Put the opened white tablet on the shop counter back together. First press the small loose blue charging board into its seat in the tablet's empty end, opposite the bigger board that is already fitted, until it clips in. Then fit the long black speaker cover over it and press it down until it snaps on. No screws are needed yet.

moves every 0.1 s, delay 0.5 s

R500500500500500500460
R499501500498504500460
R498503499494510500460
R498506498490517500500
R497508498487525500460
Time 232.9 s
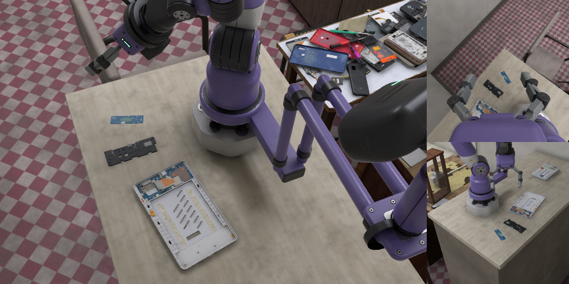C554 R458631388437572530544501590082

R495511499484532500478
R494514501482538500500
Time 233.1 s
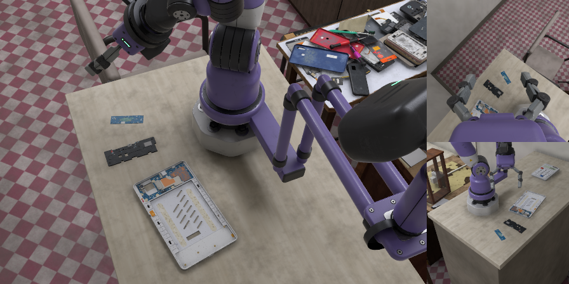C554 R458631388438572530545502589082

R495517503482540500500
R496520504483541499500
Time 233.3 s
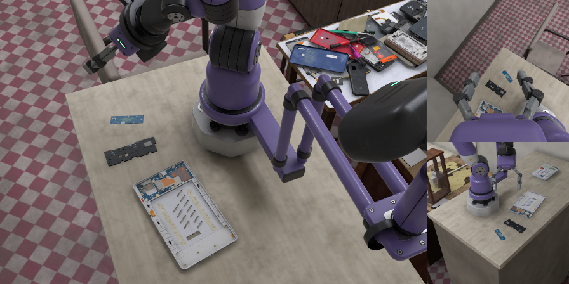C554 R457632388441574532554507584062

R497523505485542499500
R499525507486543499500
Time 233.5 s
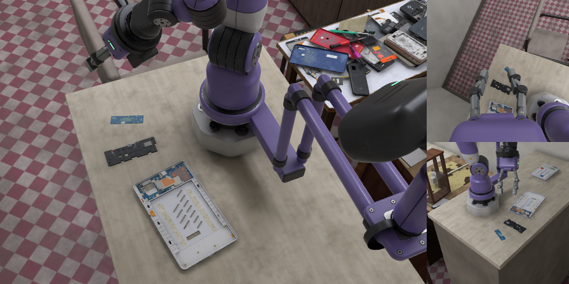C554 R456634388448578536571515569041

R500527508487543499500
R502529508489544498500
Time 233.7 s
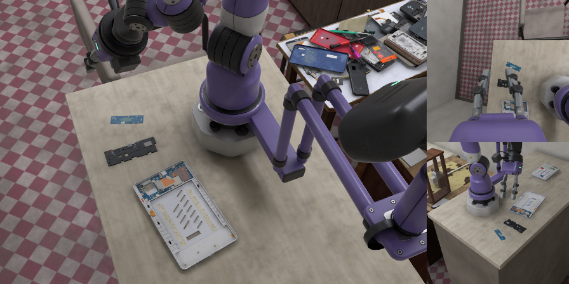C554 R455638388460583539588523542029

R503531507490544497500
R504532507491543496500
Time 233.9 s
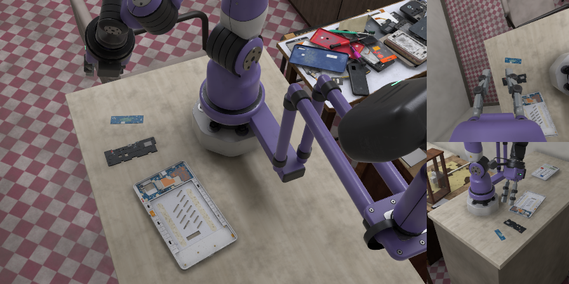C554 R454643389474588539597525508029

R505530507492541496500
R505528506494538496500
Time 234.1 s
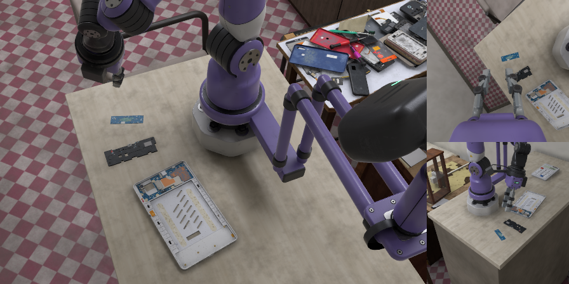C554 R454649391488592536594523474029

R505524505495533495500
R504520504496527496500
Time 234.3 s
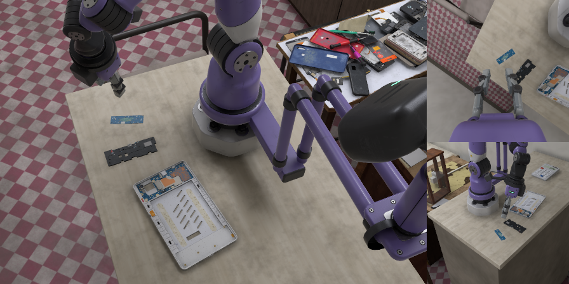C554 R454656393502595531580517442029

R503515503498520497500
R503510502499514498500
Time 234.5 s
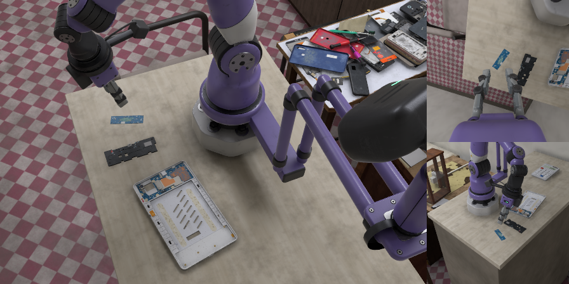C554 R455663394514597522557510418029

R502506501499508499500
hold
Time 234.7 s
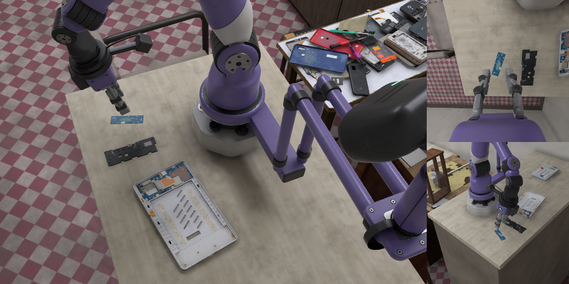C554 R456669395523597512532505405029

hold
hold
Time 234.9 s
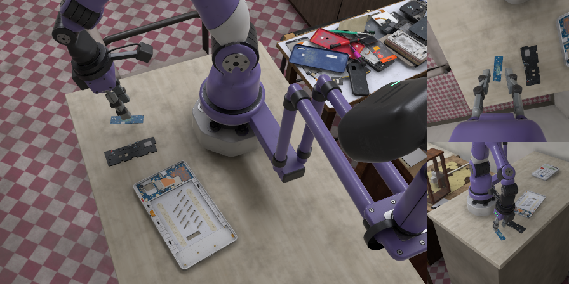C554 R457673396527596505513501401029

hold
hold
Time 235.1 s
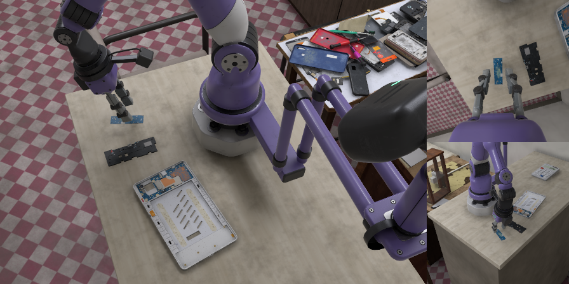C554 R458675397529596502504501400029

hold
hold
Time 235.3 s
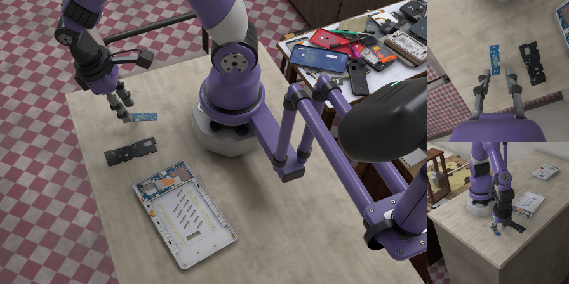C554 R458676397529596501503500400029

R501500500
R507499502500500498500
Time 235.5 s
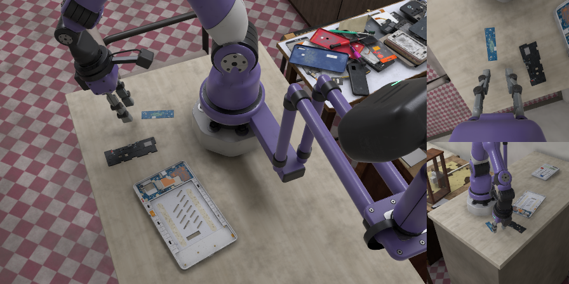C554 R458676397529596501503500400029

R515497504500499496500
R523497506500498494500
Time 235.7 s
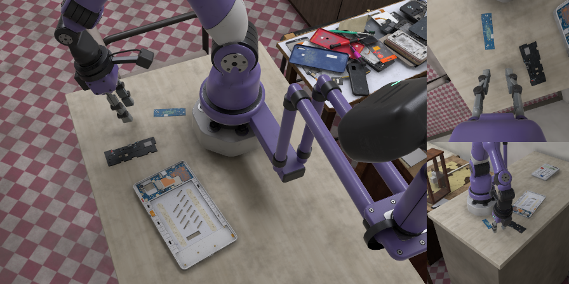C554 R458676397529596501503500400029

R529498507501498492500
R529500507501499492500
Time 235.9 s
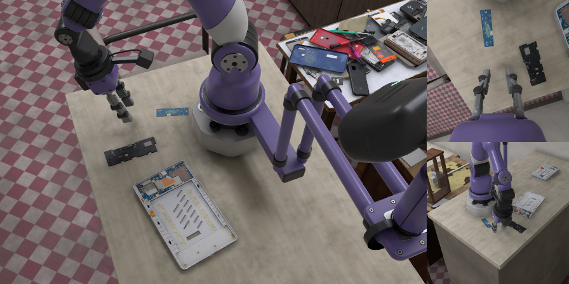C554 R458676397529596501503500400029

R525502505500499493500
R519502504500499495500
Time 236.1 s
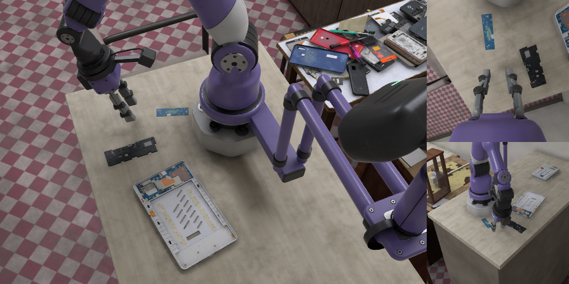C554 R460675397531595501504500400029

R513501503500499496500
hold
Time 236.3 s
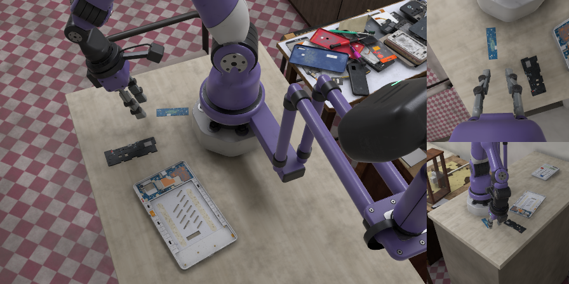C554 R466675399536593502505500400029

R502500500
hold
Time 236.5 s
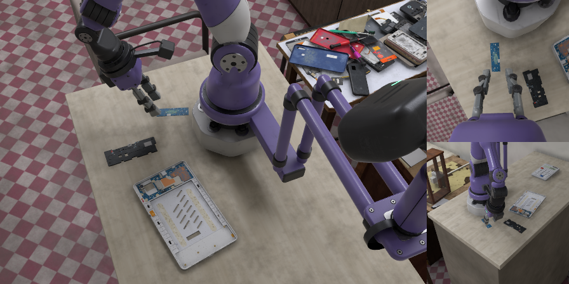C554 R472675400541591502506500400029

hold
R505506501
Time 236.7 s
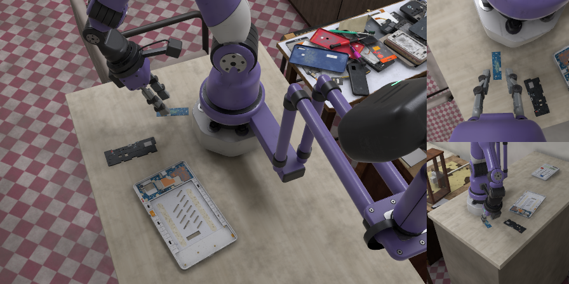C554 R476675401544590503507500400029

R509511502501501500500
R506510502
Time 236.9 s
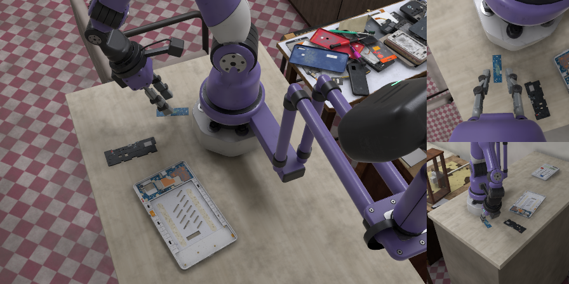C554 R477675401545589503507499400029

R502507501500500500500
R500505500
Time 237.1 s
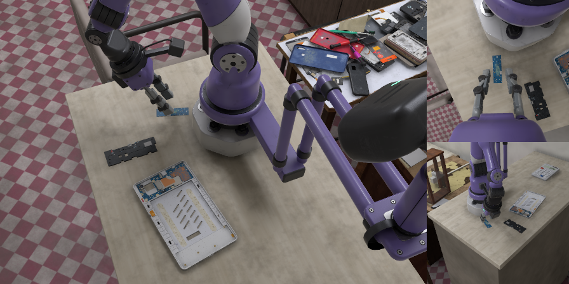C554 R477675401545589503507500400029

R500505500
R500504500
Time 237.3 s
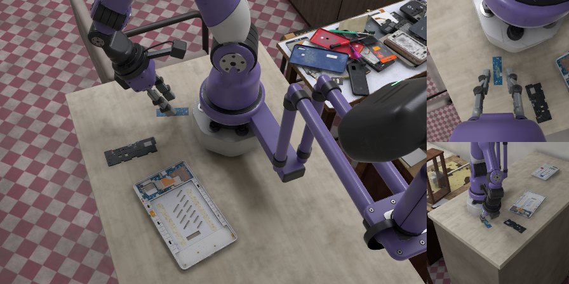C554 R479677401545589503507500400029

R500504500
R500505500500500500490
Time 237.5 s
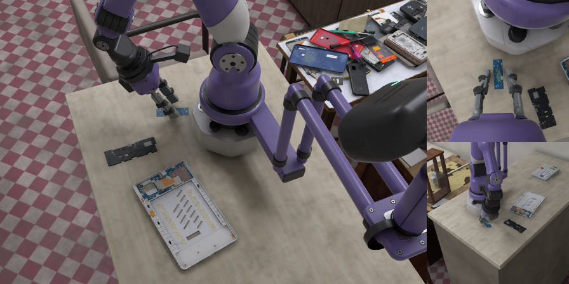C554 R480679402545589503506500400029

R500505500500500500490
R500504500500500501490
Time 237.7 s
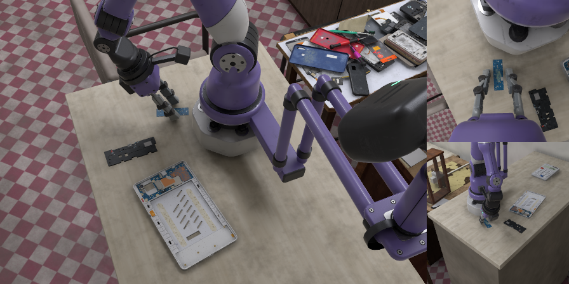C554 R480680402545589503506500400029

hold
hold
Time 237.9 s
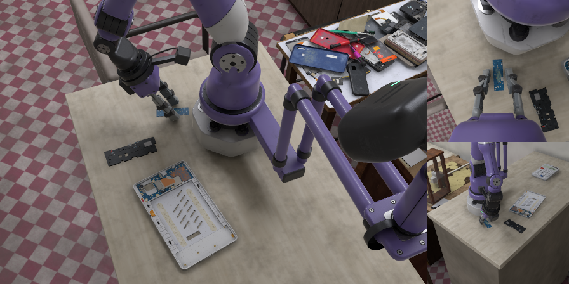C554 R480680402546589503506500400029

R500505500500500500491
R501505500
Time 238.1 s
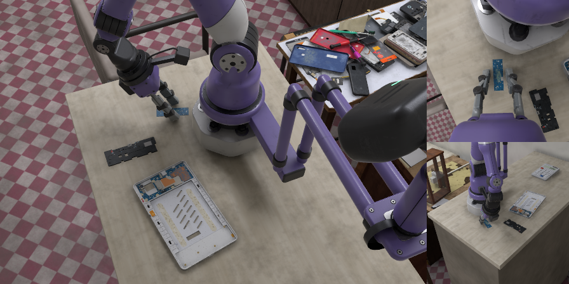C554 R480680402546589503506500400030

hold
R501505500500500501495
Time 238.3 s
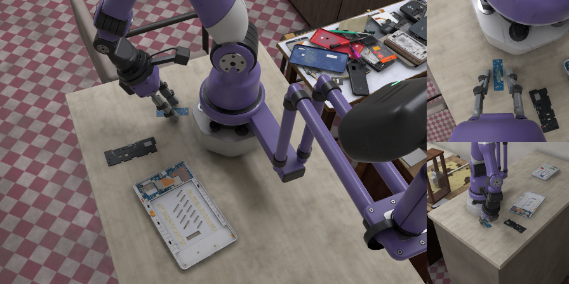C554 R480680402546589503506500400029

hold
hold
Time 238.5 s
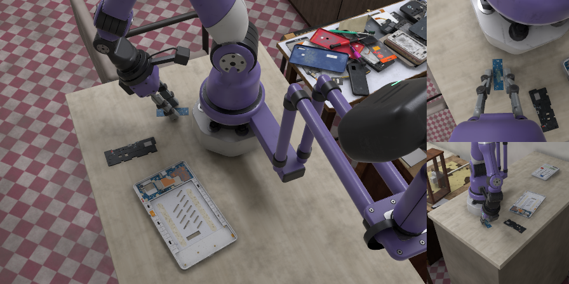C554 R480680402546589503506500400021

hold
R501502500
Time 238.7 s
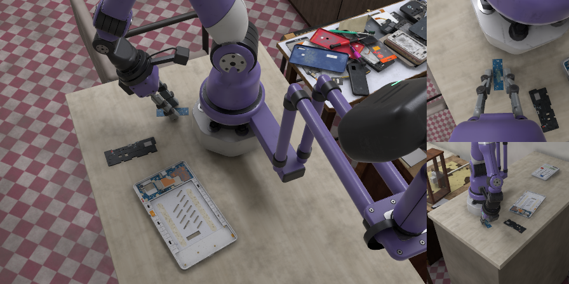C554 R480680402546589503506500400021

R501498500
R501493500
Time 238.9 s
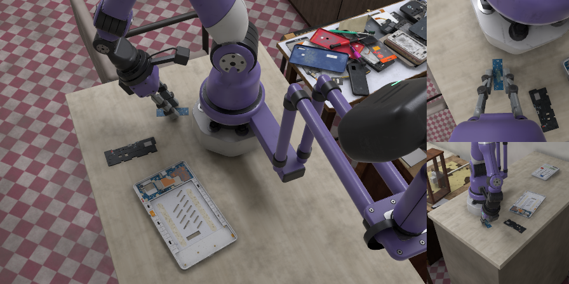C554 R480680402546589503506500400019

R499489498
R494489493500499501500
R490491488500498501500
R489494484500497501500
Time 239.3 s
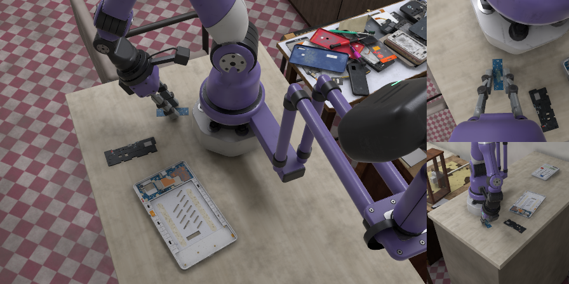C554 R480680402545589503506500400019

R489497482500497501500
R490498481499497501500
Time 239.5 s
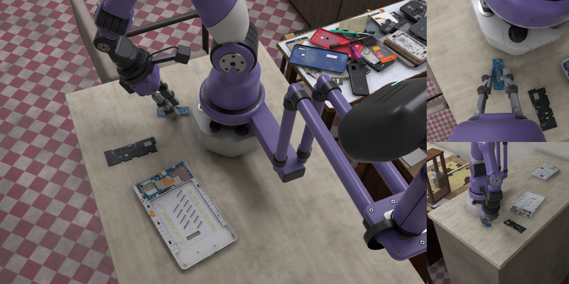C554 R480679402545589503506500400019

R490499480499497501500
R491499479499497501500
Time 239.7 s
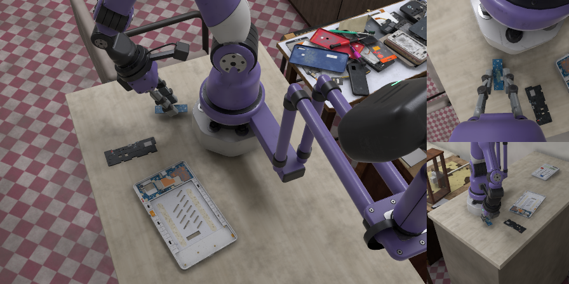C554 R479676400545589503507500400019

R493498477499497501500
R494498476499496501500
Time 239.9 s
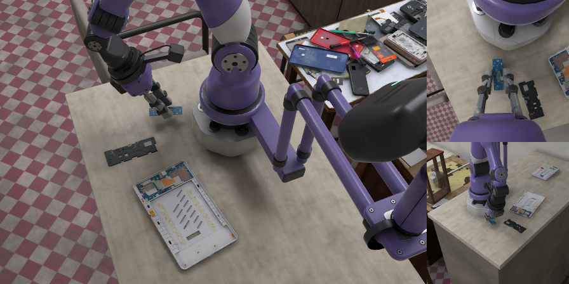C554 R476675397544590505509501400019

R495499475499496501500
R497500474499497501500
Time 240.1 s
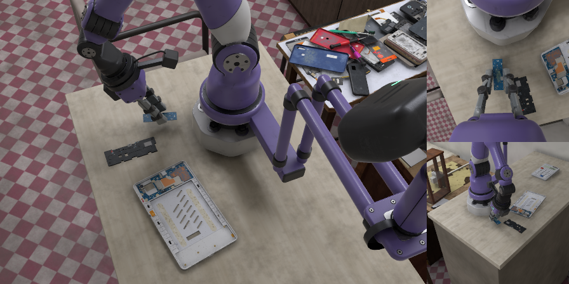C554 R474674392543590506512501401019

R498499473498497500500
R500499472498496500500
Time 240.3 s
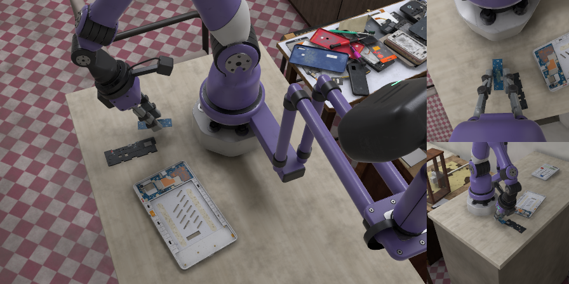C554 R472674388542590507514501401019

R502500470499495500500
R505500469499495500500
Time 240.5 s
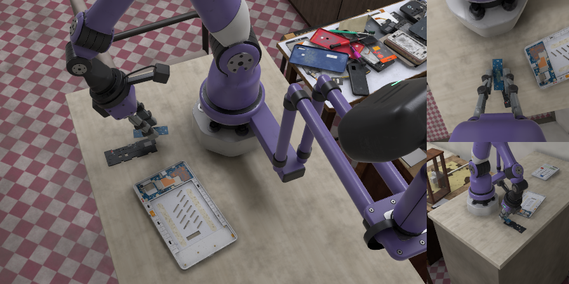C554 R470674382541591508518501402019

R508501468499496500500
R511501466499495499500
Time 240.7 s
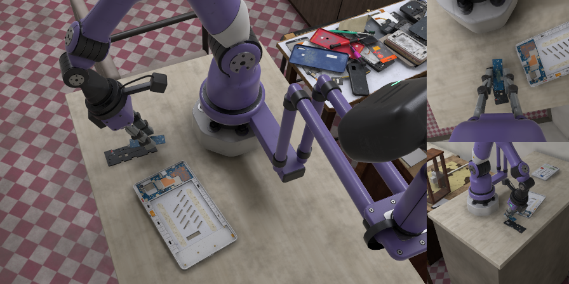C554 R470673377541591509520501402019

R515502465499494499500
R520502463499494499500
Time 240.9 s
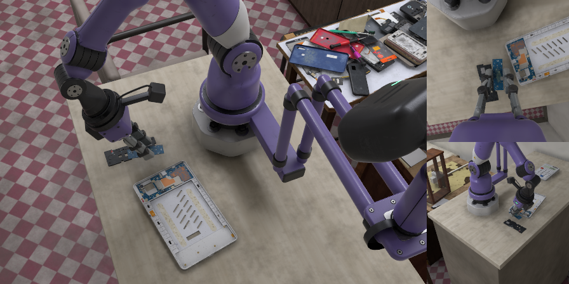C554 R470673370540591509523500403019

R524503463499494498500
R528504466500494498500
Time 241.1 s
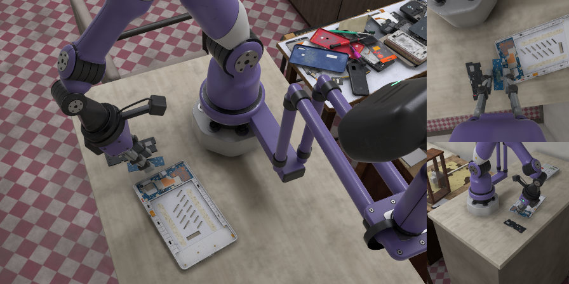C554 R471673363540591511528500404019

R530504469500493498500
R528503475500494498500
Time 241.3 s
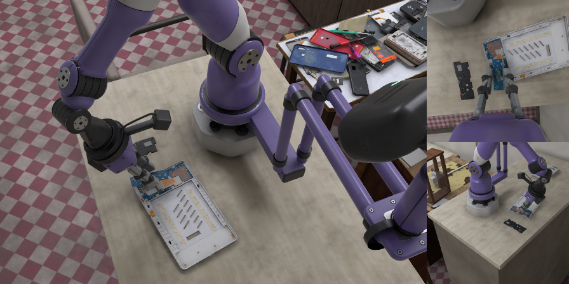C554 R473673356540591513531500405019

R525503480500495499500
R522503485500496499500
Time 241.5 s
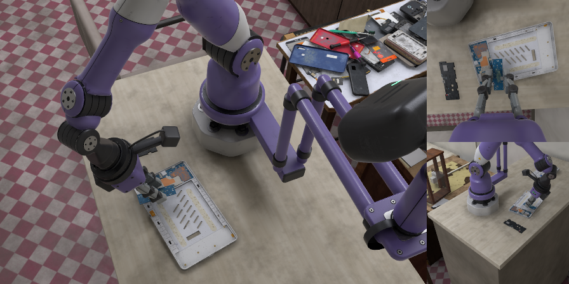C554 R477674348539591515536500407019

R519502488500497499500
R515502492500498499500
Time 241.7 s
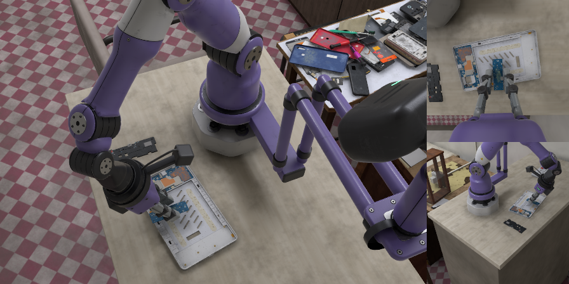C554 R483675340539590518541500409019

R510502495500499499500
R505501497500499499500
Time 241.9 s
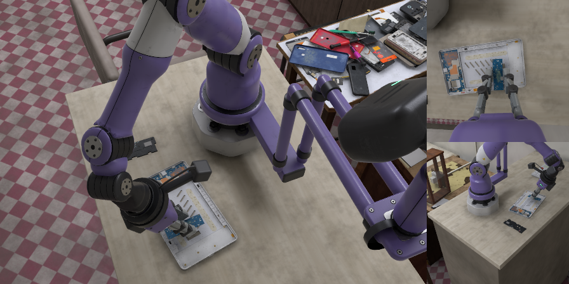C554 R490675334539590521546500411019

hold
hold
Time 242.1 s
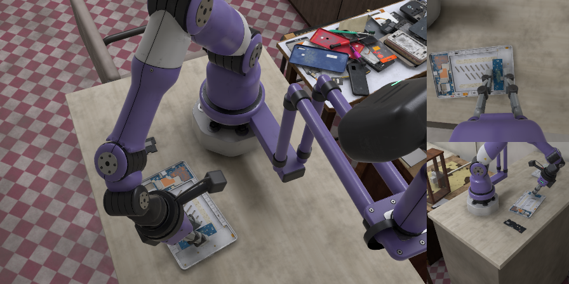C554 R495676331539589523549501413019

R500502501
R500504501499499500500
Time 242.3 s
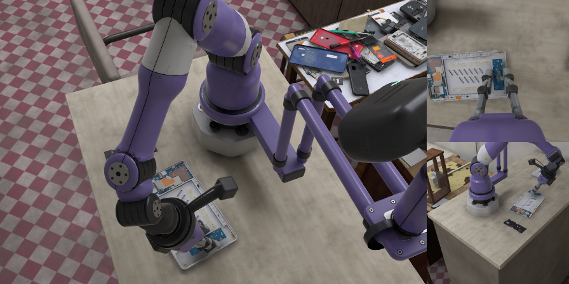C554 R498676329538589524551501414019

R500504501
R500503500
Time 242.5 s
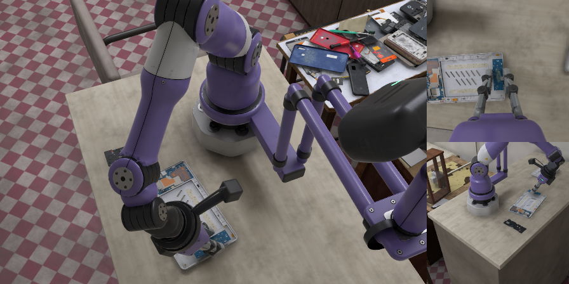C554 R499676328539589524551501414019

R500503500
R500502500500500500505
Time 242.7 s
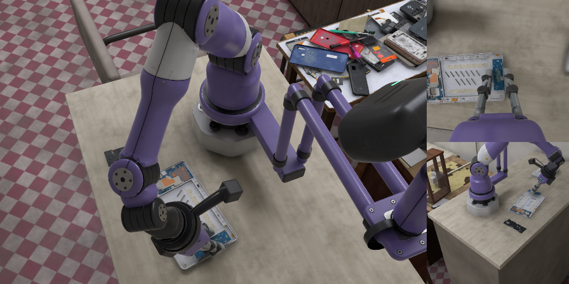C554 R499676328539589524551501414019

hold
hold
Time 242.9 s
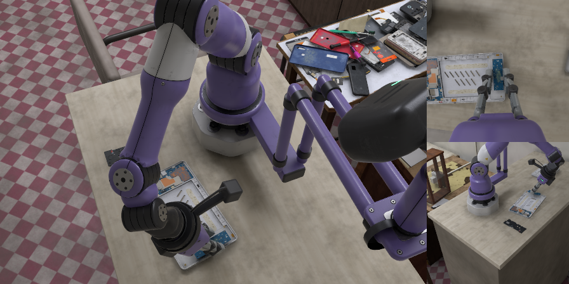C554 R499677328539589524552500415019

hold
hold
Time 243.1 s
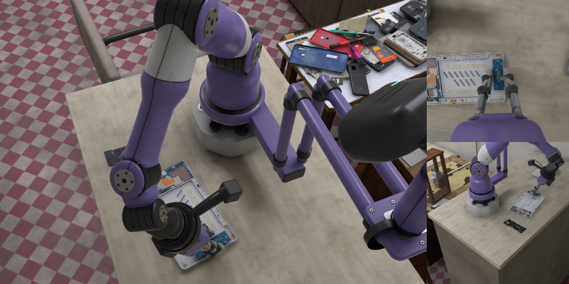C554 R499678328539589524552500415019

hold
R500500500500500500476
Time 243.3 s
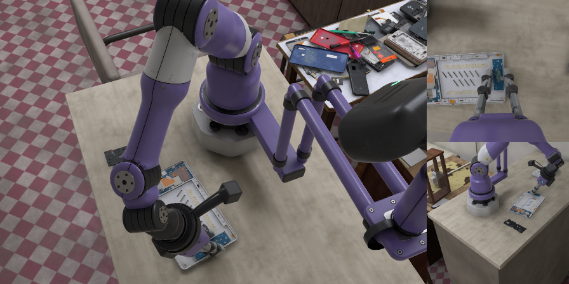C554 R499679328539589524552500415019

R500498500
R500496500
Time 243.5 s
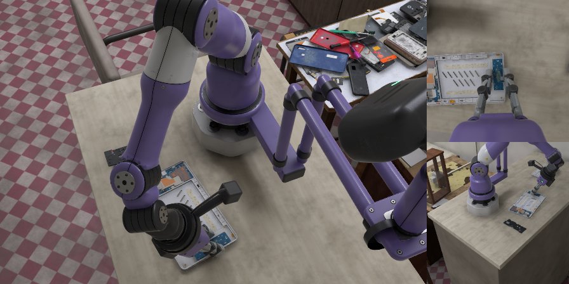C554 R499679328539589524552500415022

R500497502
R500499504
R500501503499499500500
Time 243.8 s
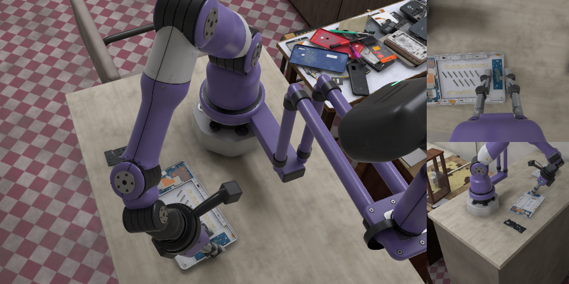C554 R499679328539589524552500415024

hold
R500502500
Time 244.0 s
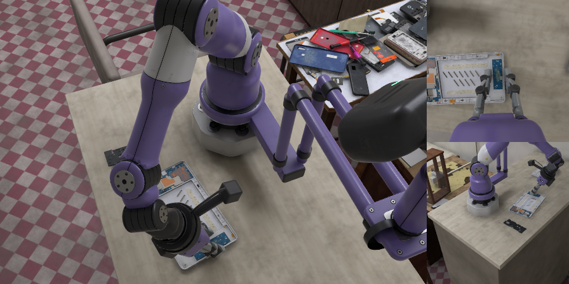C554 R499678328539589524552500415024

R500503500
R500504500
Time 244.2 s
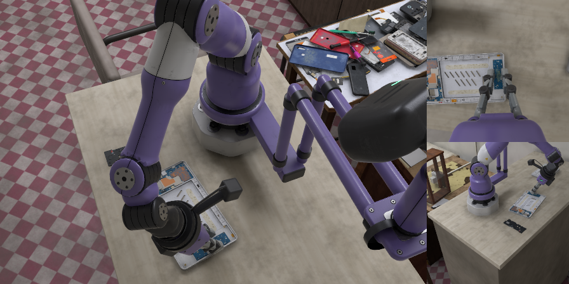C554 R499677329539589524552500415003

R500504500
R500505500
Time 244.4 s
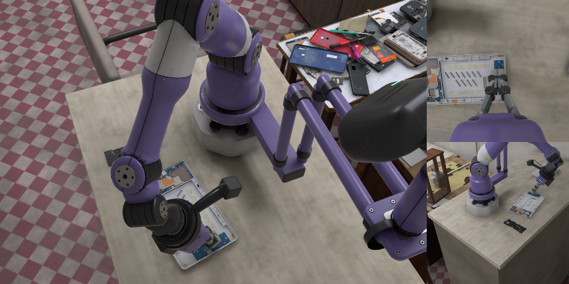C554 R499678329539589523553499415000

R500506500
hold
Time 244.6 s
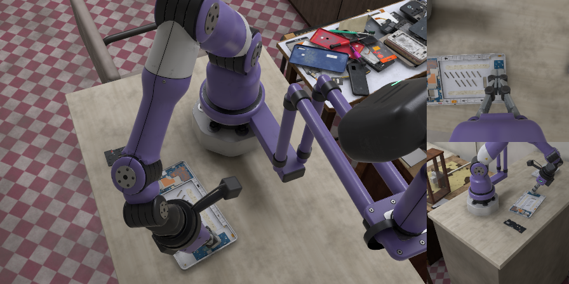C554 R499678329539589523553499415000

hold
R499495501
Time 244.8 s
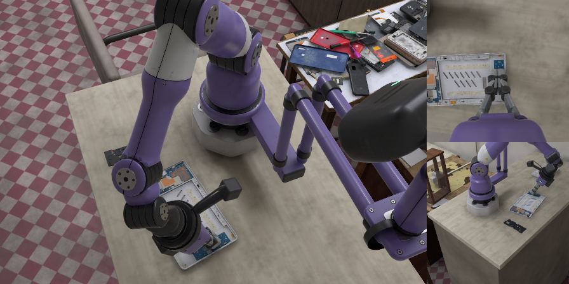C554 R499679329538589523553499415000

R497487502500501500500
R486482507497503501500
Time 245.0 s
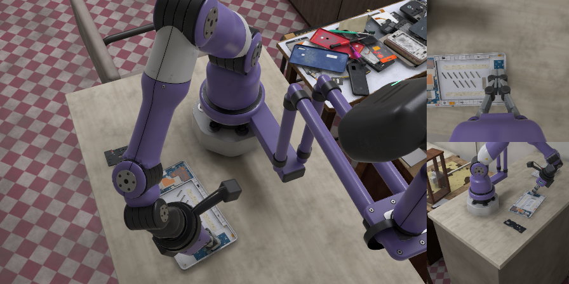C554 R499680329539589523553499415000

R473482514494505502540
R464486522493506504540
R460489530493506506540
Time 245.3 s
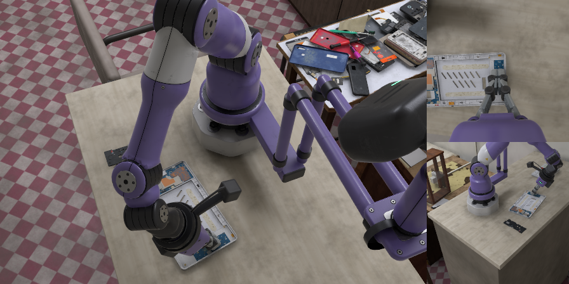C554 R499680329539589523553499415000

R461493537494506507540
R464497542495505508540
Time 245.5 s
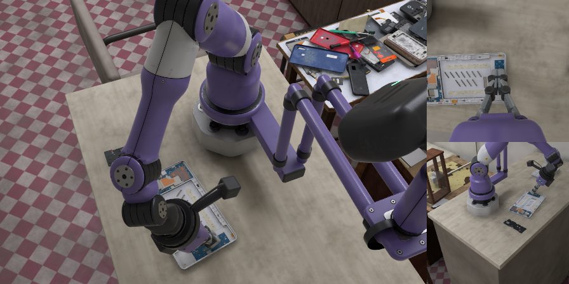C554 R499677330539589523552499415000

R470502546497504509540
R475506547500504510500
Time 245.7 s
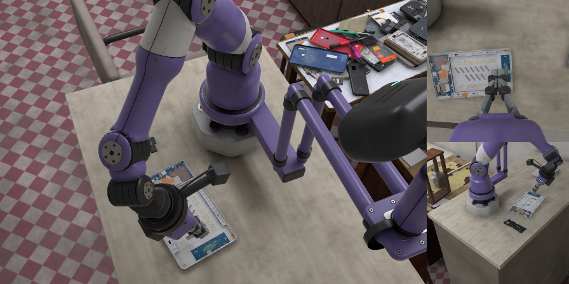C554 R493673333538591517549496413000

R482508546502503509500
R488509543502502508500
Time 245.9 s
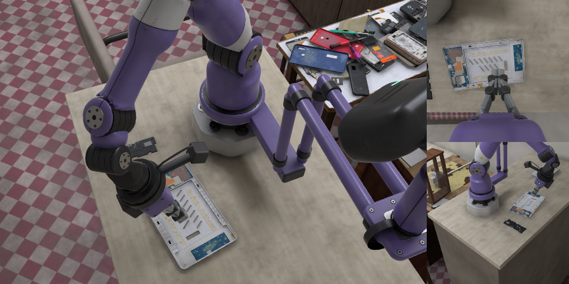C554 R484670339535593510545492411000

R493509536503501507500
R496508529504500505500
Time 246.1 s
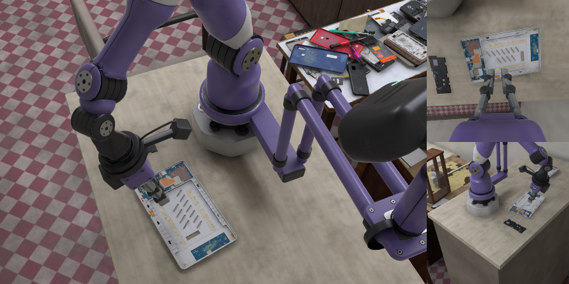C554 R476670349530595503541490410023

R498506522503500504500
R499503515
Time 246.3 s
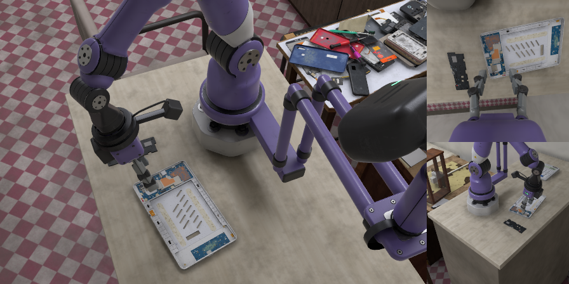C554 R470671359524597501539491408043

R500501508502500501500
hold
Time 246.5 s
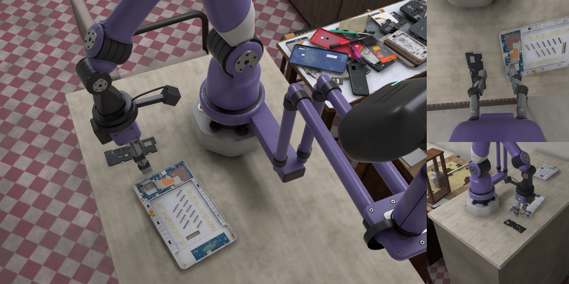C554 R468673369518598501537494407043

hold
hold
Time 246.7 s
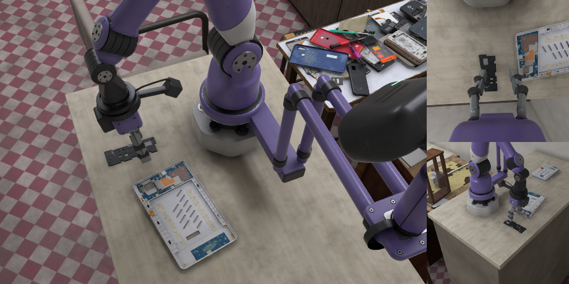C554 R467675375515599503537497407043

R498506499
R497511499499500501500
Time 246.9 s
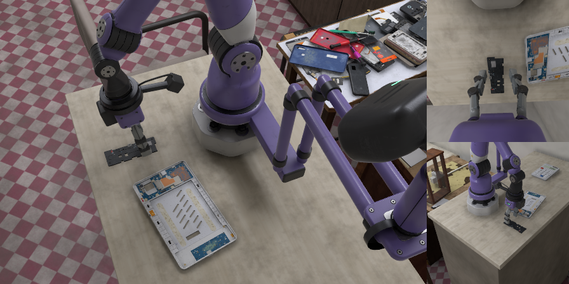C554 R467676379513599504537499407043

R498510499
R499507500500500500500
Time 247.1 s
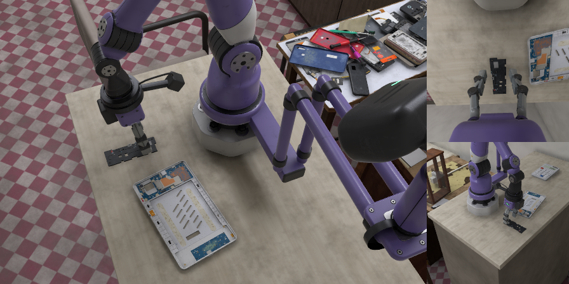C554 R467676379513599505537500407043

R500505500
R500505500
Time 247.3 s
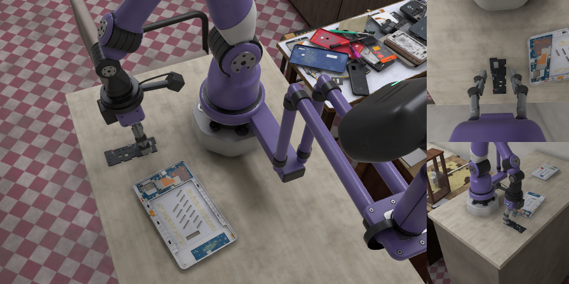C554 R467676379513599505537500407043

R500504500
R500503500
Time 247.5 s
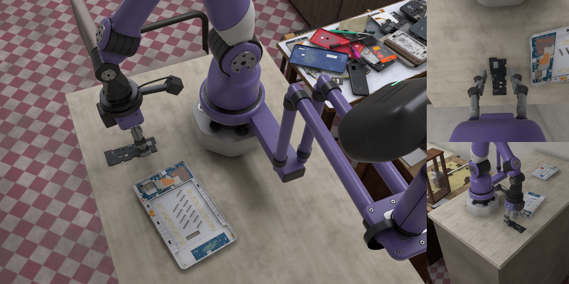C554 R466678379512599505537500407043

R500503500500500500490
R500503500500500500490
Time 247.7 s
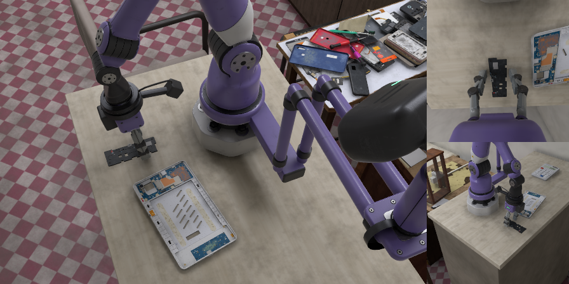C554 R466680379512599505537500407043

R500503500500500500490
hold
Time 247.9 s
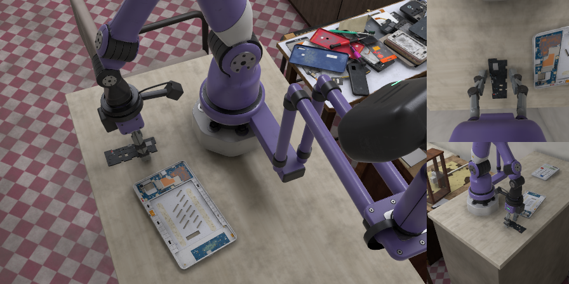C554 R466681379512599505537500407043

R500504500500500500493
hold
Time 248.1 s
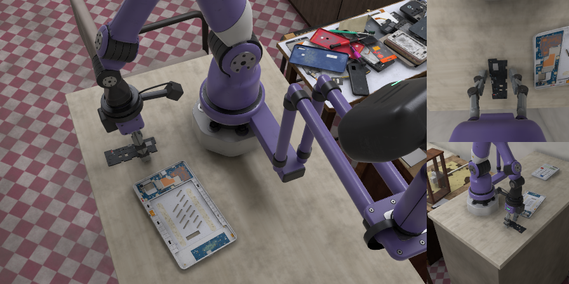C554 R466681379512599505537500407044

hold
hold
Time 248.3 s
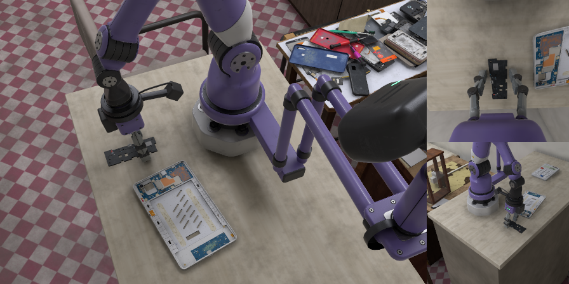C554 R466681379512599505537500407043

hold
hold
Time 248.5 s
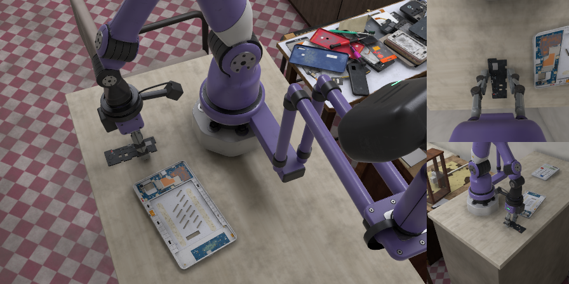C554 R466681379512599505537500407036

R501502500
R501499500
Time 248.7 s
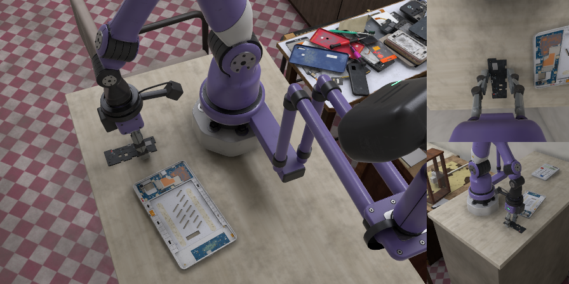C554 R466681379512599505537500407034

R500493500
R500488499500498500500
R499489496499492500500
R499492492499485500500
R499495489499479500500
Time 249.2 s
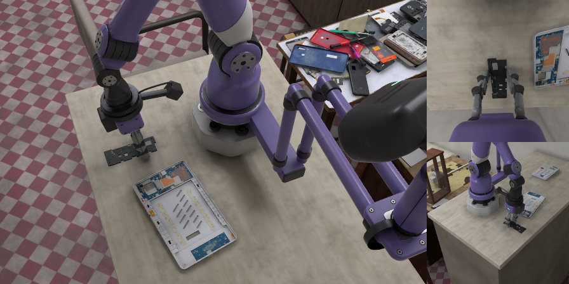C554 R466681379512599505537500407034

R499497486498475501500
R500498485498473501500
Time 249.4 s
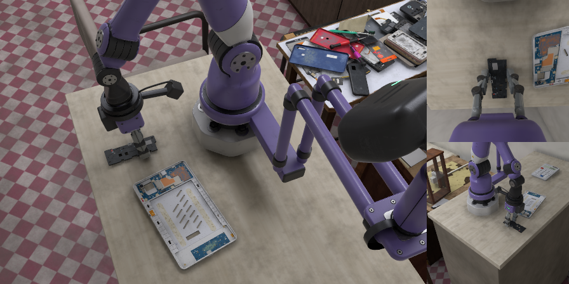C554 R466679379512599505537500407034

R500498484498472501500
R501498484498472500500
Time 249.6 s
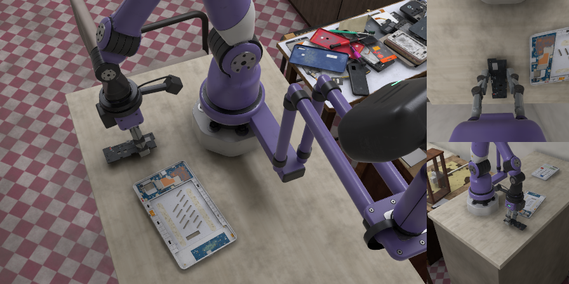C554 R466677379511599505540500408034

R502498483498472500500
R502498483498472501500
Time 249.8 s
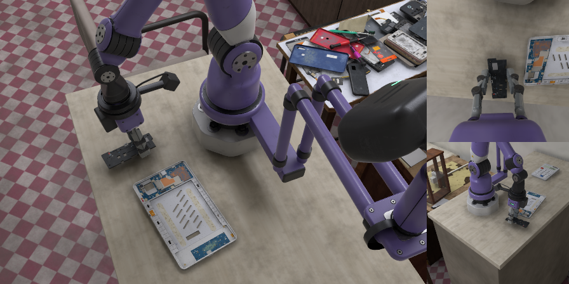C554 R465676376510599506556499417034

R503499483498471501500
R504499483498471500500
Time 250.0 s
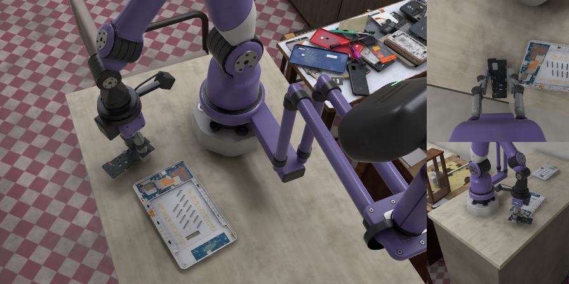C554 R465675372508599507572499431034

R504499483498472500500
R505499483499472501500
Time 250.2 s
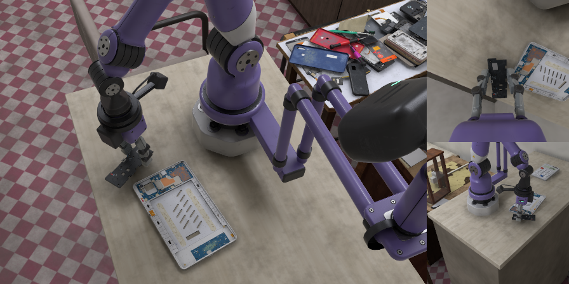C554 R465675369506600507586498449034

R506499483499472501500
R507499483499472500500
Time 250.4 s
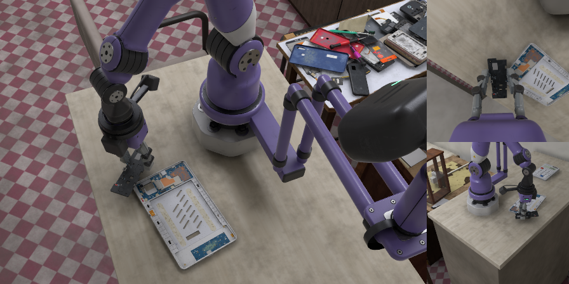C554 R466674365504600507595498469034

R507500483499471500500
R508501484499471501500
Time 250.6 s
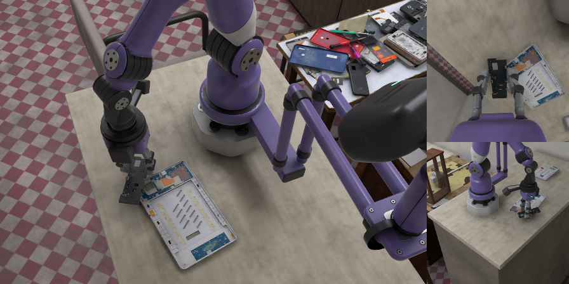C554 R467674361502600507600498491034

R509501484499472501500
R510500483499472501500
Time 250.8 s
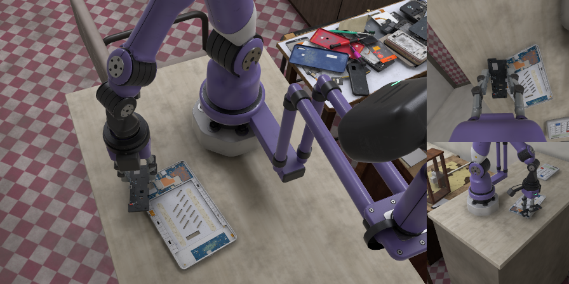C554 R468674357500600506599499513034

R511500483499471501500
R511501484500471500500
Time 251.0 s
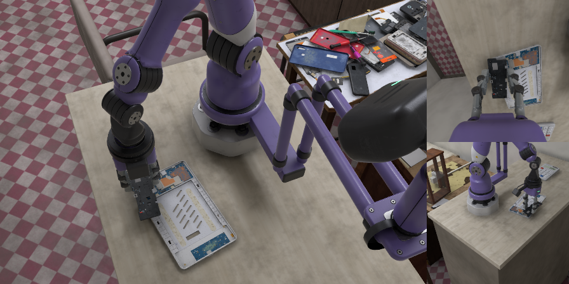C554 R470674353499600506594499535034

R512502485500472500500
R513502485500472501500
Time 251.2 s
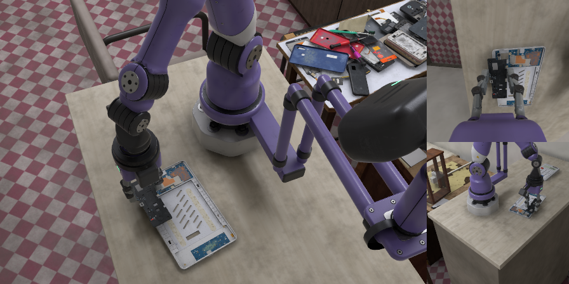C554 R471674350496600505583500555034

R514502485499472501500
R515502485499472501500
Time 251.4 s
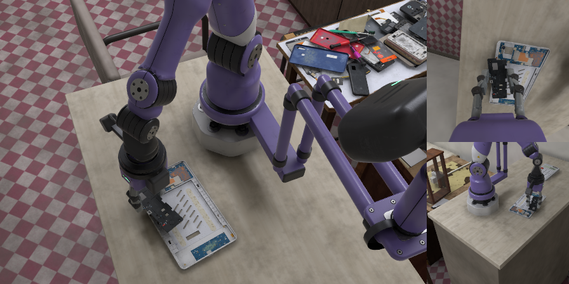C554 R473674346495600503569501572034

R515502486500472502500
R515502487500472502500
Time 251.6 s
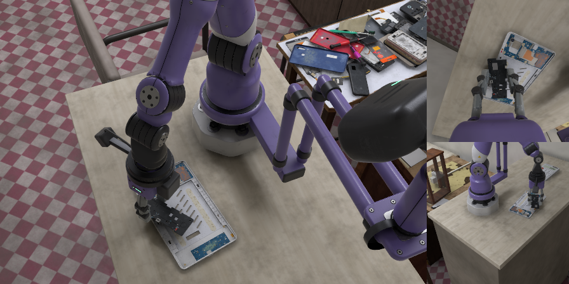C554 R476674342494600502551501586034

R515502488500474501500
R514502489500477501500
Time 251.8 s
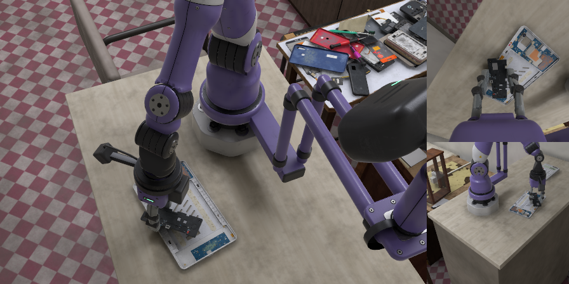C554 R479675339492600501531501595034

R512502491500480501500
R511501493500484501500
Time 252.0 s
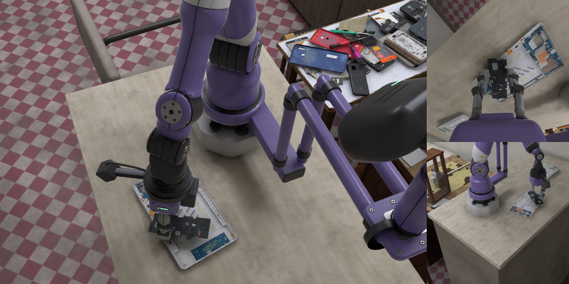C554 R482675335491600499510502600034

R509501494500487500500
R506501496500490500500
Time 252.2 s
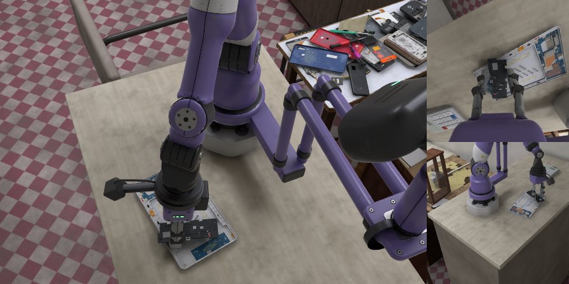C554 R486676332490599497487502599034

R504501498500493500500
R503500499500496500500
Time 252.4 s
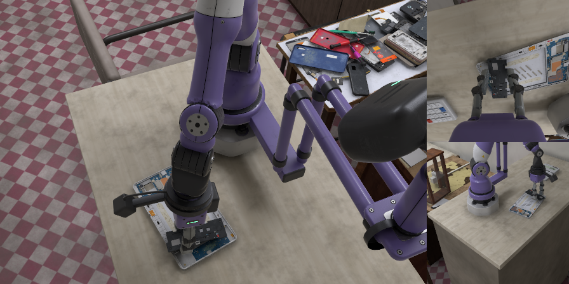C554 R489676330489599496470501595034

hold
R500500500
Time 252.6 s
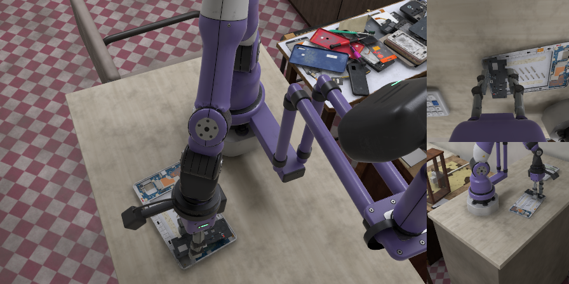C554 R491676328489599494457501590034

hold
R499501500
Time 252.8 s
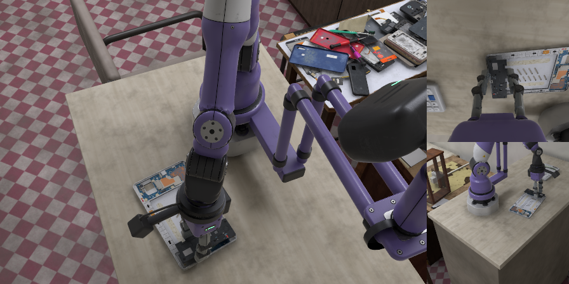C554 R493677327490599493450500587034

R498503500500501500500
R497505501500502500500
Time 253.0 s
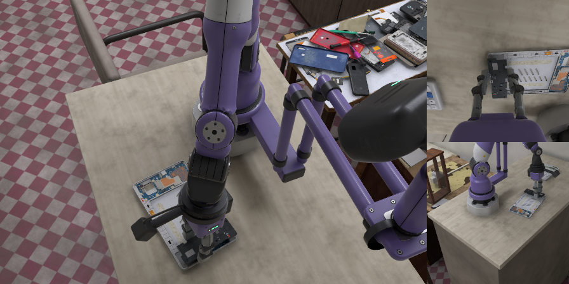C554 R494677327490599493447500585034

R498505501
R499504500
hold
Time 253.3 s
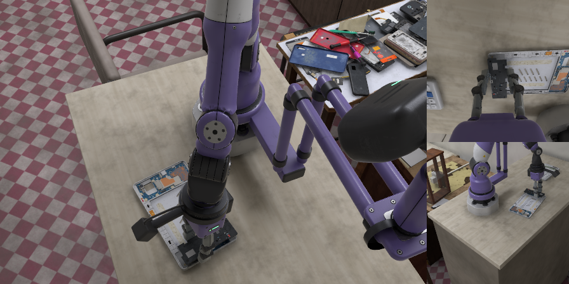C554 R494677327490599493447501585034

R500501500500500500510
R500501500500500500505
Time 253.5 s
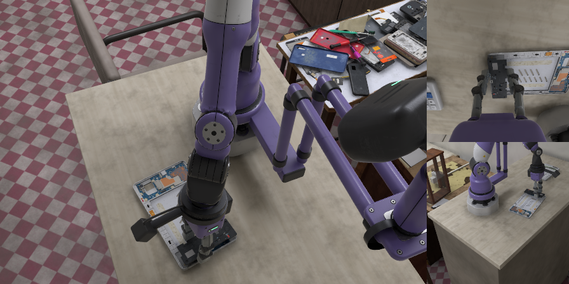C554 R493677327490599493447500585034

hold
hold
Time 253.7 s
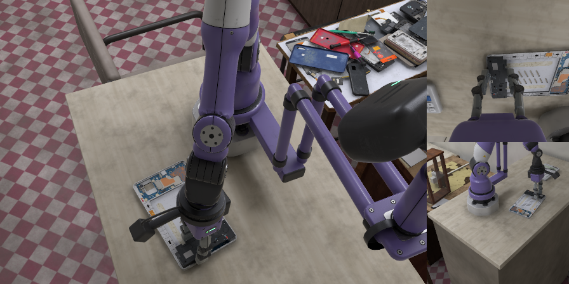C554 R493678327490599493448501586034

hold
hold
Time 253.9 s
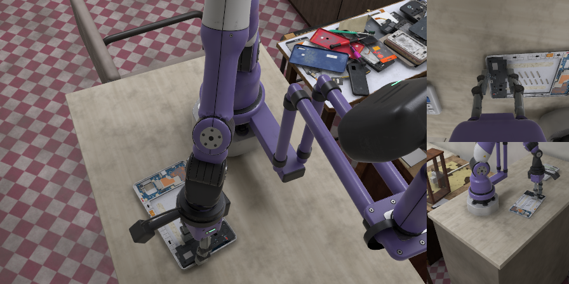C554 R492679327490599493448500586034

R500499500500500500461
R500498500
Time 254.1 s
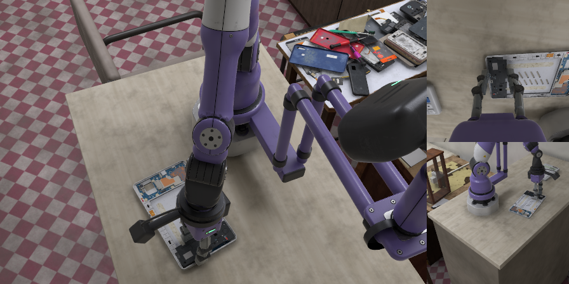C554 R493679327490599493448500586034

R501497500
R505497503500499501500
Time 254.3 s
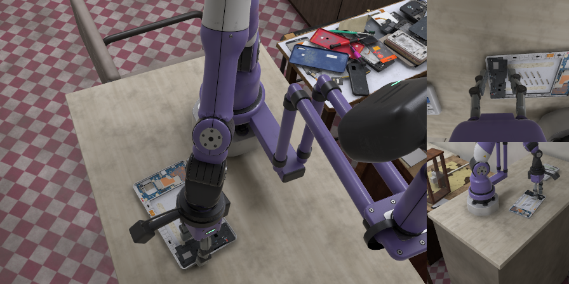C554 R492679327490599493448500586039

R508499506
R506500504500499501500
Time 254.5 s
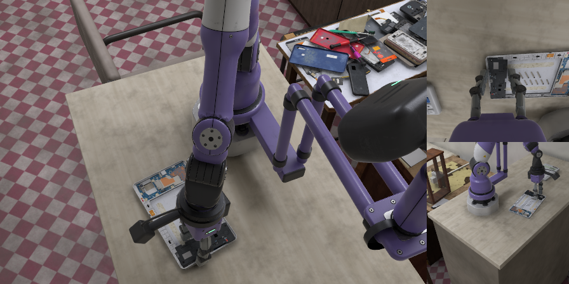C554 R493679327490599493448500586036

R502501501
R500502500
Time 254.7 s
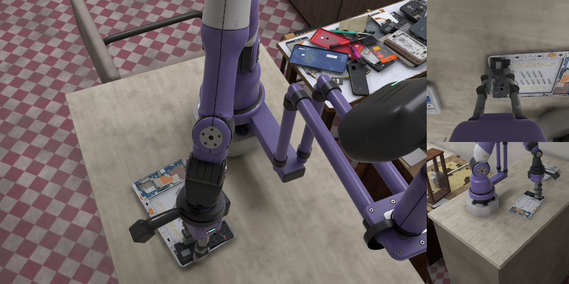C554 R493679327490599493448501586008

R500503500
R500503500
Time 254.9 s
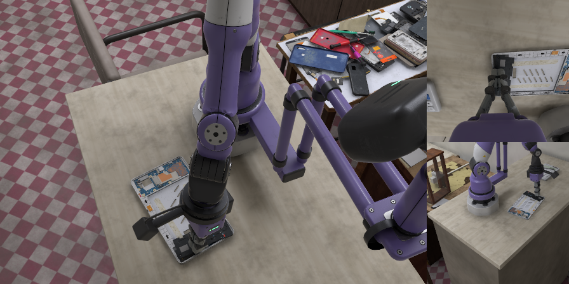C554 R494678328489599493448500585000

R500503500
R500505500
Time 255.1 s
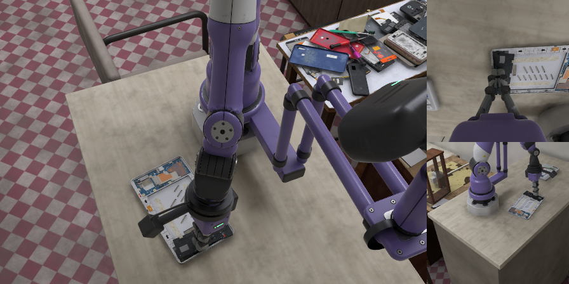C554 R495678329488599493447500585000

R500507500
hold
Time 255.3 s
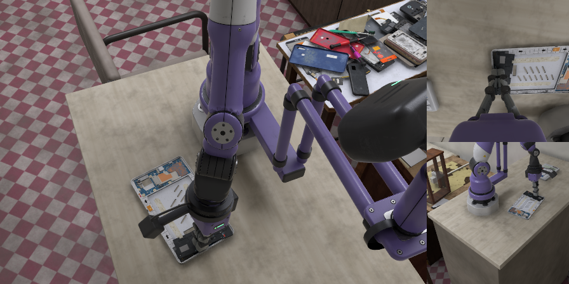C554 R495679329488599493447500585000

R500507500
hold
hold
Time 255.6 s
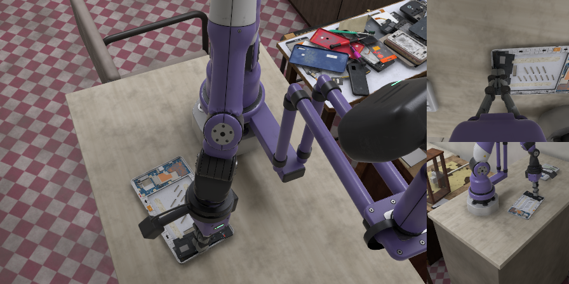C554 R495679329488599493447500585000

R500502500
R499497500500500500540
R495497496500500500540
R492498491500500500540
R494500494500500500540
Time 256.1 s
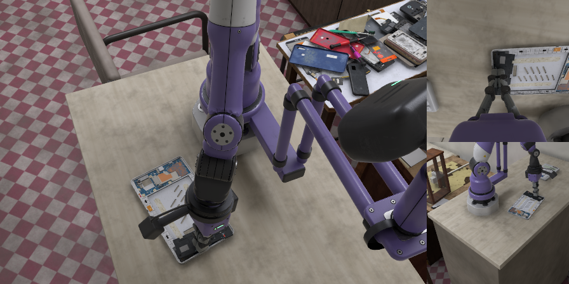C554 R495679328489599493447500585000

R498500498500500500540
R500500500500500500540
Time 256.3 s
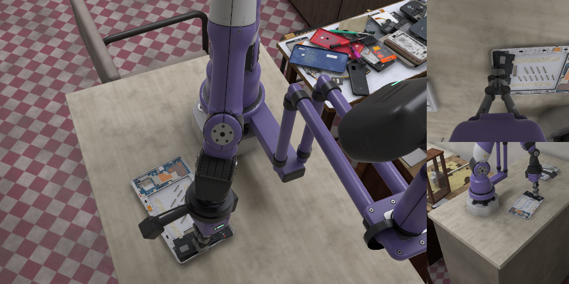C554 R495679329489599493447500585000

R500500500500500500535
hold
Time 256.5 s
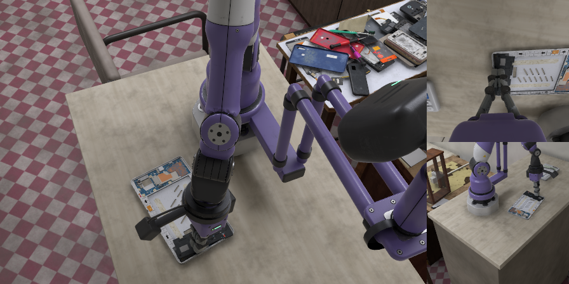C554 R494678327489599493447500585000

hold
hold
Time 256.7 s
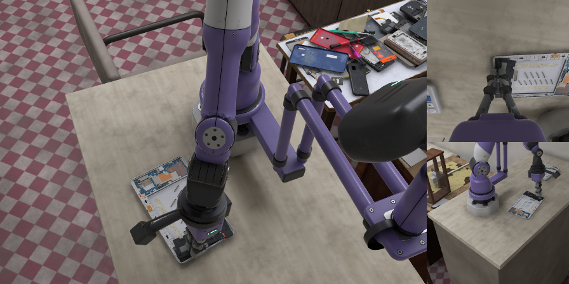C554 R493678326489599493447500585010

hold
hold
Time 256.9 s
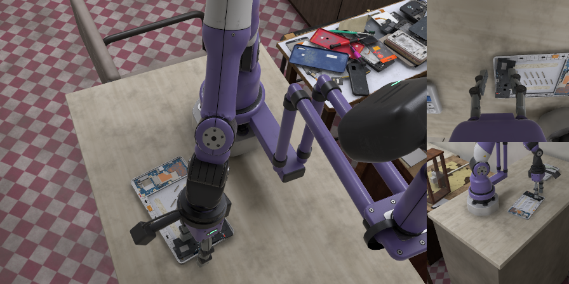C554 R493678326489599493447500585040

R507498506501502495488
R514496512503504491500
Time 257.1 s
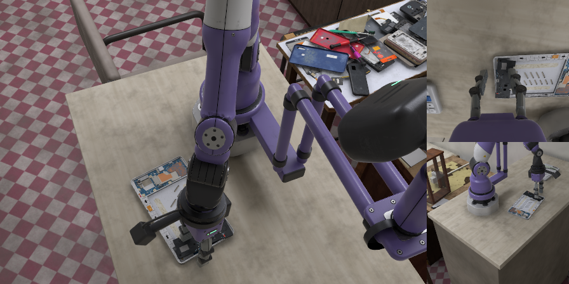C554 R493678326489599493447500585042

R516496514504505490500
R516498514504505489500
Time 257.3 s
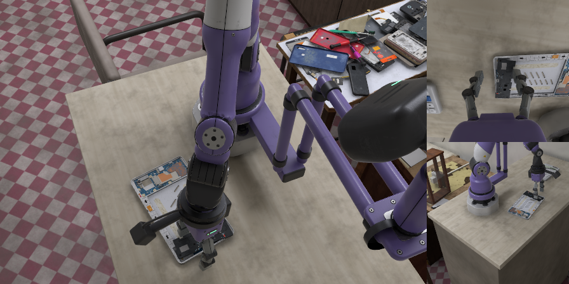C554 R493678326489599493447500585056

R516499514504505489500
R515501513504505490500
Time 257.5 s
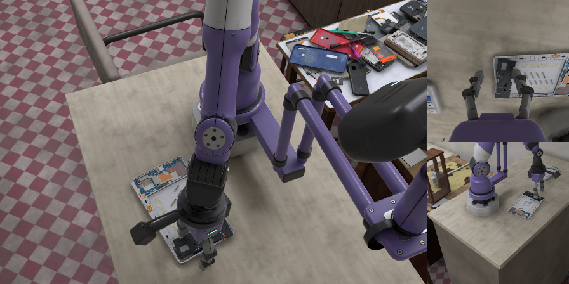C554 R493678326490599494447500585056

R509503508503503493500
R503506503
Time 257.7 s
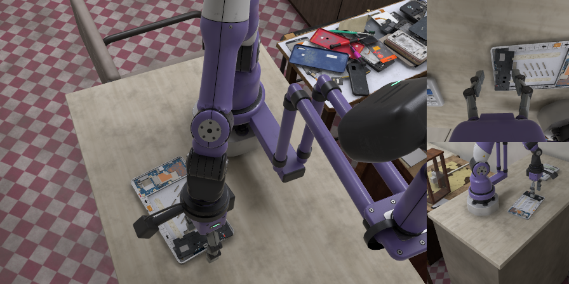C554 R497677330497600496451502587047

R500506500
R500504500
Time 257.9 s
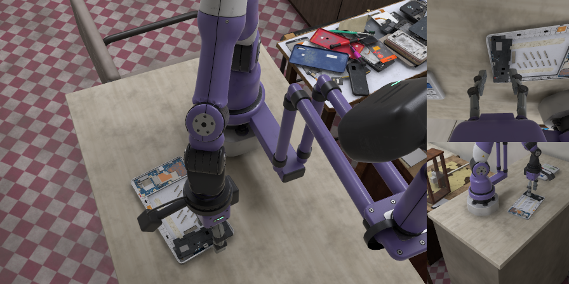C554 R500677333505600499454503589044

R500502500
hold
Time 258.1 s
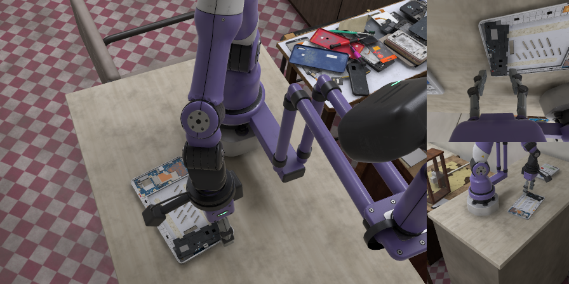C554 R503677335512599501458504591044

hold
R500500500500500500486
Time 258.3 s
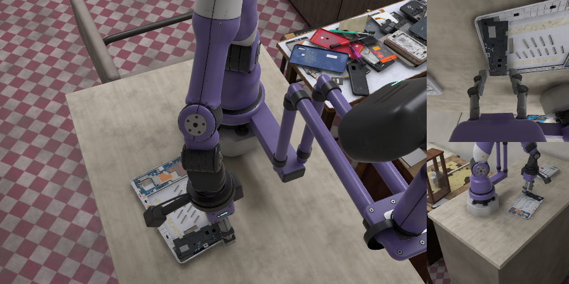C554 R503679336514599502458504591044

hold
hold
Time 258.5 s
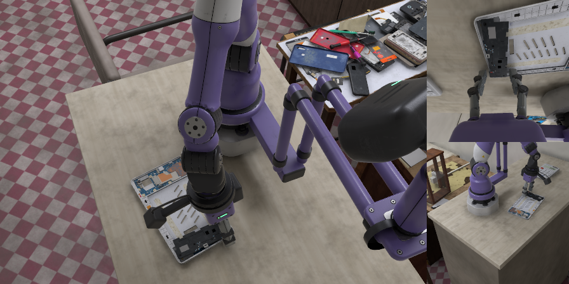C554 R503679336514599502458504591044

hold
hold
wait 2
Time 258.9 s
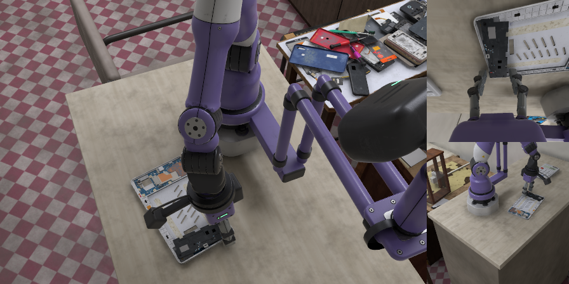C554 R503679336514599502458504591044

hold
R500498500
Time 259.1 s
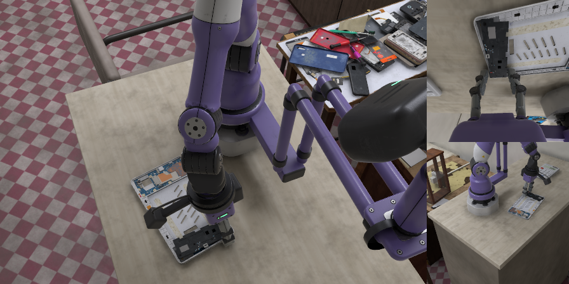C554 R503679336514599502458504591034

R500497500
R499498501500497501500
R499499502500494502500
R499500502501493503500
R499500501501493502500
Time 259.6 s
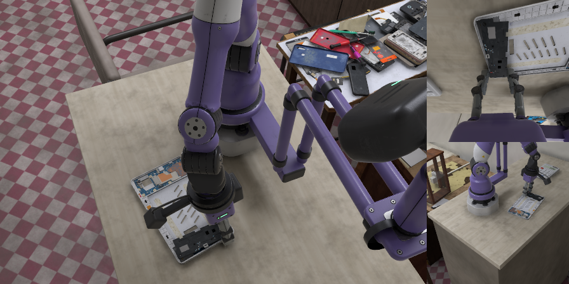C554 R503679336514599502458504591034

R500500501500495501500
hold
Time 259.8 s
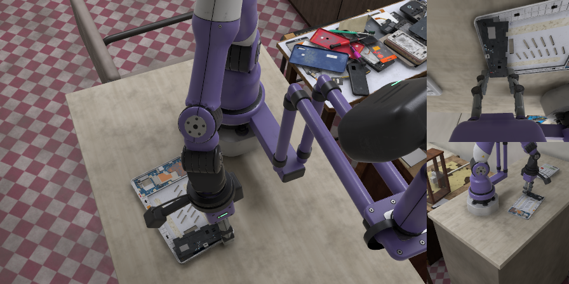C554 R503679336514599502458504591034

hold
hold
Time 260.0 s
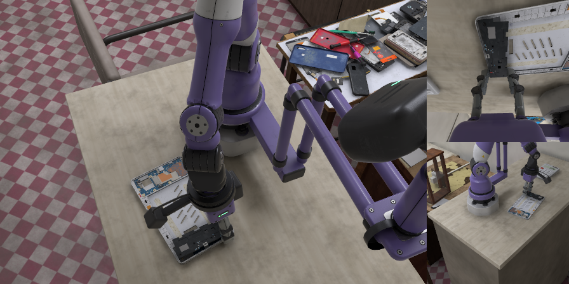C554 R503678336512599503454503589034

R500501500501500500500
hold
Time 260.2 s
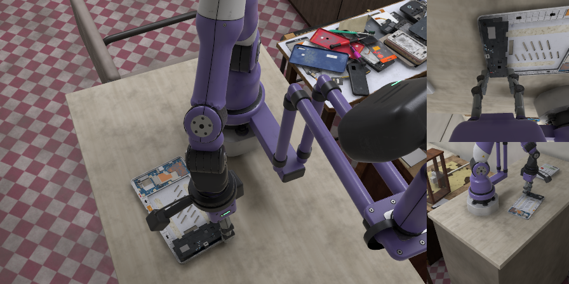C554 R503678336510599504449501586034

R500501500
R500502500500500500510
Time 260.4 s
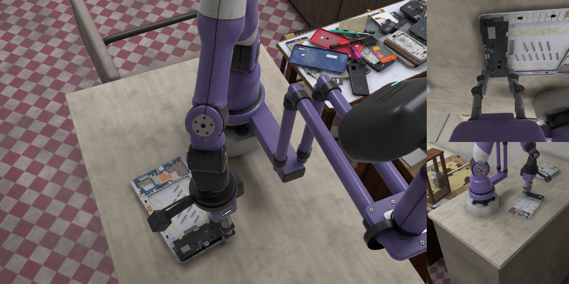C554 R503678337509599504447501585034

R500501500500500500507
hold
hold
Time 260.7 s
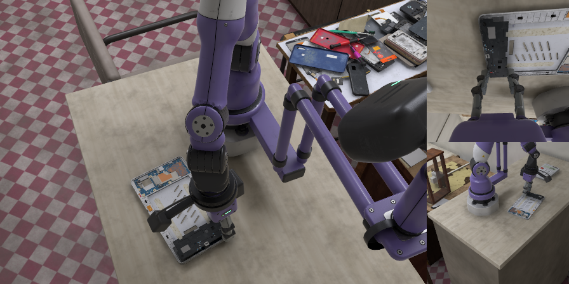C554 R503679337509599505447501585034

hold
hold
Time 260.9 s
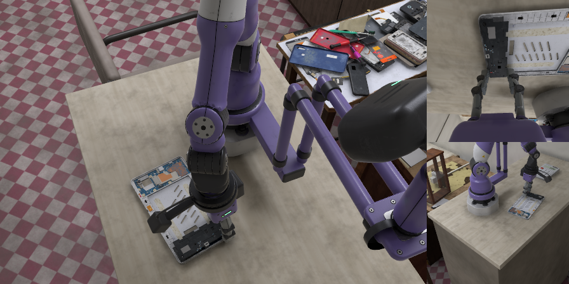C554 R503679336509599505447501585034

hold
hold
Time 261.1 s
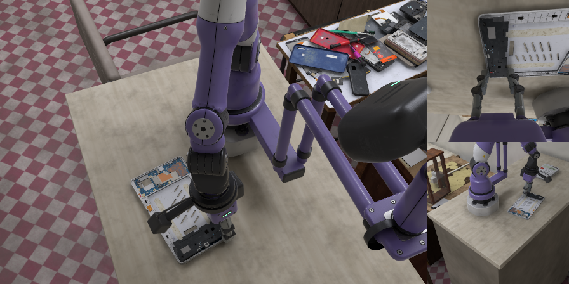C554 R503679336509599505447501585034

hold
hold
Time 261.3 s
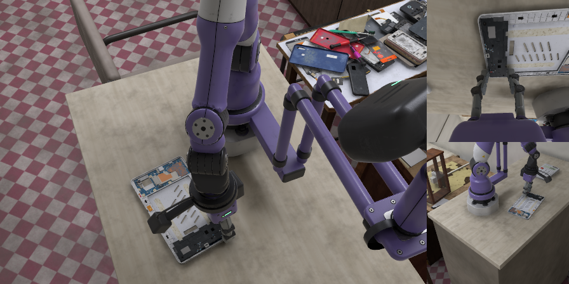C554 R503679336509599505447501585040

hold
R500497500
R499494500
R493495496
R487498492501499499500
R485500491502499499500
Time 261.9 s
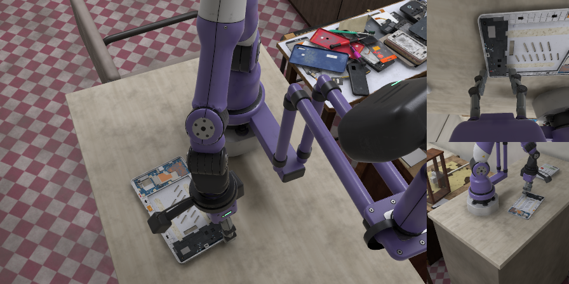C554 R503679336509599505447501585041

R486500492502500499500
R492500495
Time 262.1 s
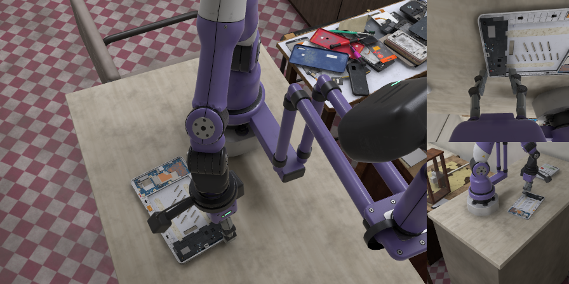C554 R503679336509599505447501585041

hold
hold
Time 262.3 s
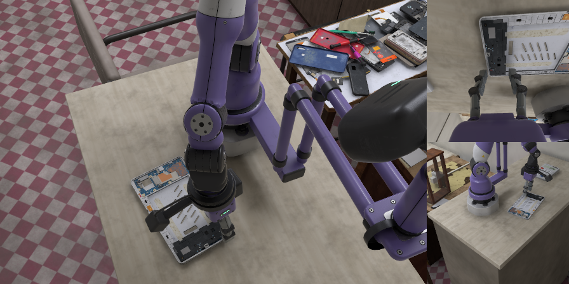C554 R502677336509599505447501585041

R500500500
R500500500500500500460
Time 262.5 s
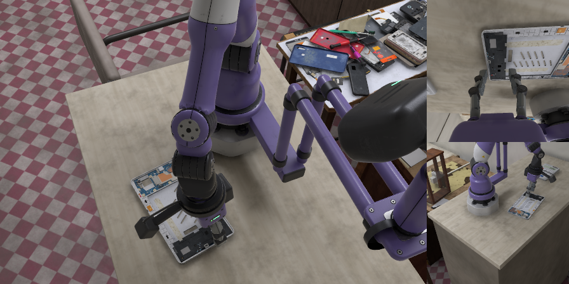C554 R498677334511599507447500585041

R500500500500500500460
R500500500500500500460
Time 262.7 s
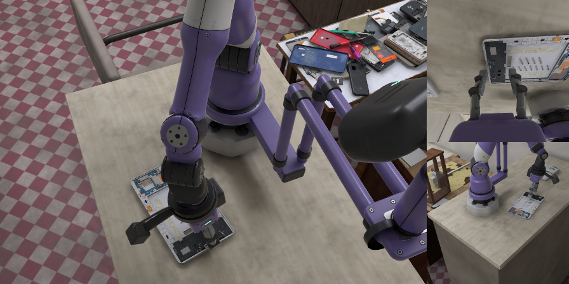C554 R496677332511599508447500585041

hold
R500500500500500500468
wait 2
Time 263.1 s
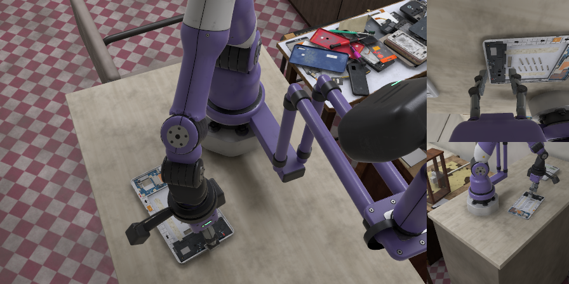C554 R496677332511599507447500585041

R501501500
R501502500499501501500
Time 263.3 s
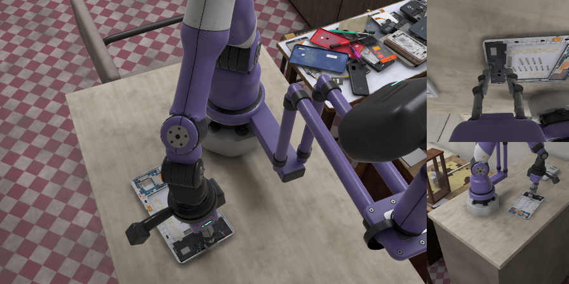C554 R496677332511599507447500585021

R501503501
R501503500
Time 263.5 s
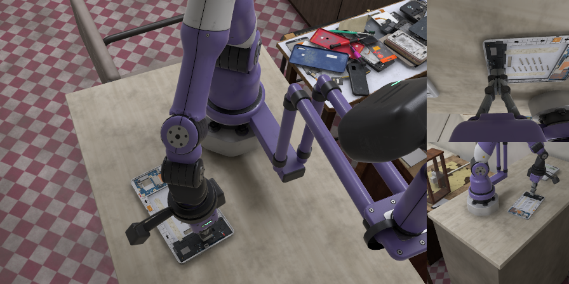C554 R496677332511599507447500585000

R500502500
R500502500
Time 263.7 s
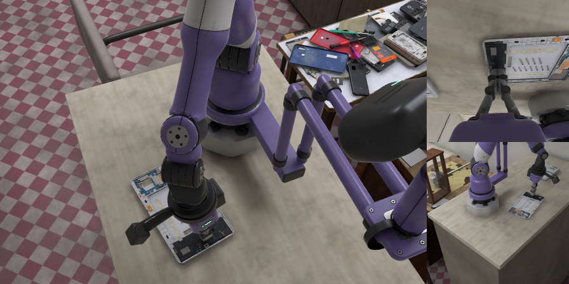C554 R496677332511599507447500585000

R500502500
R500503500
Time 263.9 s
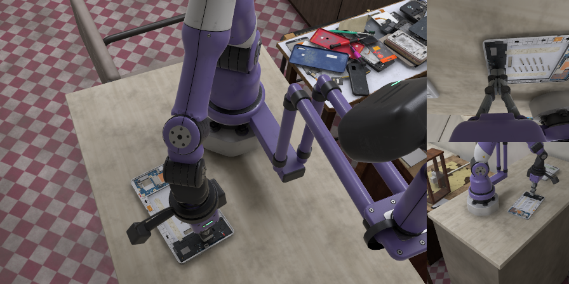C554 R497678333510599507448500585000

R500504500
R500505500
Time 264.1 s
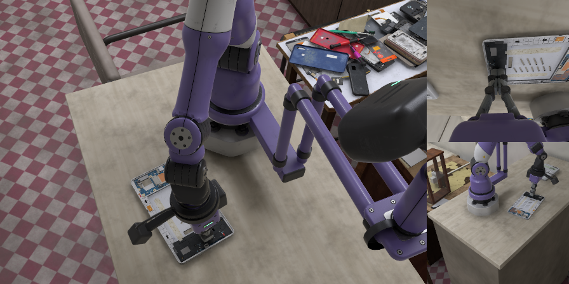C554 R497678332510599507448500585000

R500505500
hold
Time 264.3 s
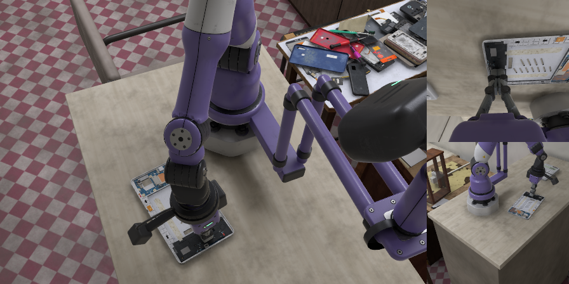C554 R497679333510599507448500585000

hold
R500496500
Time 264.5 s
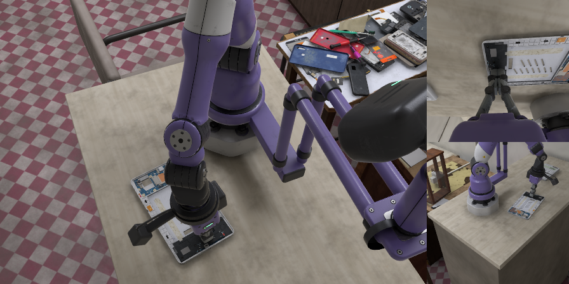C554 R497679333510599507448500585000

R500486501500500500540
R501474505500500500540
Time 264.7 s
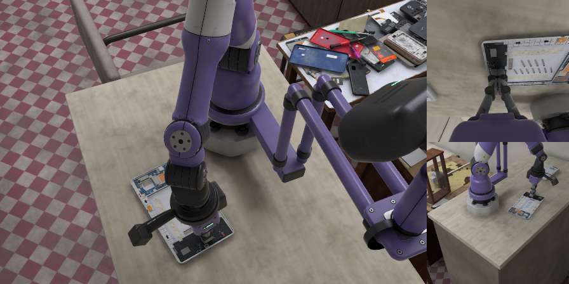C554 R497680333510599507448500585000

R502467508500500499540
R502468510500500499540
R502473511501500500540
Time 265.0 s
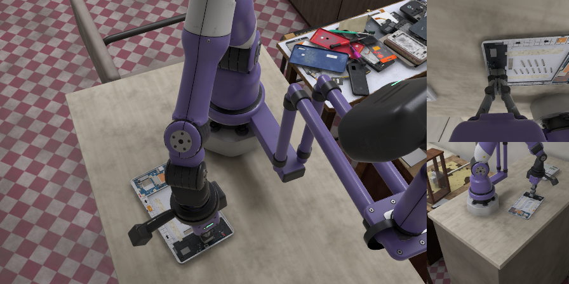C554 R497679333510599507448500585000

R502480509501500500540
R501487507501499500540
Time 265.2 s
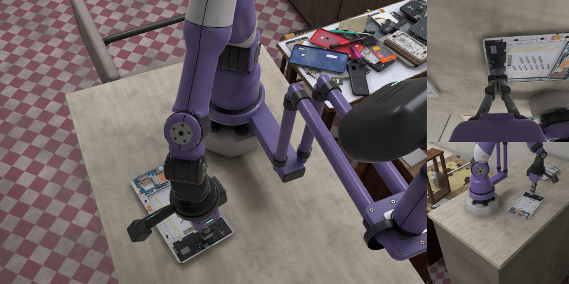C554 R497675333510599506448500585000

R500494504501500500540
R500498501500500500540
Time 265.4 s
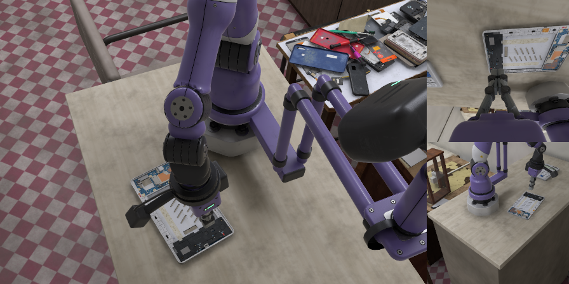C554 R497668335511599506448501585002

R500499500500500500540
R500500500
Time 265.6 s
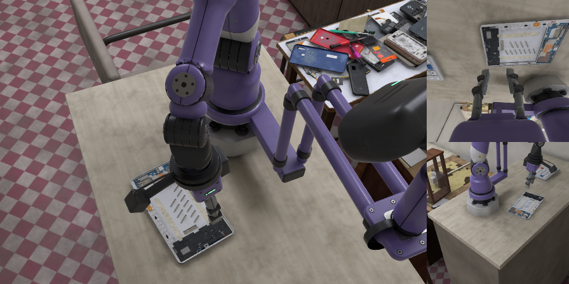C554 R498662337510599506448500585039

hold
hold
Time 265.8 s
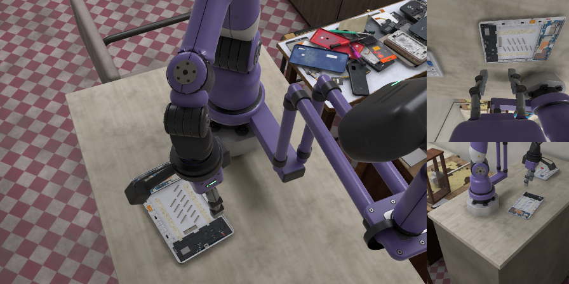C554 R498660339510599506447500585040

hold
hold
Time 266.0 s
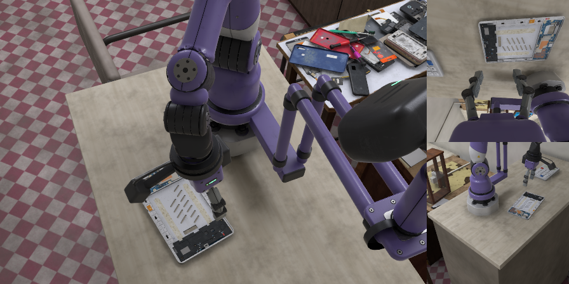C554 R498660339510599506447500585068

hold
hold
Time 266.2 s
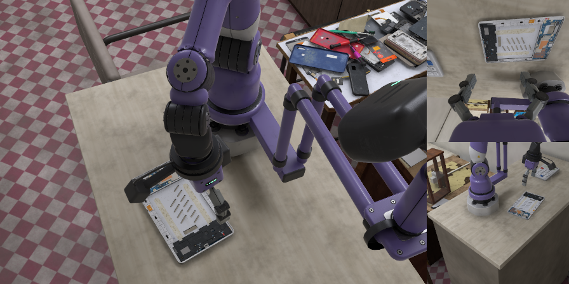C554 R498660339510599506447500585080

hold
hold
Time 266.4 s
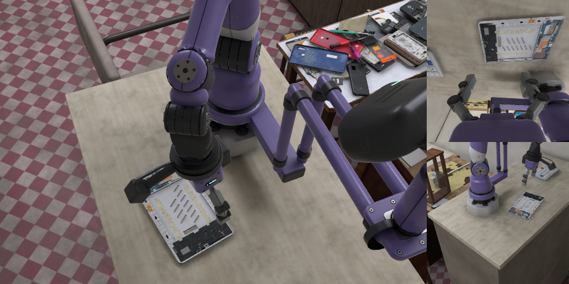C554 R498660339510599507447500585081

hold
hold
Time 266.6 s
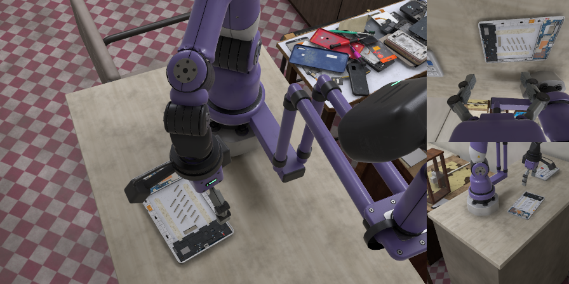C554 R498660339510599507447500585081

hold
hold
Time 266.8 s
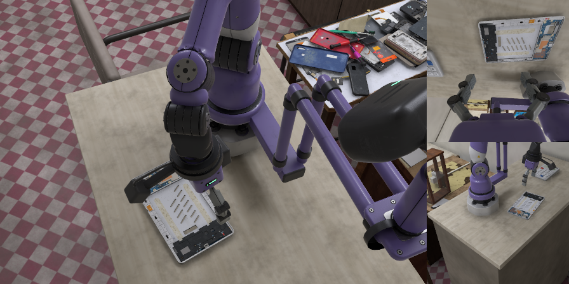C554 R498660339510599507447500585081

hold
hold
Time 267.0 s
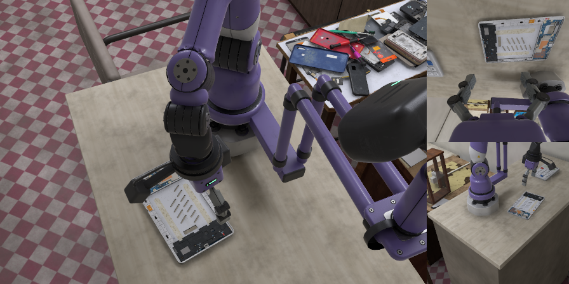C554 R498660339510599507447500585081

hold
hold
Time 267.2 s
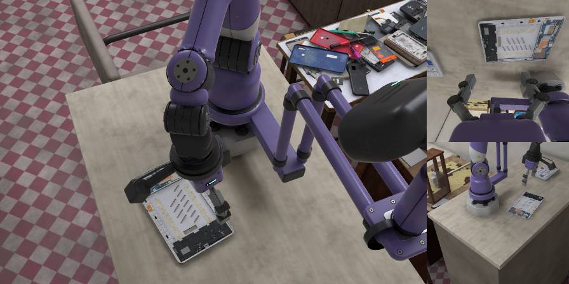C554 R498660339510599507447500585081

done
